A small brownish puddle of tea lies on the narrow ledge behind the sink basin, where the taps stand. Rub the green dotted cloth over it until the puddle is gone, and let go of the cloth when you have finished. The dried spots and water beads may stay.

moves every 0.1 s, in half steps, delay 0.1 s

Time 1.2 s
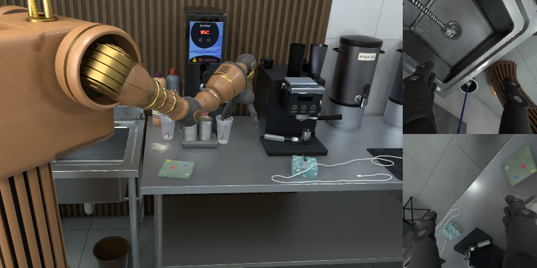C525 R544641588500600500423500564126t500425645i523574647m500574647r477574647e492608525 L351666645500600500577500436126t500576645i523426647m500426647r477426647e285574600

hold
R500504500 L500504500e500506500
R500518500e500520500 L500518500e500520500
R500536500e500536500 L500536500e500538498
R500546500e500544500 L500546500e499556496
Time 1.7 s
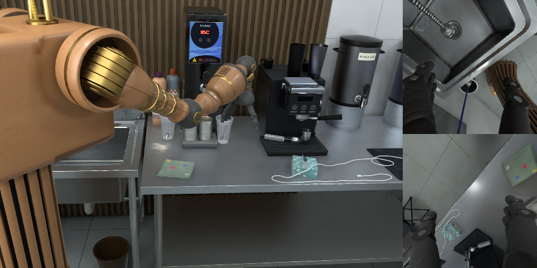C525 R544646587500600500423500564126t500425645i523574647m500574647r477574647e492612524 L350670645500600500577500436126t500576645i523426647m500426647r477426647e285579600

R500544500e500544500 L500546500e499556494
R500536500e500540500 L500536500e501534504
R500522498e500528500 L500522500e502510508
hold
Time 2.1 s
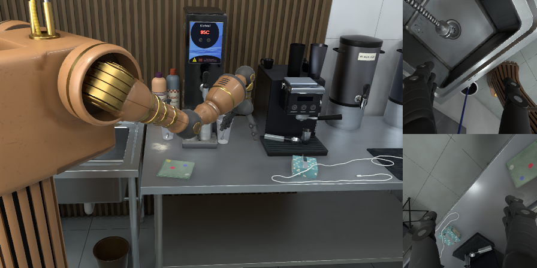C525 R544654588500600500423500564126t500425645i523574647m500574647r477574647e492621524 L351679645500600500577500436126t500576645i523426647m500426647r477426647e285587600

hold
hold
hold
hold
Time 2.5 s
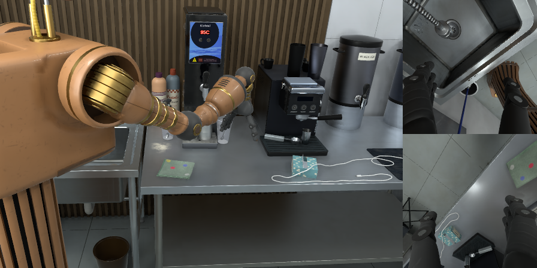C525 R545654587500600500423500564126t500425645i523574647m500574647r477574647e492621524 L351678645500600500577500436126t500576645i523426647m500426647r477426647e286587600

L522506497501496494500t500492500i500508500m500508500r500508500
L544514494502490489500t500488500i500512500m500512500r500512500
L556516492501488487500t500489500i500512500m500512500r500512500
L562518494499488488500t500491499i500511499m500511499r500511499
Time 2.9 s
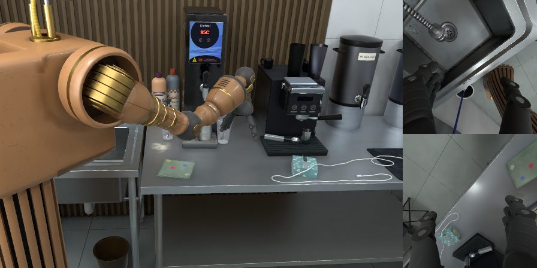C525 R544654587500600500423500564126t500425645i523574647m500574647r477574647e492621524 L358681644506600501580495440111t500566645i523437647m500437647r477437647e287604594

R500500500 L571520496499486488500t500493500i500511500m500511500r500511500
L577522497500486490500t500494500i500511500m500511500r500511500
L585522497498486492500t500494500i500512500m500512500r500512500
L594522497496484493500t500493500i500512500m500512500r500512500
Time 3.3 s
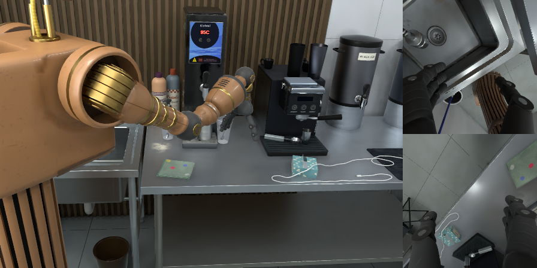C525 R544654587500600500423500564126t500425645i523574647m500574647r477574647e492621524 L373685644514599500585489448093t500559645i523448647m500448647r477448647e297625589

L600522496496484493500t500492499i500512500m500512500r500512500
L604522497497484495500t500491499i500505500m500505500r500505500
L608522496496484499500t500490500i500505500m500505500r500505500
L607520494494484501500t500490500i500502500m500502500r500502500
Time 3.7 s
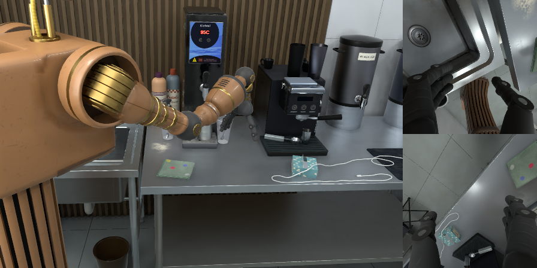C525 R544654587500600500423500564126t500425645i523574647m500574647r477574647e492621524 L395690643518598499590483459074t500551645i523459647m500459647r477459647e322646583

L609516492494486501500t500501500i500501500m500501500r500501500
L607514492495486503500t500495500i500505500m500505500r500505500
L606512490495486505500t500497500i500501500m500501500r500501500
L608508488497486507500
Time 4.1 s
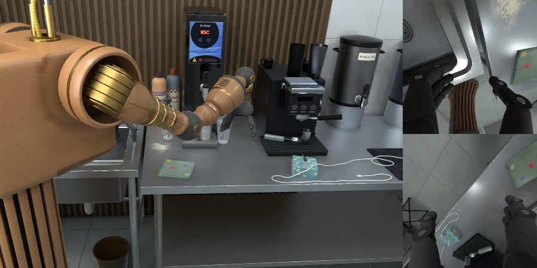C525 R545654587500600500423500564126t500425645i523574647m500574647r477574647e492621524 L421694641516599495594483472064t500545645i523463647m500463647r477463647e359653579

L610506486497488507500t500495500
L609504484497488507500t500494500i500502500m500502500r500502500
L607504482498488509500t500487498i500506499m500506499r500506499
L606504480500490510500t500499500i500499500m500499500r500499500
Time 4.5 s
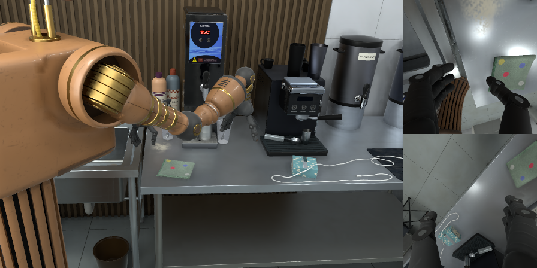C525 R545654587500600500423500564126t500425645i523574647m500574647r477574647e492621524 L445696638510599494597489481057t500539645i523464647m500464647r477464647e384648577

L605508476502490510500t500501500
L604512472502490510500
L595522468504492509500
L583532467508492508500
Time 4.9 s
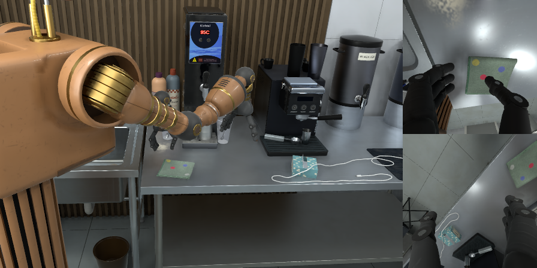C525 R545654587500600500423500564126t500425645i523574647m500574647r477574647e492621524 L467699632502600495599497487059t500539645i523462647m500462647r477462647e403638576

L561542470508494506500t500501500
L541542474507496505500
L519526485
L505508495502498500500
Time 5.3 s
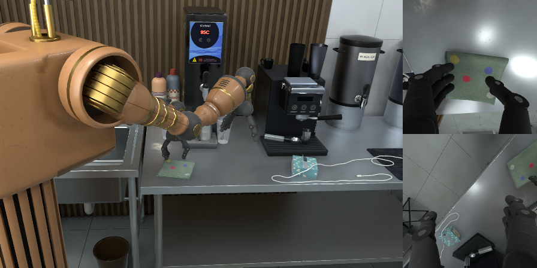C525 R545654587500600500423500564126t500425645i523574647m500574647r477574647e492621524 L477707627498600500600502490060t500539645i523462647m500462647r477462647e411631576

hold
hold
L500502500
L505520493500504500500
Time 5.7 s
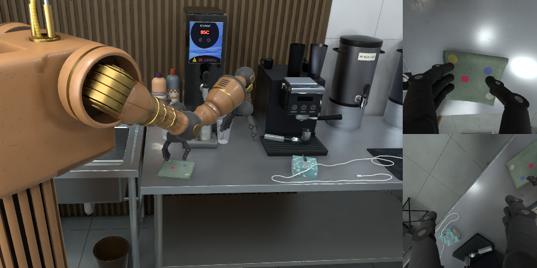C525 R544654587500600500423500564126t500425645i523574647m500574647r477574647e492621525 L477707627498600500600502491060t500540645i523462647m500462647r477462647e411631576

L510538488500506500500
L506538490
L503524497500502498500
L500514500
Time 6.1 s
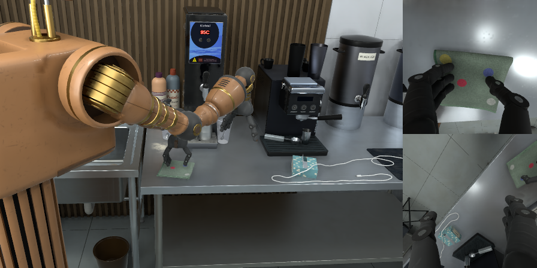C525 R545654587500600500423500564126t500425645i523574647m500574647r477574647e492621524 L479715625499600500599501488060t500540645i523462647m500462647r477462647e414627579

L498508500
L498508498
hold
hold
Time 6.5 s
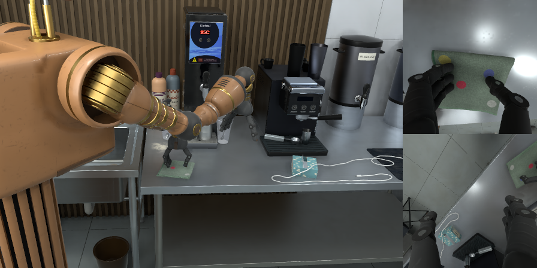C525 R544654587500600500423500564126t500425645i523574647m500574647r477574647e492621524 L479715625499600500599501488060t500540645i523462647m500462647r477462647e414626579

Lt500501500
hold
hold
hold
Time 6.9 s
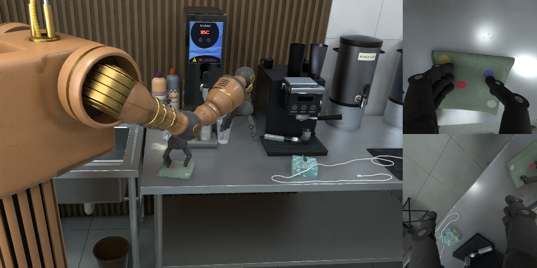C525 R544654587500600500423500564126t500425645i523574647m500574647r477574647e492621524 L479715625499600500599501488060t500540645i523462647m500462647r477462647e414626579

Lt500495500i500505500m500505500r500505500
hold
hold
Lt500495500i500505500m500505500r500505500
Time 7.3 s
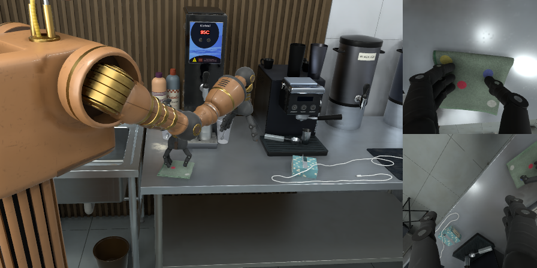C525 R544654587500600500423500564126t500425645i523574647m500574647r477574647e492621524 L479715625499600500599501488055t500537645i523465646m500465647r477464646e414626579

Lt500495500i500505500m500505500r500505500
L498506498t500495500i500505500m500505500r500505500
Lt500495500i500505500m500505500r500505500
Lt500495500i500505500m500505500r500505500
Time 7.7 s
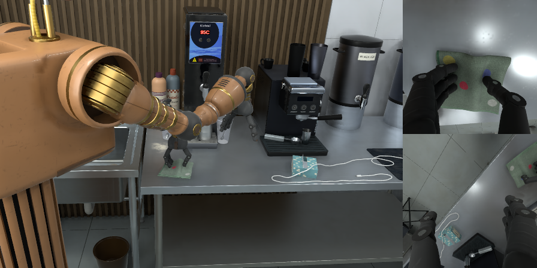C525 R544654587500600500423500564126t500425645i523574647m500574647r477574647e492621524 L479715625499600500599501488047t500533645i523469646m500469646r477469646e414626579

Lt500495500i500505500m500505500r500505500
Lt500495500i500505500m500505500r500505500
Lt500495500i500505500m500505500r500505500
Lt500495500i500505500m500505500r500505500
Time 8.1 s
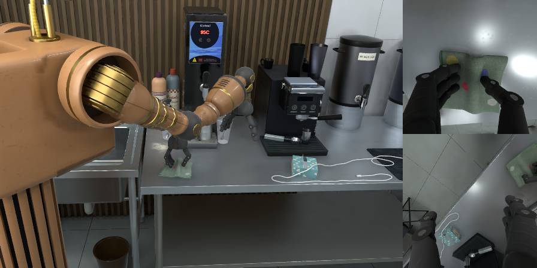C525 R544654587500600500423500564126t500425645i523574647m500574647r477574647e492621524 L479715625499600500599501488037t500529645i523475646m500474646r477474646e414626579

Lt500495500i500504500m500505500r500505500
L496508499t500495500i500504500m500504500r500504500
Lt500495500i500504500m500504500r500504500
Lt500496500i500504500m500504500r500504500
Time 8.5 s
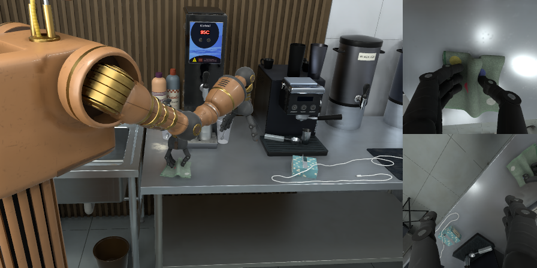C525 R544654587500600500423500564126t500425645i523574647m500574647r477574647e492621524 L479715625499600500599501488027t500524645i523480646m500479646r477479646e414626579

L498506498t500496500i500504500m500504500r500504500
Lt500496500i500504500m500504500r500504500
Lt500496500i500504500m500504500r500504500
Lt500496501i500504501m500504501r500504501
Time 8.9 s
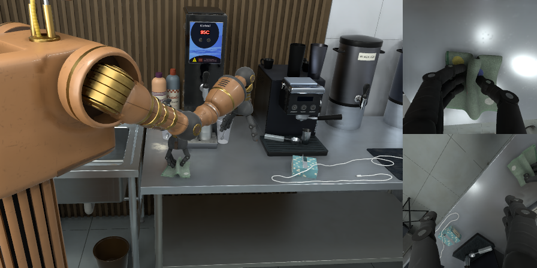C525 R544654587500600500423500564126t500425645i523574647m500574647r477574647e492621524 L479715626499600500599501488018t500520644i523484646m500484646r477483646e414626580

L495506497t500496501i500504501m500504501r500504501
Lt500496500i500504500m500504500r500504500
Lt500495500i500505500m500505500r500505500
Lt500495500i500505500m500506500r500505500
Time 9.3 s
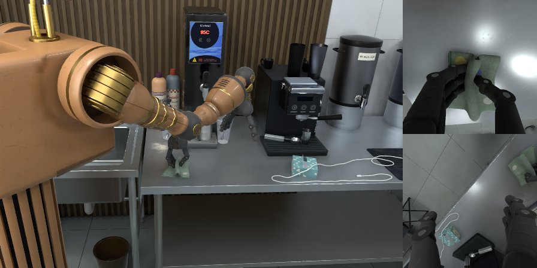C525 R544654587500600500423500564126t500425645i523574647m500574647r477574647e492621524 L479715625499600500599501488010t500516645i523489646m500488647r477488647e414626579

L498508498t500495500i500505500r500505500
Lt500495500i500505500m500506500r500505500
Lt500499500i500505500m500507500r500505500
L496508499i500506500m500502499r500505500
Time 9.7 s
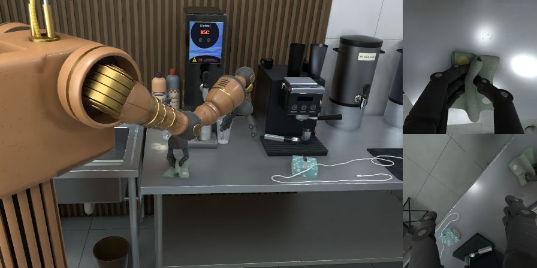C525 R544654587500600500423500564126t500425645i523574647m500574647r477574647e492621524 L479715625499600500599501488005t500513646i523493647m500491648r477492647e414626579

Li500506499r500506499
L497508497i500505499r500506499
L497506497t500491497i500504498m500507498r500503498
Lt500485494i500506497m500510497r500505497
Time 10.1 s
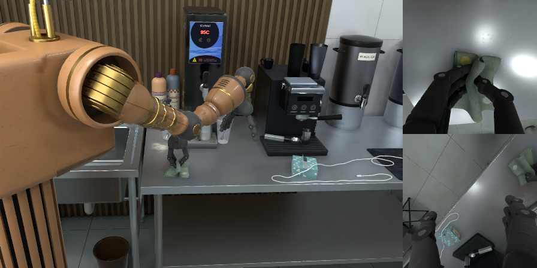C525 R544654587500600500423500564126t500425645i523574647m500574647r477574647e492621524 L479715625499600500599501488005t500514646i523497647m500491647r477497647e414626579

Lt500481491i500508496m500513496r500507496
L496508499m500513495
L496508499
hold
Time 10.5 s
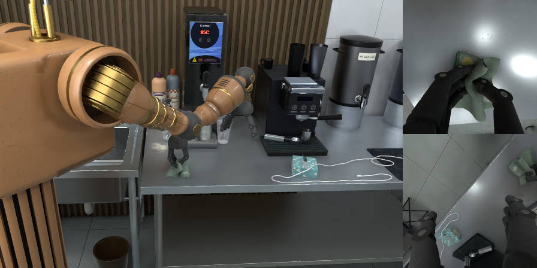C525 R544654587500600500423500564126t500425645i523574647m500574647r477574647e492621525 L479715625499600500599501488003t500512645i523500645m500492648r477500645e414626579

hold
R506506492498502500500 L492484502492498502500i500505497
R513510485 L487462507486498503500
R514512480496502499500 L478446528487498505500
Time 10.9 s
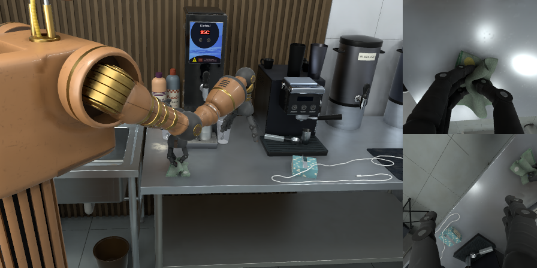C525 R545655586500600499424500565126t500425645i523574647m500574647r477574647e492621524 L478712626498600497599501489003t500511645i523502645m500491648r477501644e414626579

R514512478496504499500 L467440546491500506500
R514512478 L454446562497500505500
R514510478496502501500 L444456570501500506500
R514510478496504499500 L437466574504498507500
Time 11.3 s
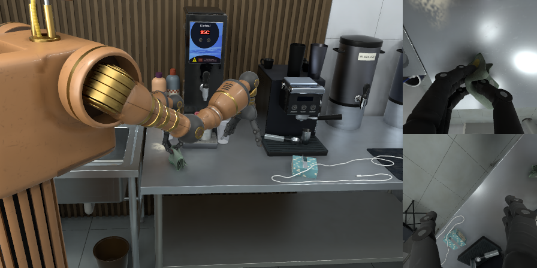C525 R549657582500600497425502566126t500425645i523574647m500574647r477574647e494622522 L470701636495600492599504489002t500511645i523502644m500491648r477501644e410626585

R514510478496504499500 L435472574505498505500
R514512478 L432482571507500505500
R514510478496502501500 L430488569510500506500
R514510478496504499500 L428492570509498504500
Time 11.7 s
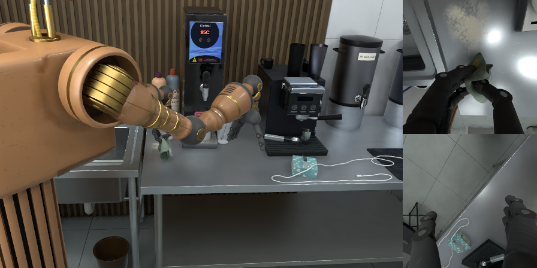C525 R552660577500600493427504568126t500425645i523574647m500574647r477574647e496623519 L454696654490599498599510490002t500511645i523502644m500491648r477502644e402628593

R514510478496504499500 L425496568511498504500
R514512478496504499500 L423502569513500501500
R514510478 L425506568513502501500
R513508477498502500500 L428508570514502499500
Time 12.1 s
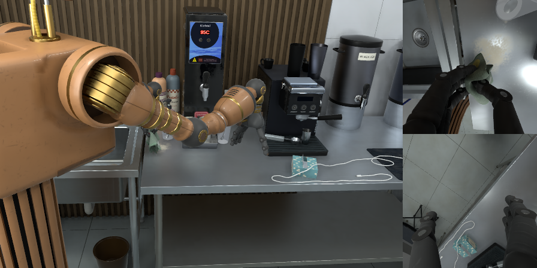C525 R555662572500600491429507570126t500425645i523574647m500574647r477574647e497623517 L439696668489599505599512491002t500511645i523502644m500491648r477502644e395630597

R513508477496504501500 L430508571516500496500
R513510477496504499500 L433508575518502496500
R512510479496502499500 L438508580519502494500
R512510479496502499500 L443504583521502493500
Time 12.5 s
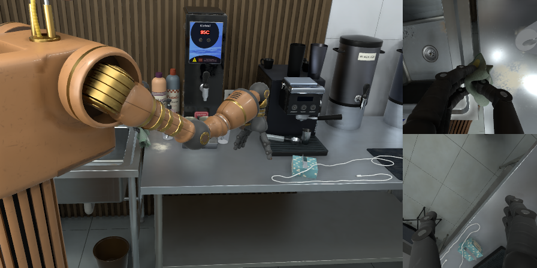C525 R558664567500599488430509571126t500425645i523574647m500574647r477574647e499624515 L424698684491598517599510491002t500511644i523502644m500491648r477502644e385631602

R513508477496504499500 L445500584523502493500
R513508475 L447496584525502492500
R513508475498504500500 L447494584525504492500
R511508477496504501500 L448496586527504492500
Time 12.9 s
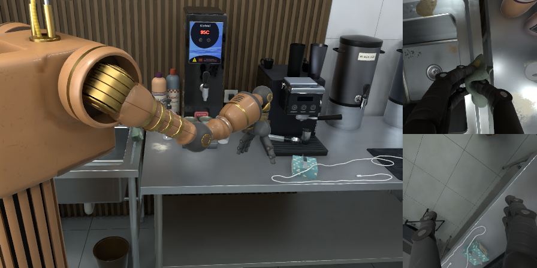C525 R561667562500599485432511573126t500425645i523574647m500574647r477574647e500625511 L411697706498594535599506491002t500511644i523502644m500491648r477502644e375627609

R511508477496502499500 L447500584529504491500
R511508477496502499500 L446514572531504491500
R512508479 L451526554530504489500
R507504486498502500500 L471520527519502492500
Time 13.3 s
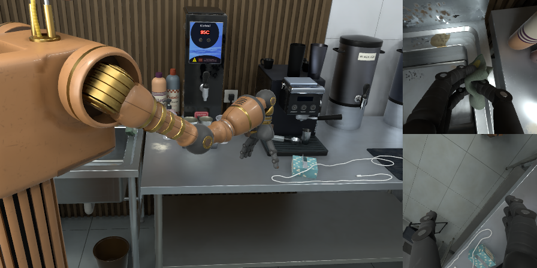C525 R563668558500598482433513573126t500425645i523574647m500574647r477574647e501625510 L401699720504585552599502489002t500511644i523503644m500491648r477502644e371624613

L490506508508502498500
hold
hold
hold
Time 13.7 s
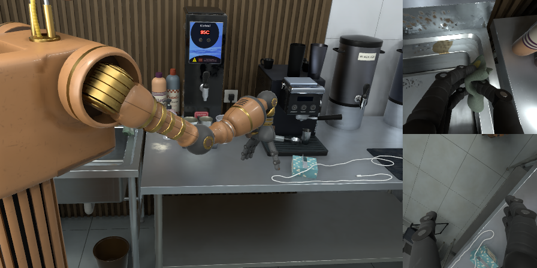C525 R564669556500598482434513574126t500425645i523574647m500574647r477574647e502625509 L399701723506582557599501488002t500511644i523503644m500491648r477502644e369625613

hold
L500500498
hold
hold
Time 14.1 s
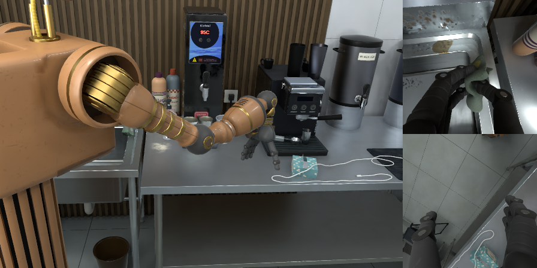C525 R564669556500598482434513574126t500425645i523574647m500574647r477574647e502625509 L399701723506582557599501488002t500511644i523503644m500491648r477502644e369625613

L500498500500500498500
hold
hold
hold
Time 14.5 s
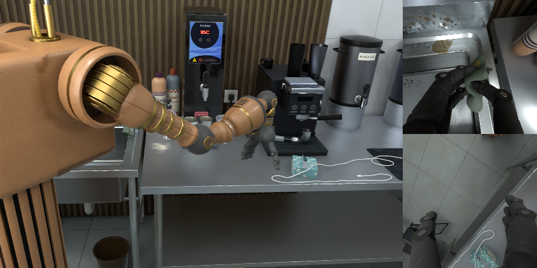C525 R564669556500598482434513574126t500425645i523574647m500574647r477574647e502625509 L399701723507582557599500488002t500511644i523503644m500491648r477502644e369625613

hold
R500500498
R500504498 Le497510497
R500506498
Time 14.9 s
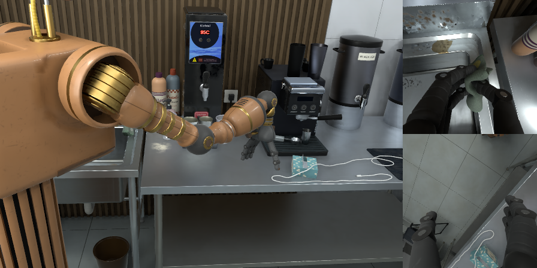C525 R564669556500598482434513574126t500425645i523574647m500574647r477574647e502626509 L399701723507582557599500488002t500511644i523503644m500491648r477502644e368626613

R498508500e500510500 Le495518495
R500510500e500514500 L500496500e493522495
R500514500e500516500 Le492526494
R500516500e500518500 Le493524495
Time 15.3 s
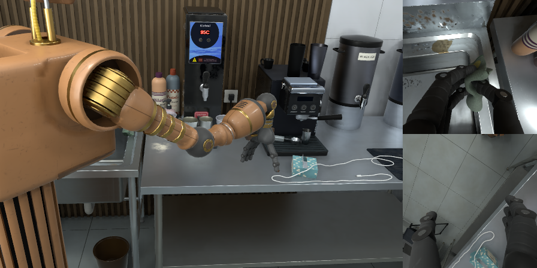C525 R564672556500598482434513574126t500425645i523574647m500574647r477574647e502628509 L399701723507582557599500488002t500511644i523503644m500491648r477502644e367630612

R500520500e500520500 Le493526495
R500522498e500524500 Le491530496
R500522498e500526500 Le491532496
R500524498e500528500 Le491532496
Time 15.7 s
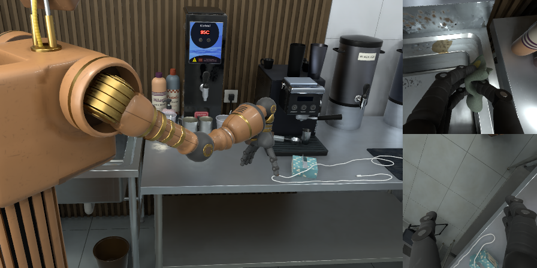C525 R564677556500598482434513574126t500425645i523574647m500574647r477574647e502633509 L399701723507582557599500488002t500511644i523503644m500490648r477502644e365636611

R500526500e500528500 Le491532498
R500530500e500532500 Le491534498
R498532500e500534500 L500498500e492536500
R498534500e500536500 Le492536500
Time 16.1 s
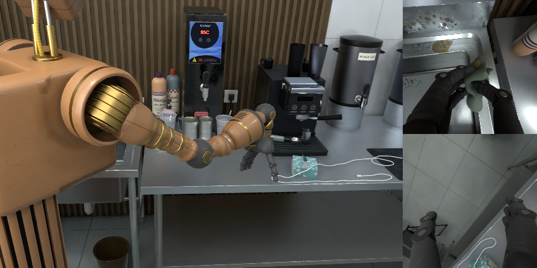C525 R564683556500598482434513574126t500425645i523574647m500574647r477574647e502640509 L399701723507582557599500488002t500511644i523503644m500490648r477502644e363644611

R500534500e500536500 Le492538500
R500536498e500538500 Le492538502
R500538498e500540500 Le492538502
R500540500e500542500 Le495538503
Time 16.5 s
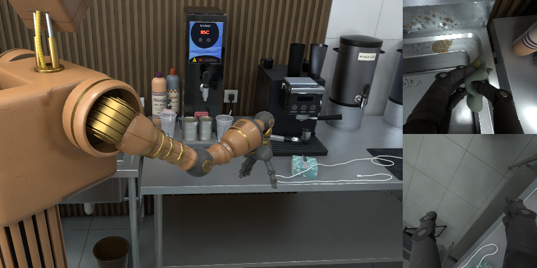C525 R564692556500598482434513574126t500425645i523574647m500574647r477574647e502648509 L399701723507582557599500488002t500511644i523503644m500490648r477502644e361652611

R500542500e500542500 Le495538503
R500542500e500542500 Le495536505
R500542500e500542500 Le497536505
R500544498e500544500 Le497536505
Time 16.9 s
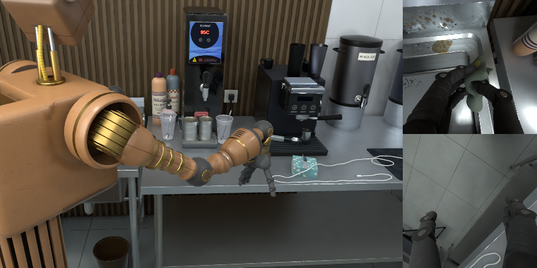C525 R564701556500598482434513574126t500425645i523574647m500574647r477574647e502657509 L399701723507582557599500488002t500511644i523503644m500490648r477502644e360660612

R500544498e500544500 Le497534507
R500546500e498544500 Le497534507
R500546500e498544500 Le499534506
R500546500e498544500 Le500532508
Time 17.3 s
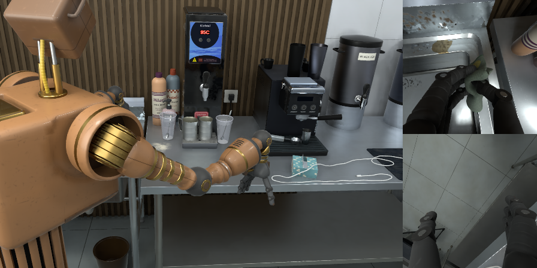C525 R564710556500598482434513574126t500425645i523574647m500574647r477574647e502664509 L399701723507582557599500488002t500511644i523503644m500490648r477502644e359666613

R500546498e498544498 Le500532508
R500542498e500544500 Le502532508
R500540500e500544500 Le502532508
R500542500e500544500 Le502530510
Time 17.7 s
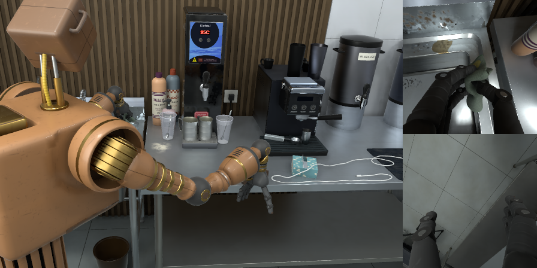C525 R564721556500598482434513574126t500425645i523574647m500574647r477574647e502676509 L399701723507582557599500488002t500511644i523503644m500490648r477502644e359675615

R498544500e498544500 Le502530510
R498542500e500544500 Le504528509
R500542500e500542500 Le504528509
R500540498e500542500 Le504528509
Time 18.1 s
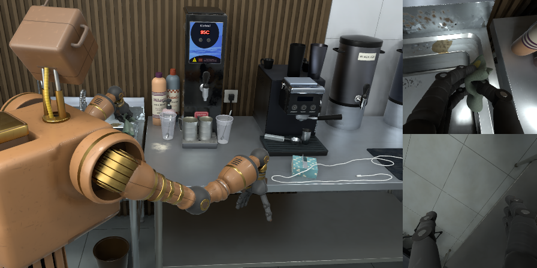C525 R564731556500598482434513574126t500425645i523574647m500574647r477574647e502686509 L399701723507582557599500488002t500511644i523503644m500490648r477502644e359682617

R500540498e500542500 Le504526509
R500540500e500542500 Le506526509
R500540500e500542500 Le506526509
R500540500e500542500 Le506526509
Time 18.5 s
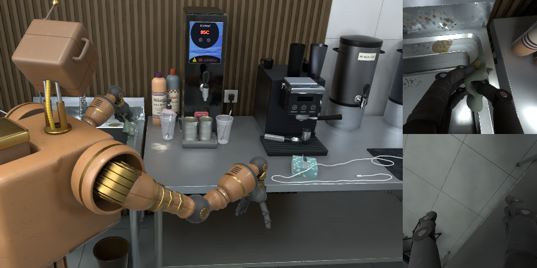C525 R564740556500598482434513574126t500425645i523574647m500574647r477574647e502695509 L399701723507582557599500488002t500511644i523503644m500490648r477502644e360687619

R500538500e500542500 Le508524508
R500536500e500542500 Le508524508
R500532498e500542500 Le508524508
R500530498e500538500 Le508520508
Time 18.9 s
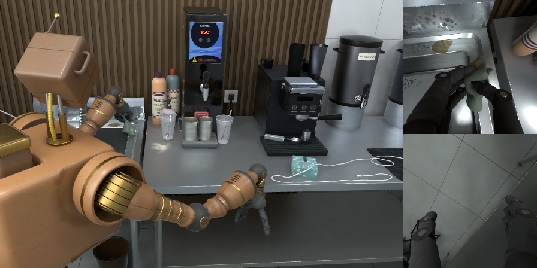C525 R564747556500598482434513574126t500425645i523574647m500574647r477574647e502702509 L399701723507582557599500488002t500511644i523503644m500490648r477502644e361691621

R500530500e500532500 Le508518506
R500530500e500528500 Le506516507
R500528500e500526500 Le505514505
R500524500e500524500 L500500500e505512505
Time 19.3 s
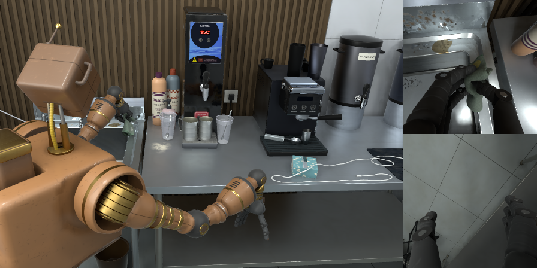C525 R564754556500598482434513574126t500425645i523574647m500574647r477574647e502709509 L399701723507582557599500488002t500511644i523503644m500490648r477502644e363695623

R500520500e500522500 Le505512505
R500520500e500522500 Le505510503
R500518500e500518500
R500514498e498516498
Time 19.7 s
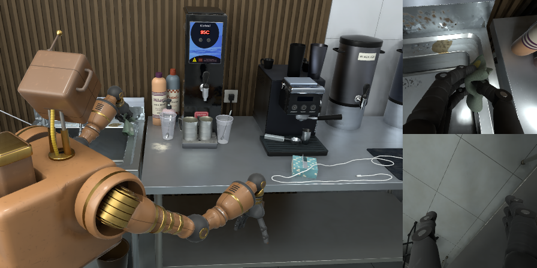C525 R564758556500598482434513574126t500425645i523574647m500574647r477574647e502714509 L399701723507582557599500488002t500511644i523503644m500490648r477502644e364698624

R498512498e498512498
R500510498e500510500 L500500498
R500508500
hold
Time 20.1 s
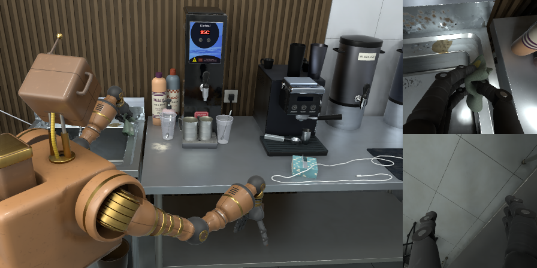C525 R564761556500598482434513574126t500425645i523574647m500574647r477574647e502717509 L399701723507582557599500488002t500511644i523503644m500490648r477502644e365699624

hold
hold
L484508528513492501500
L468518558523482501500
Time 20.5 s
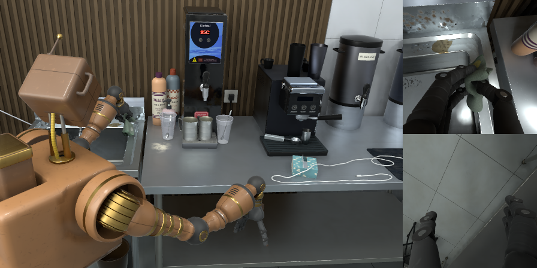C525 R564761556500598482434513574126t500425645i523574647m500574647r477574647e502717509 L398701725505580560600501490002t500511644i523503644m500490648r477502644e364700624

L461522570527480500500
L458520569529480500500
L460518567529480500500
L462520566529480500500
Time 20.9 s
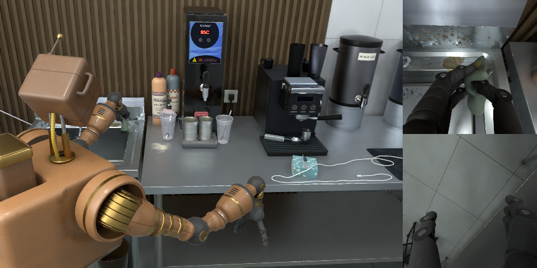C525 R564761556500598482434513574126t500425645i523574647m500574647r477574647e502717509 L390705739496569572600501504002t500510644i523503644m500490648r477502644e363700624

L465524563525482501500
L470532556519486502500
L479538542
L486542530506498499500
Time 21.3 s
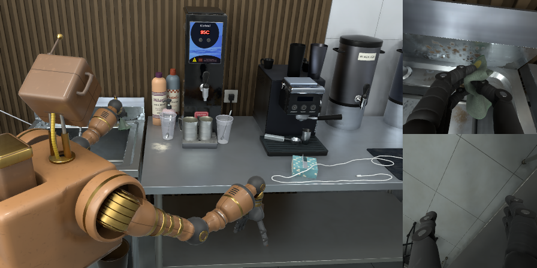C525 R564761556500598482434513574126t500425645i523574647m500574647r477574647e502717509 L383711752487557581599501516002t500510644i523503644m500490649r477502644e365698625

L492538520
L497534513
L499520506
hold
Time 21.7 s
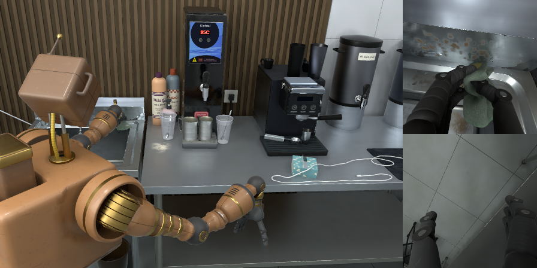C525 R564761556500598482434513574126t500425645i523574647m500574647r477574647e502717509 L382719756487556582599500516002t500510644i523503644m500490649r477502644e366695626

hold
hold
L487502505500494500500
L464502512500488502500
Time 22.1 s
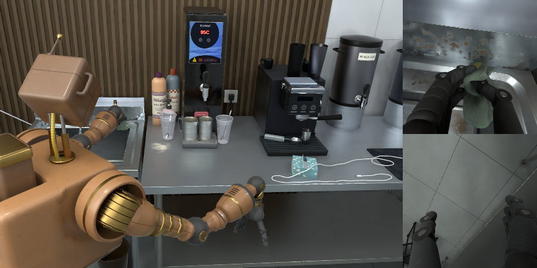C525 R564761556500598482434513574126t500425645i523574647m500574647r477574647e502717509 L380719756486556582598500518002t500510644i523503644m500490649r477502644e366694626

L439500510500480502500
L416500500500470500500
L417502488500470500500
L434500480500476500500
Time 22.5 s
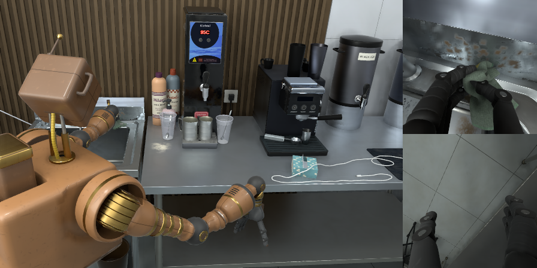C525 R564761556500598482434513574126t500425645i523574647m500574647r477574647e502717509 L365720756471556578594500535002t500509644i523503644m500490649r477502643e363691627

L474502475500490500500
L517500478500506500500
L559502487500520500500
L584502500500528500500
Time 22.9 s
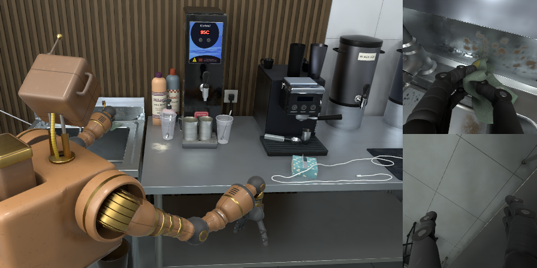C525 R564761556500598482434513574126t500425645i523574647m500574647r477574647e502717509 L365720752470556578593500536002t500509644i523503644m500489649r477502643e360698625

L583502512498528500500
L566502520500524500500t500488495i500502500m500514494r500501500
L526504523500510500500t500490496i500501500m500513495r500499501
L480504521500494500500t500492496i500500501m500512495
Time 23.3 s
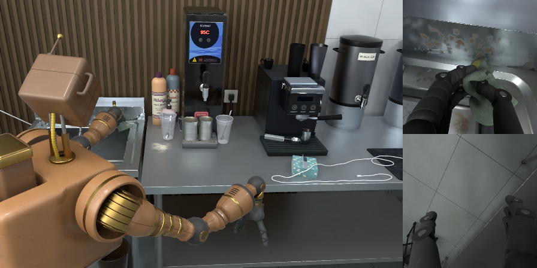C525 R564761556500598482434513574126t500425645i523574647m500574647r477574647e502717509 L380720755485556582598500518002t500509644i523503644m500489649r477502643e365697625

L441504513500482500500t500489495i500501499m500514494r500499500
L412504501500472500500r500499500
L411504489500470500500t500487494i500503498m500515494r500501500
L430504479500476500500t500485493i500504498m500516493
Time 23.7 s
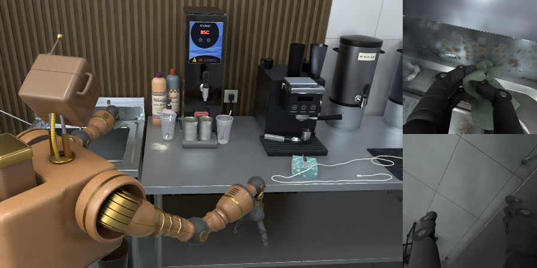C525 R564761556500598482434513574126t500425645i523574647m500574647r477574647e502717509 L365720756471556578594500535002t500509644i523502644m500489649r477504642e364691627

L472504476
L514504478500504500500
L554504486498518500500
L582504498498528502500
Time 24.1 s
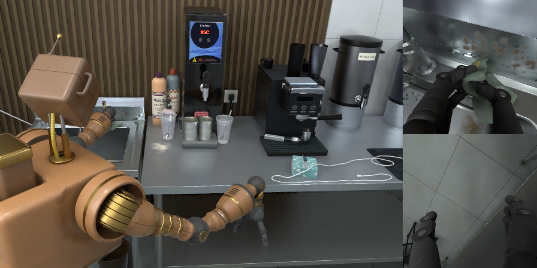C525 R564761556500598482434513574126t500425645i523574647m500574647r477574647e502717509 L367720752472556578594500533002t500508644i523503644m500488649r477504643e361699625

L585506512500528500500
L566506522500524500500
L526504523500510500500
L482504520500494500500
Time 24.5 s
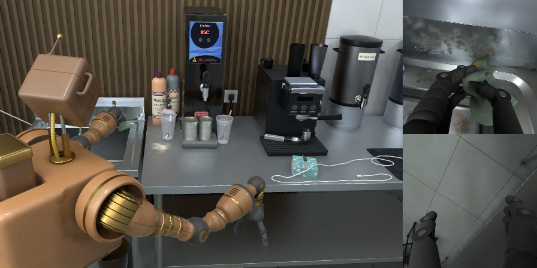C525 R564761556500598482434513574126t500425645i523574647m500574647r477574647e502717509 L380720755485556582598501518002t500508644i523503644m500488649r477504643e365696625

L443504513500482498500
L414504501500472500500
L413504489500470500500
L430502479500476500500
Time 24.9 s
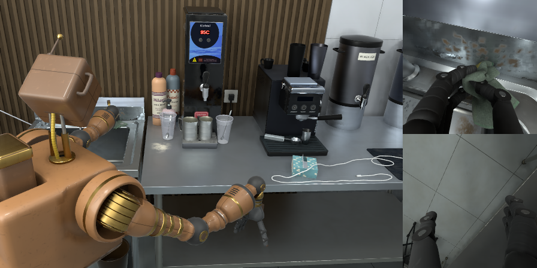C525 R564761556500598482434513574126t500425645i523574647m500574647r477574647e502717509 L365720756471556578594500535002t500508644i523503644m500489649r477506642e364691627

L470502476
L514504478498504502500
R500500500 L555504488498518500500
L584504498500528500500
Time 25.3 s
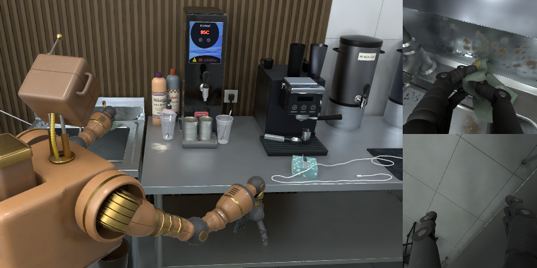C525 R564761556500598482434513574126t500425645i523574647m500574647r477574647e502717509 L367720752472556578594500534002t500508644i523503644m500488649r477504643e361699625

L585504512500530500500
L568504521500524500500
L528504522500510500500
L484504520500496500500
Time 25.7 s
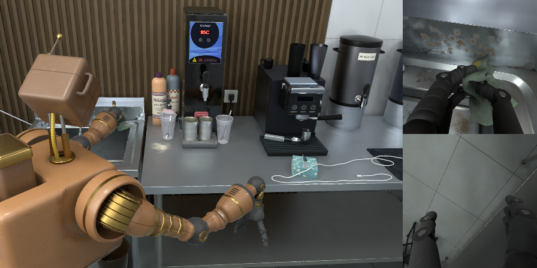C525 R564761556500598482434513574126t500425645i523574647m500574647r477574647e502717509 L380720755484556582598501518002t500508644i523503644m500488649r477504643e365696625

L441504513500482500500
L412502501500472500500
L413502489500470500500
L432502480500476500500
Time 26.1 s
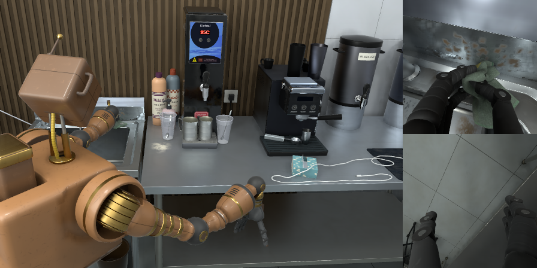C525 R564761556500598482434513574126t500425645i523574647m500574647r477574647e502717509 L367720757473556578595500532002t500508644i523503644m500488649r477505642e365690627

L472502476
L516502478500504500500
L555504488500518500500
L584504500498528500500
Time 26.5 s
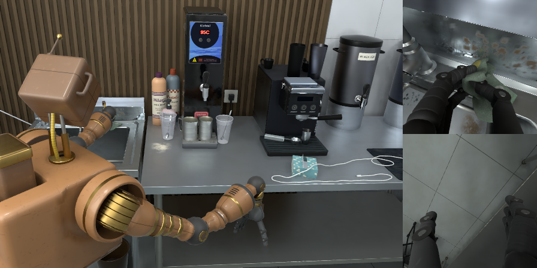C525 R564761556500598482434513574126t500425645i523574647m500574647r477574647e502717509 L366720752472556578594500534002t500508644i523504644m500488649r477504643e361699625

L585504512498530500500
L568504520500524500500
L541504517500516500500
L519504510
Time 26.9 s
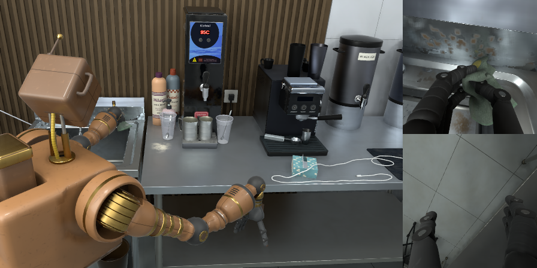C525 R564761556500598482434513574126t500425645i523574647m500574647r477574647e502717509 L381720756486556582599500517002t500508644i523504644m500488649r477504643e366695626

hold
L502504500
hold
hold
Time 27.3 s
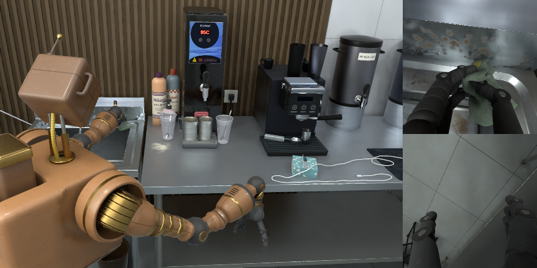C525 R564761556500598482434513574126t500425645i523574647m500574647r477574647e502717509 L381720756486556582599500516002t500508644i523504644m500488649r477504643e367694626

L504472489
L509446475
L516436464496504499500
L522446452490508500500
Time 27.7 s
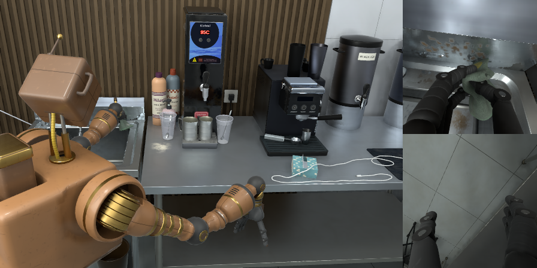C525 R564761556500598482434513574126t500425645i523574647m500574647r477574647e502717509 L383713752487557581599500516002t500508644i523504644m500488649r477504643e365697625

L530458442482514500500
L536472432475518499500
L541476425471522498500r500501500
L542478423469522499500
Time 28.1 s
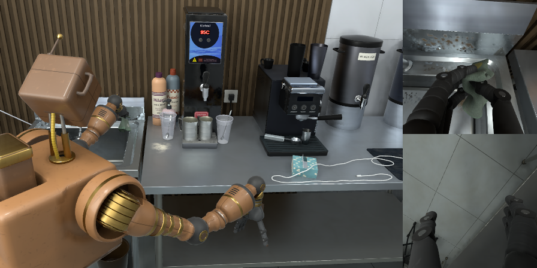C525 R564761556500598482434513574126t500425645i523574647m500574647r477574647e502717509 L391705737497570572600502502002t500508644i523504644m500488649r477504643e363701624

L542478425469522499500
L539480430471522500500m500518493
L525486455482514500500
hold
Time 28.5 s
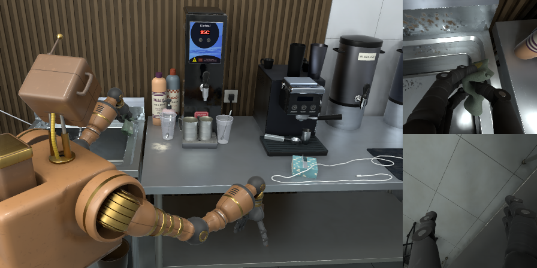C525 R564761556500598482434513574126t500425645i523574647m500574647r477574647e502717509 L399702723506581558599501488002t500508644i523504644m500488649r477505643e364700624

Lt500489495i500501500m500516494r500499500
Lt500494497i500499501m500514495r500497501
Lt500495498i500498501m500513495r500496501
hold
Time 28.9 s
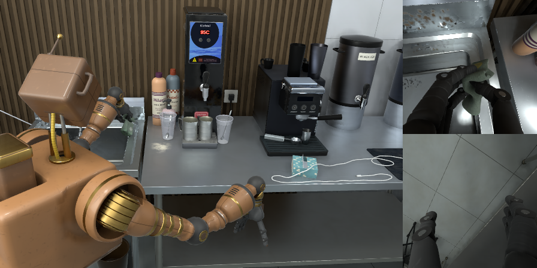C525 R564761556500598482434513574126t500425645i523574647m500574647r477574647e502717509 L399702723506582557599501488002t500508644i523503644m500488649r477503644e365700624

Lr500498501
hold
hold
hold
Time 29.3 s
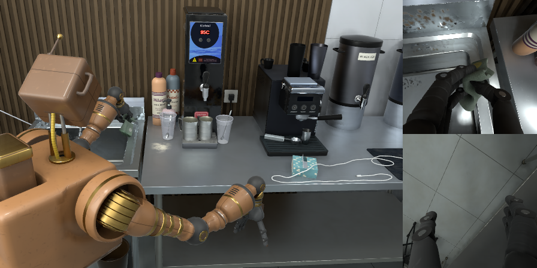C525 R564761556500598482434513574126t500425645i523574647m500574647r477574647e502717509 L399702723506582557599501488002t500509644i523502645m500488649r477501645e365700624

hold
hold
hold
hold
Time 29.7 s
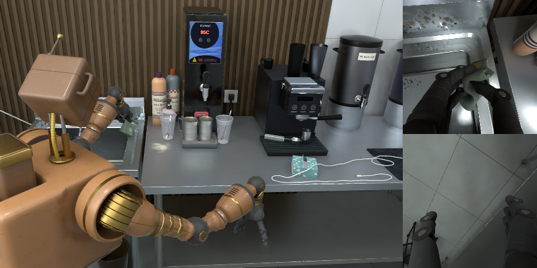C525 R564761556500598482434513574126t500425645i523574647m500574647r477574647e502717509 L399702723506582557599501488002t500509644i523502645m500488649r477501645e365700624

hold
hold
hold
hold
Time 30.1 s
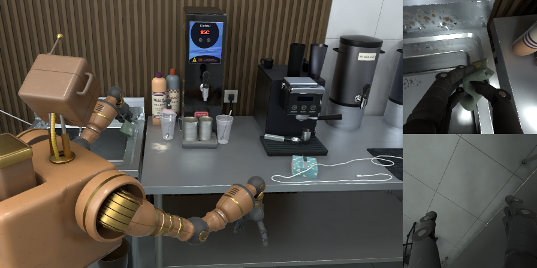C525 R564761556500598482434513574126t500425645i523574647m500574647r477574647e502717509 L399702723506582557599501488002t500509644i523502645m500488649r477501645e365700624

hold
hold
hold
L479506527510492500500
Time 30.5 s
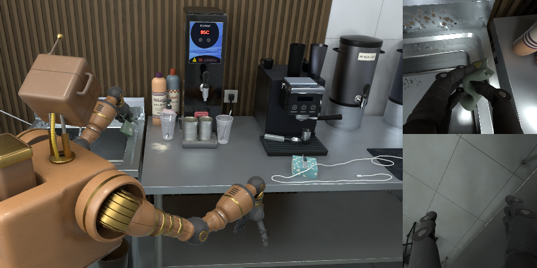C525 R564761556500598482434513574126t500425645i523574647m500574647r477574647e502717509 L399702723506582557599501488002t500509644i523502645m500488649r477501645e365700624

L457514555522484499500
L447518565527480500500t500493497
L448516567527480500500t500492496i500501500m500514495r500501500
L449514567527480500500t500490495i500502499m500515494r500502499
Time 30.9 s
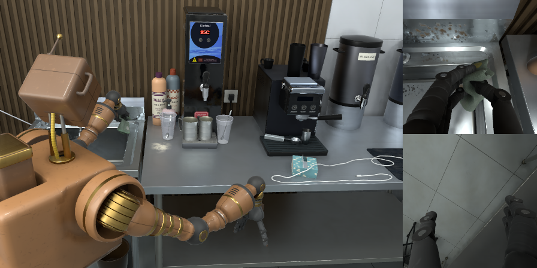C525 R564761556500598482434513574126t500425645i523574647m500574647r477574647e502717509 L389705736498571570600501502002t500508644i523502645m500488649r477501645e361701624

L451516564527480500500t500489495i500503499m500516494r500503499
L456522559525482501500t500487493i500503498m500517493r500503498
L461528554520486499500t500486493i500504498r500504498
L473536543512492499500m500518493
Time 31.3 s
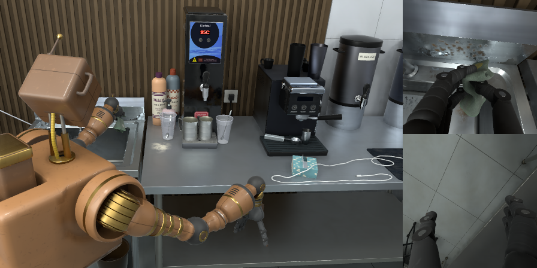C525 R564761556500598482434513574126t500425645i523574647m500574647r477574647e502717509 L379710750488559580599500515002t500508644i523504644m500488649r477503644e360700625

L483542533
L493542522
L497534513502500502500
L499520506t500489495i500501500m500517494r500501500
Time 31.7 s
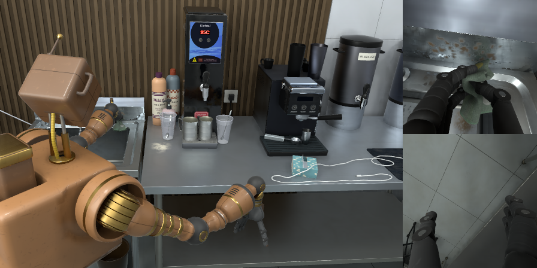C525 R564761556500598482434513574126t500425645i523574647m500574647r477574647e502717509 L377717755487557581599500516002t500508644i523504644m500488649r477504643e362697626

Lt500493497i500498501m500514495r500498501
L500500500t500495498m500513495r500497501
hold
Lr500498501
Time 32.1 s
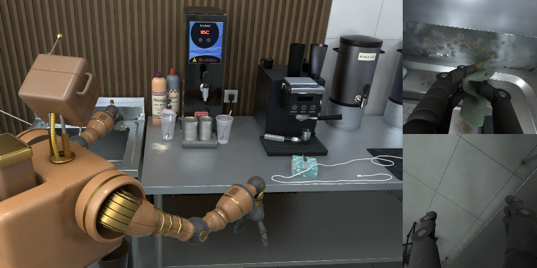C525 R564761556500598482434513574126t500425645i523574647m500574647r477574647e502717509 L377719755487556582599500516002t500508644i523503644m500488650r477502644e363697625

L483500498500492500500
L454502494502480500500
L433504493502470500500
L427504494500468500500
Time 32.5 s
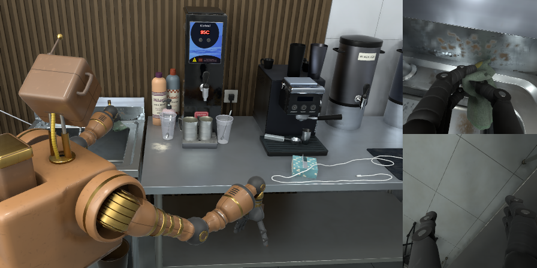C525 R564761556500598482434513574126t500425645i523574647m500574647r477574647e502717509 L368720754477556580596499529002t500508644i523503644m500488650r477501645e361698625

L460502495
L520500496500508500500
L559502497500524500500
L566502503500530500500
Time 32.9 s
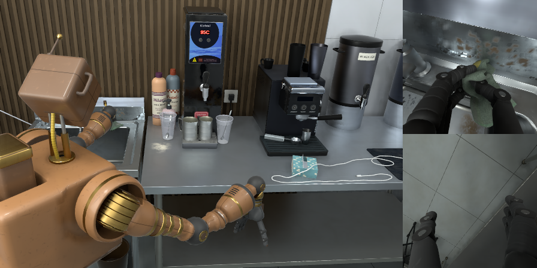C525 R564761556500598482434513574126t500425645i523574647m500574647r477574647e502717509 L369720754477556580596499528002t500508644i523503644m500488650r477501645e360699625

L537502508t500492497m500514495r500501500
L483504508500494500500t500491496i500501500m500515494r500502499
L446504506500476500500t500489495i500502499m500516494r500503499
L428502500500468500500t500488494i500503499m500517493r500502499
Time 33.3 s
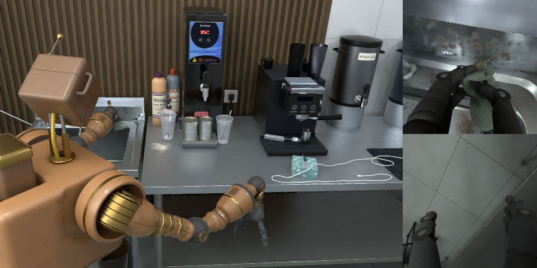C525 R564761556500598482434513574126t500425645i523574647m500574647r477574647e502717509 L370720755479556580597500525002t500508644i523503645m500488650r477503643e361698625

L458502495t500486493i500504498m500518493
L516502496500506500500t500485492m500518492r500501499
L557502497500524500500
L568502501500530500500r500502499
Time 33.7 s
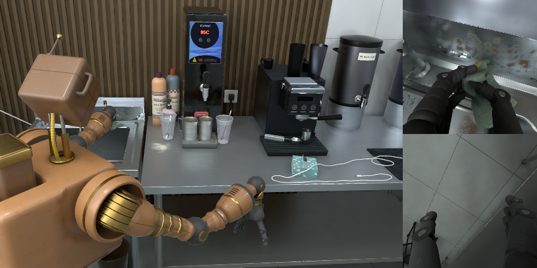C525 R564761556500598482434513574126t500425645i523574647m500574647r477574647e502717509 L369720754477556580596499528001t500507644i523504644m500488650r477504643e361698625

L550502503500524500500t500486493
L525502503500512500500
hold
hold
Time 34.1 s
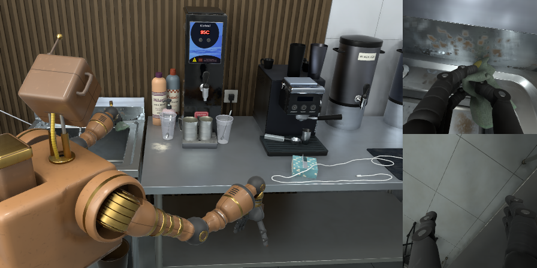C525 R564761556500598482434513574126t500425645i523574647m500574647r477574647e502717509 L376720755486556582598500518002t500507644i523504644m500488650r477504643e362698625

hold
L504470489
L511442475498502500500
L518434463496504499500
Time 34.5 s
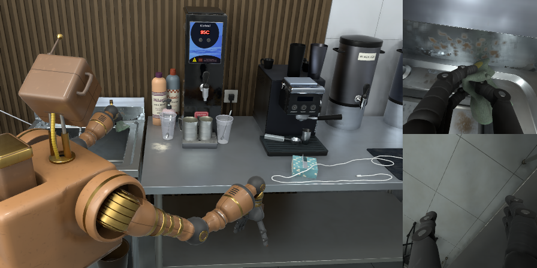C525 R564761556500598482434514574126t500425645i523574647m500574647r477574647e502717509 L376716753486556582598500517002t500507644i523505644m500488650r477504643e361699625

L527446455490508500500
L539460444482514500500
L549470436473520500500
L556476430471522500500
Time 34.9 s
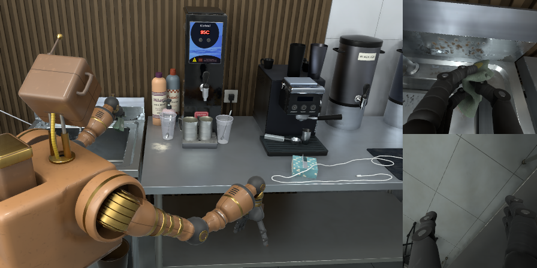C525 R564761556500598482434513574126t500425645i523574647m500574647r477574647e502717509 L385706740494566575600501507002t500507644i523505644m500488650r477504643e360702624

L557476428471524498500
L557478428469524499500
L552480433471522500500
L533486458482514500500
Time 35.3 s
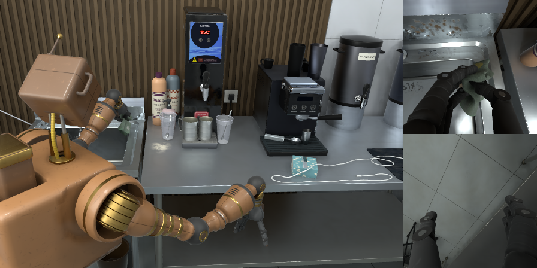C525 R564761556500598482434513574126t500425645i523574647m500574647r477574647e502717509 L396702726504579562600501492001t500507644i523505644m500488650r477504643e362701624

hold
Lt500488494i500501499m500517493r500500501
L500500500498500498500t500493497i500498501m500514495r500498502
Lt500495498r500497502
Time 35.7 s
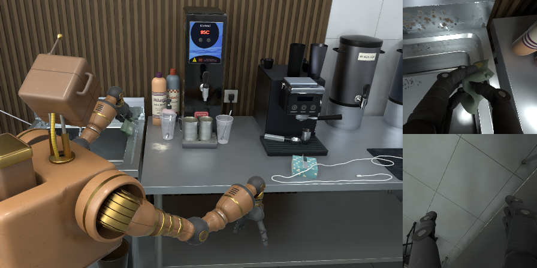C525 R564761556500598482434513574126t500425645i523574647m500574647r477574647e502717509 L399701723507582557599500488002t500507644i523505644m500488650r477504644e364700624

hold
hold
Lt500494497
hold
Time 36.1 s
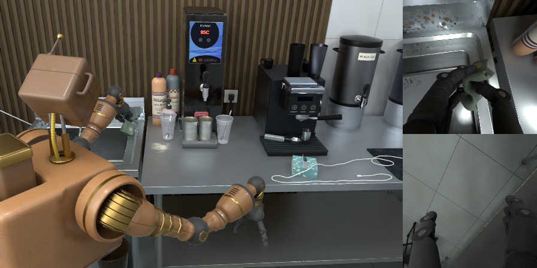C525 R564761556500598482434513574126t500425645i523574647m500574647r477574647e502717509 L399701723507582556599500488002t500508644i523504644m500489650r477502645e365699624

L508488492500502502500
L526462471503506503500
L543436453503510503500
L552424447505512503500
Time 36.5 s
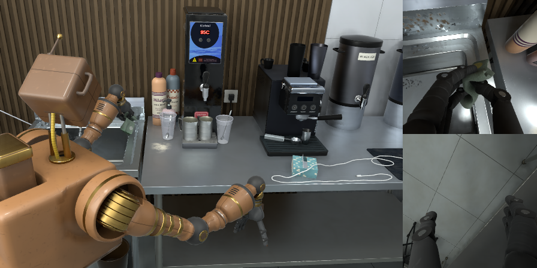C525 R564761556500598482434514574126t500425645i523574647m500574647r477574647e502717509 L404694717508582557599502484002t500508644i523504644m500489650r477501645e368699624

L556422448507514503500
L556422450509514504500
L558424448511512502500
L563428443513512501500
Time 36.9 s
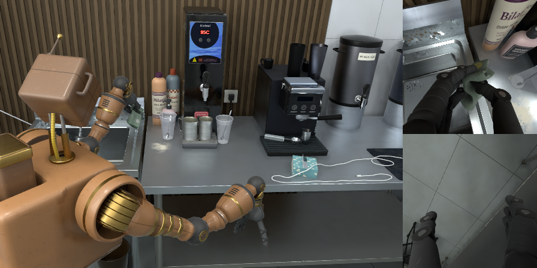C525 R564761556500598482434513574126t500425645i523574647m500574647r477574647e502717509 L417677706512578562596505474002t500508644i523504644m500489650r477501645e379696622

L564436440513514501500
L566446436513516501500
L568458429515518501500
L568472421515520501500
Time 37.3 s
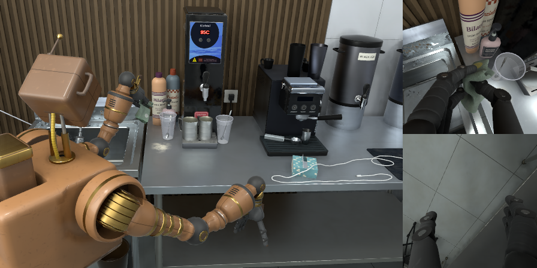C525 R564761556500598482434513574126t500425645i523574647m500574647r477574647e502717509 L432665692519571568593509464002t500508644i523503644m500489650r477501645e392696617

L567488417512520499500
L565504416508522498500
L561518416506524499500
L558530419502524500500
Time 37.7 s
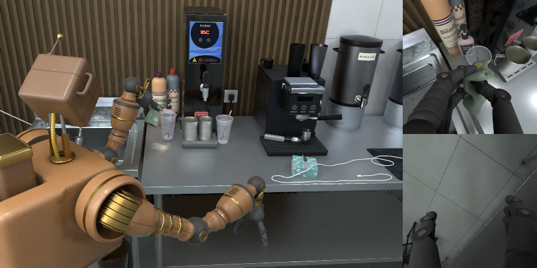C525 R564761556500598482434513574126t500425645i523574647m500574647r477574647e502717509 L446665674531566569586512450002t500509644i523503644m500489650r477501645e403704605

L556542422498526498500
L557550426494528499500
L558554431492530500500
L561558435488532501500
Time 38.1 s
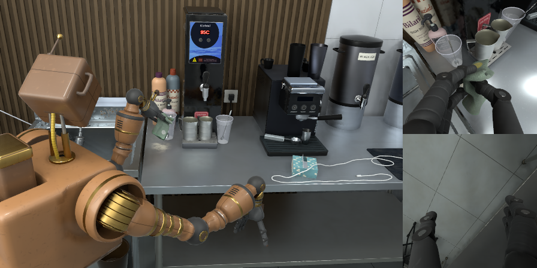C525 R564761556500598482434513574126t500425645i523574647m500574647r477574647e502717509 L459676658545568559574510433002t500509644i523503644m500489650r477501645e410713592

L563560441486534503500
L562560449485534505500
L560560456483534506500
L555564461483532506500t500492497r500501499
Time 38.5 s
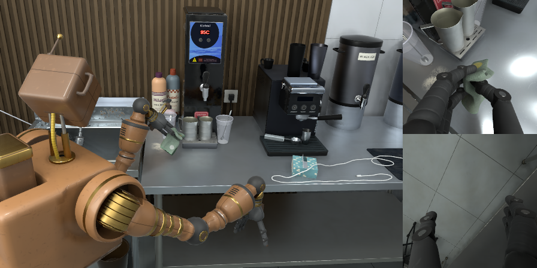C525 R564761556500598482434513574126t500425645i523574647m500574647r477574647e502717509 L471687647553574541557505418002t500509644i523503644m500489650r477501645e412716586

L548564469485530507500t500490496i500501500m500515495r500502499
L538562477488524509500t500488495i500502499m500516494
L524558486494518508500t500489495m500515494r500502499
L511550493497512505500t500493497i500499500m500513495r500499500
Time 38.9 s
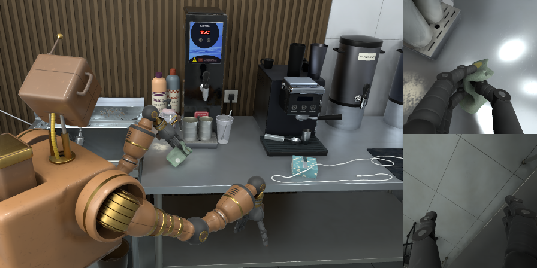C525 R564761556500598482434513574126t500425645i523574647m500574647r477574647e502717509 L481702640555580523539499408001t500508644i523504644m500489650r477502645e412718583

L503538497499508504500
L500520500
hold
hold
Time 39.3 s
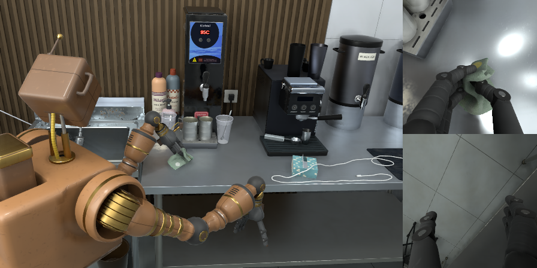C525 R564761556500598482434513574126t500425645i523574647m500574647r477574647e502717509 L482709640554582519535499406002t500508645i523503644m500489650r477501645e411720581

hold
hold
hold
L498496500
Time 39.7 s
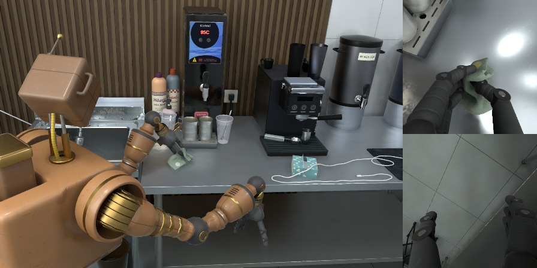C525 R564761556500598482434513574126t500425645i523574647m500574647r477574647e502717509 L482708640554582519535499406002t500508645i523503644m500489650r477501645e411720581

hold
L500498500
hold
hold
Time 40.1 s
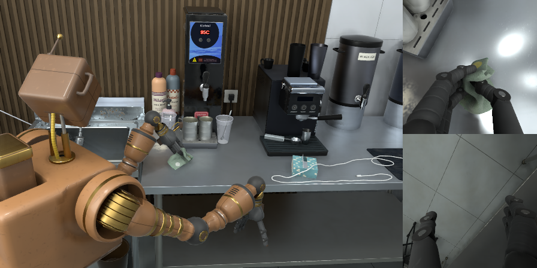C525 R564761556500598482434513574126t500425645i523574647m500574647r477574647e502717509 L482708640554582519535499406002t500508645i523503644m500489650r477501645e411720582

Lt500495498i500498501m500511496r500498501
L500496498t500507500i500485503m500499498r500486503
Lt500523501i500470503m500484498r500473503
L500496500t500529501i500467502m500478498r500471502
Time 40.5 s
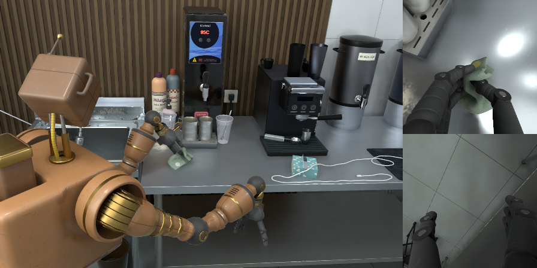C525 R564761556500598482434513574126t500425645i523574647m500574647r477574647e502717509 L482708640554582519535499406005t500511645i523496646m500489649r477495646e411720581

Lt500526500i500476500m500481498r500472500
L498496500i500483499m500484498r500483499
L498494500t500508499i500490499r500489499
L500492500
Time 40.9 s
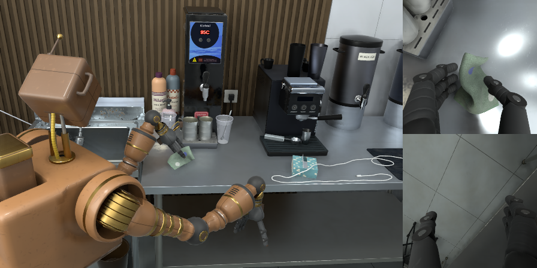C525 R564761556500598482434513574126t500425645i523574647m500574647r477574647e502717509 L482707640554582519535499406053t500537645i523467647m500467647r477466647e411720582

L500484498502500500500m500497500
L500474498
L500462498502500498500
L500452500502500498500
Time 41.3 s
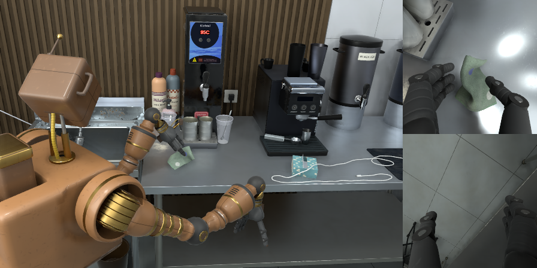C525 R564761556500598482434513574126t500425645i523574647m500574647r477574647e502717509 L482702640555581520535500406059t500539645i523462647m500463646r477462647e413717583

L498442500503500495500
L498434500506498492500
L498432498508498488500
L500432498510498488500
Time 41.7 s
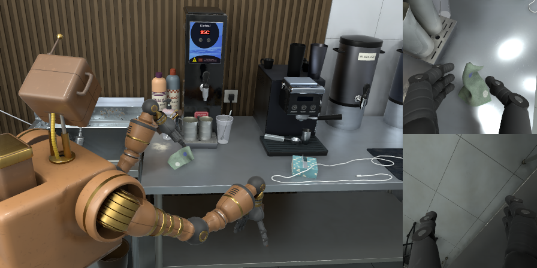C525 R564761556500598482434513574126t500425645i523574647m500574647r477574647e502717509 L482688640559577524536502407059t500540645i523462647m500463647r477462647e415712586

L500442498508498490500
L500452498506500490500
L498474500
L498490500
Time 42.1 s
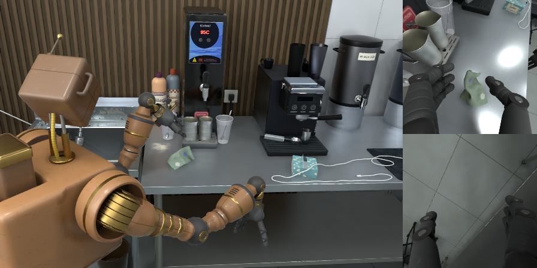C525 R564761556500598482434513574126t500425645i523574647m500574647r477574647e502717509 L482679640563572528536504407059t500540645i523462647m500463647r477462647e416709587

L500498500
hold
hold
hold
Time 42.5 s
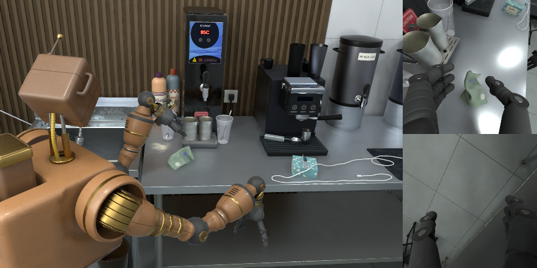C525 R564761556500598482434513574126t500425645i523574647m500574647r477574647e502717509 L482678640563572528536504407059t500540645i523462647m500463647r477462647e416708588

hold
hold
hold
hold
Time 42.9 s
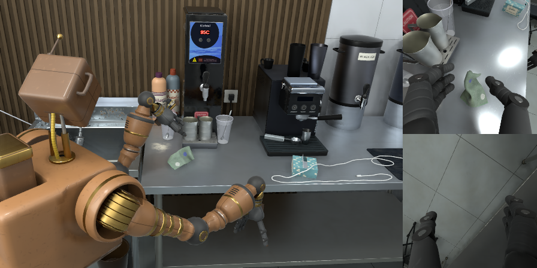C525 R564761556500598482434513574126t500425645i523574647m500574647r477574647e502717509 L482678640563572528536504407059t500540645i523462647m500463647r477462647e416708588

hold
hold
hold
hold
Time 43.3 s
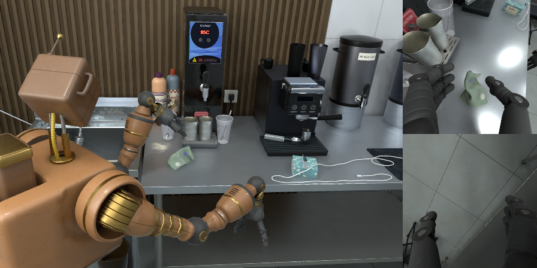C525 R564761556500598482434513574126t500425645i523574647m500574647r477574647e502717509 L482678640563572528536504407059t500540645i523462647m500463647r477462647e416708588

hold
hold
hold
hold
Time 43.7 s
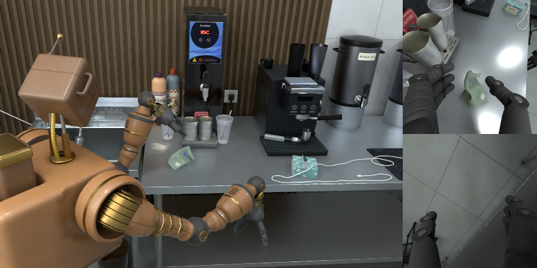C525 R564761556500598482434513574126t500425645i523574647m500574647r477574647e502717509 L482678640563572528536504407059t500540645i523462647m500463647r477462647e416708588

done
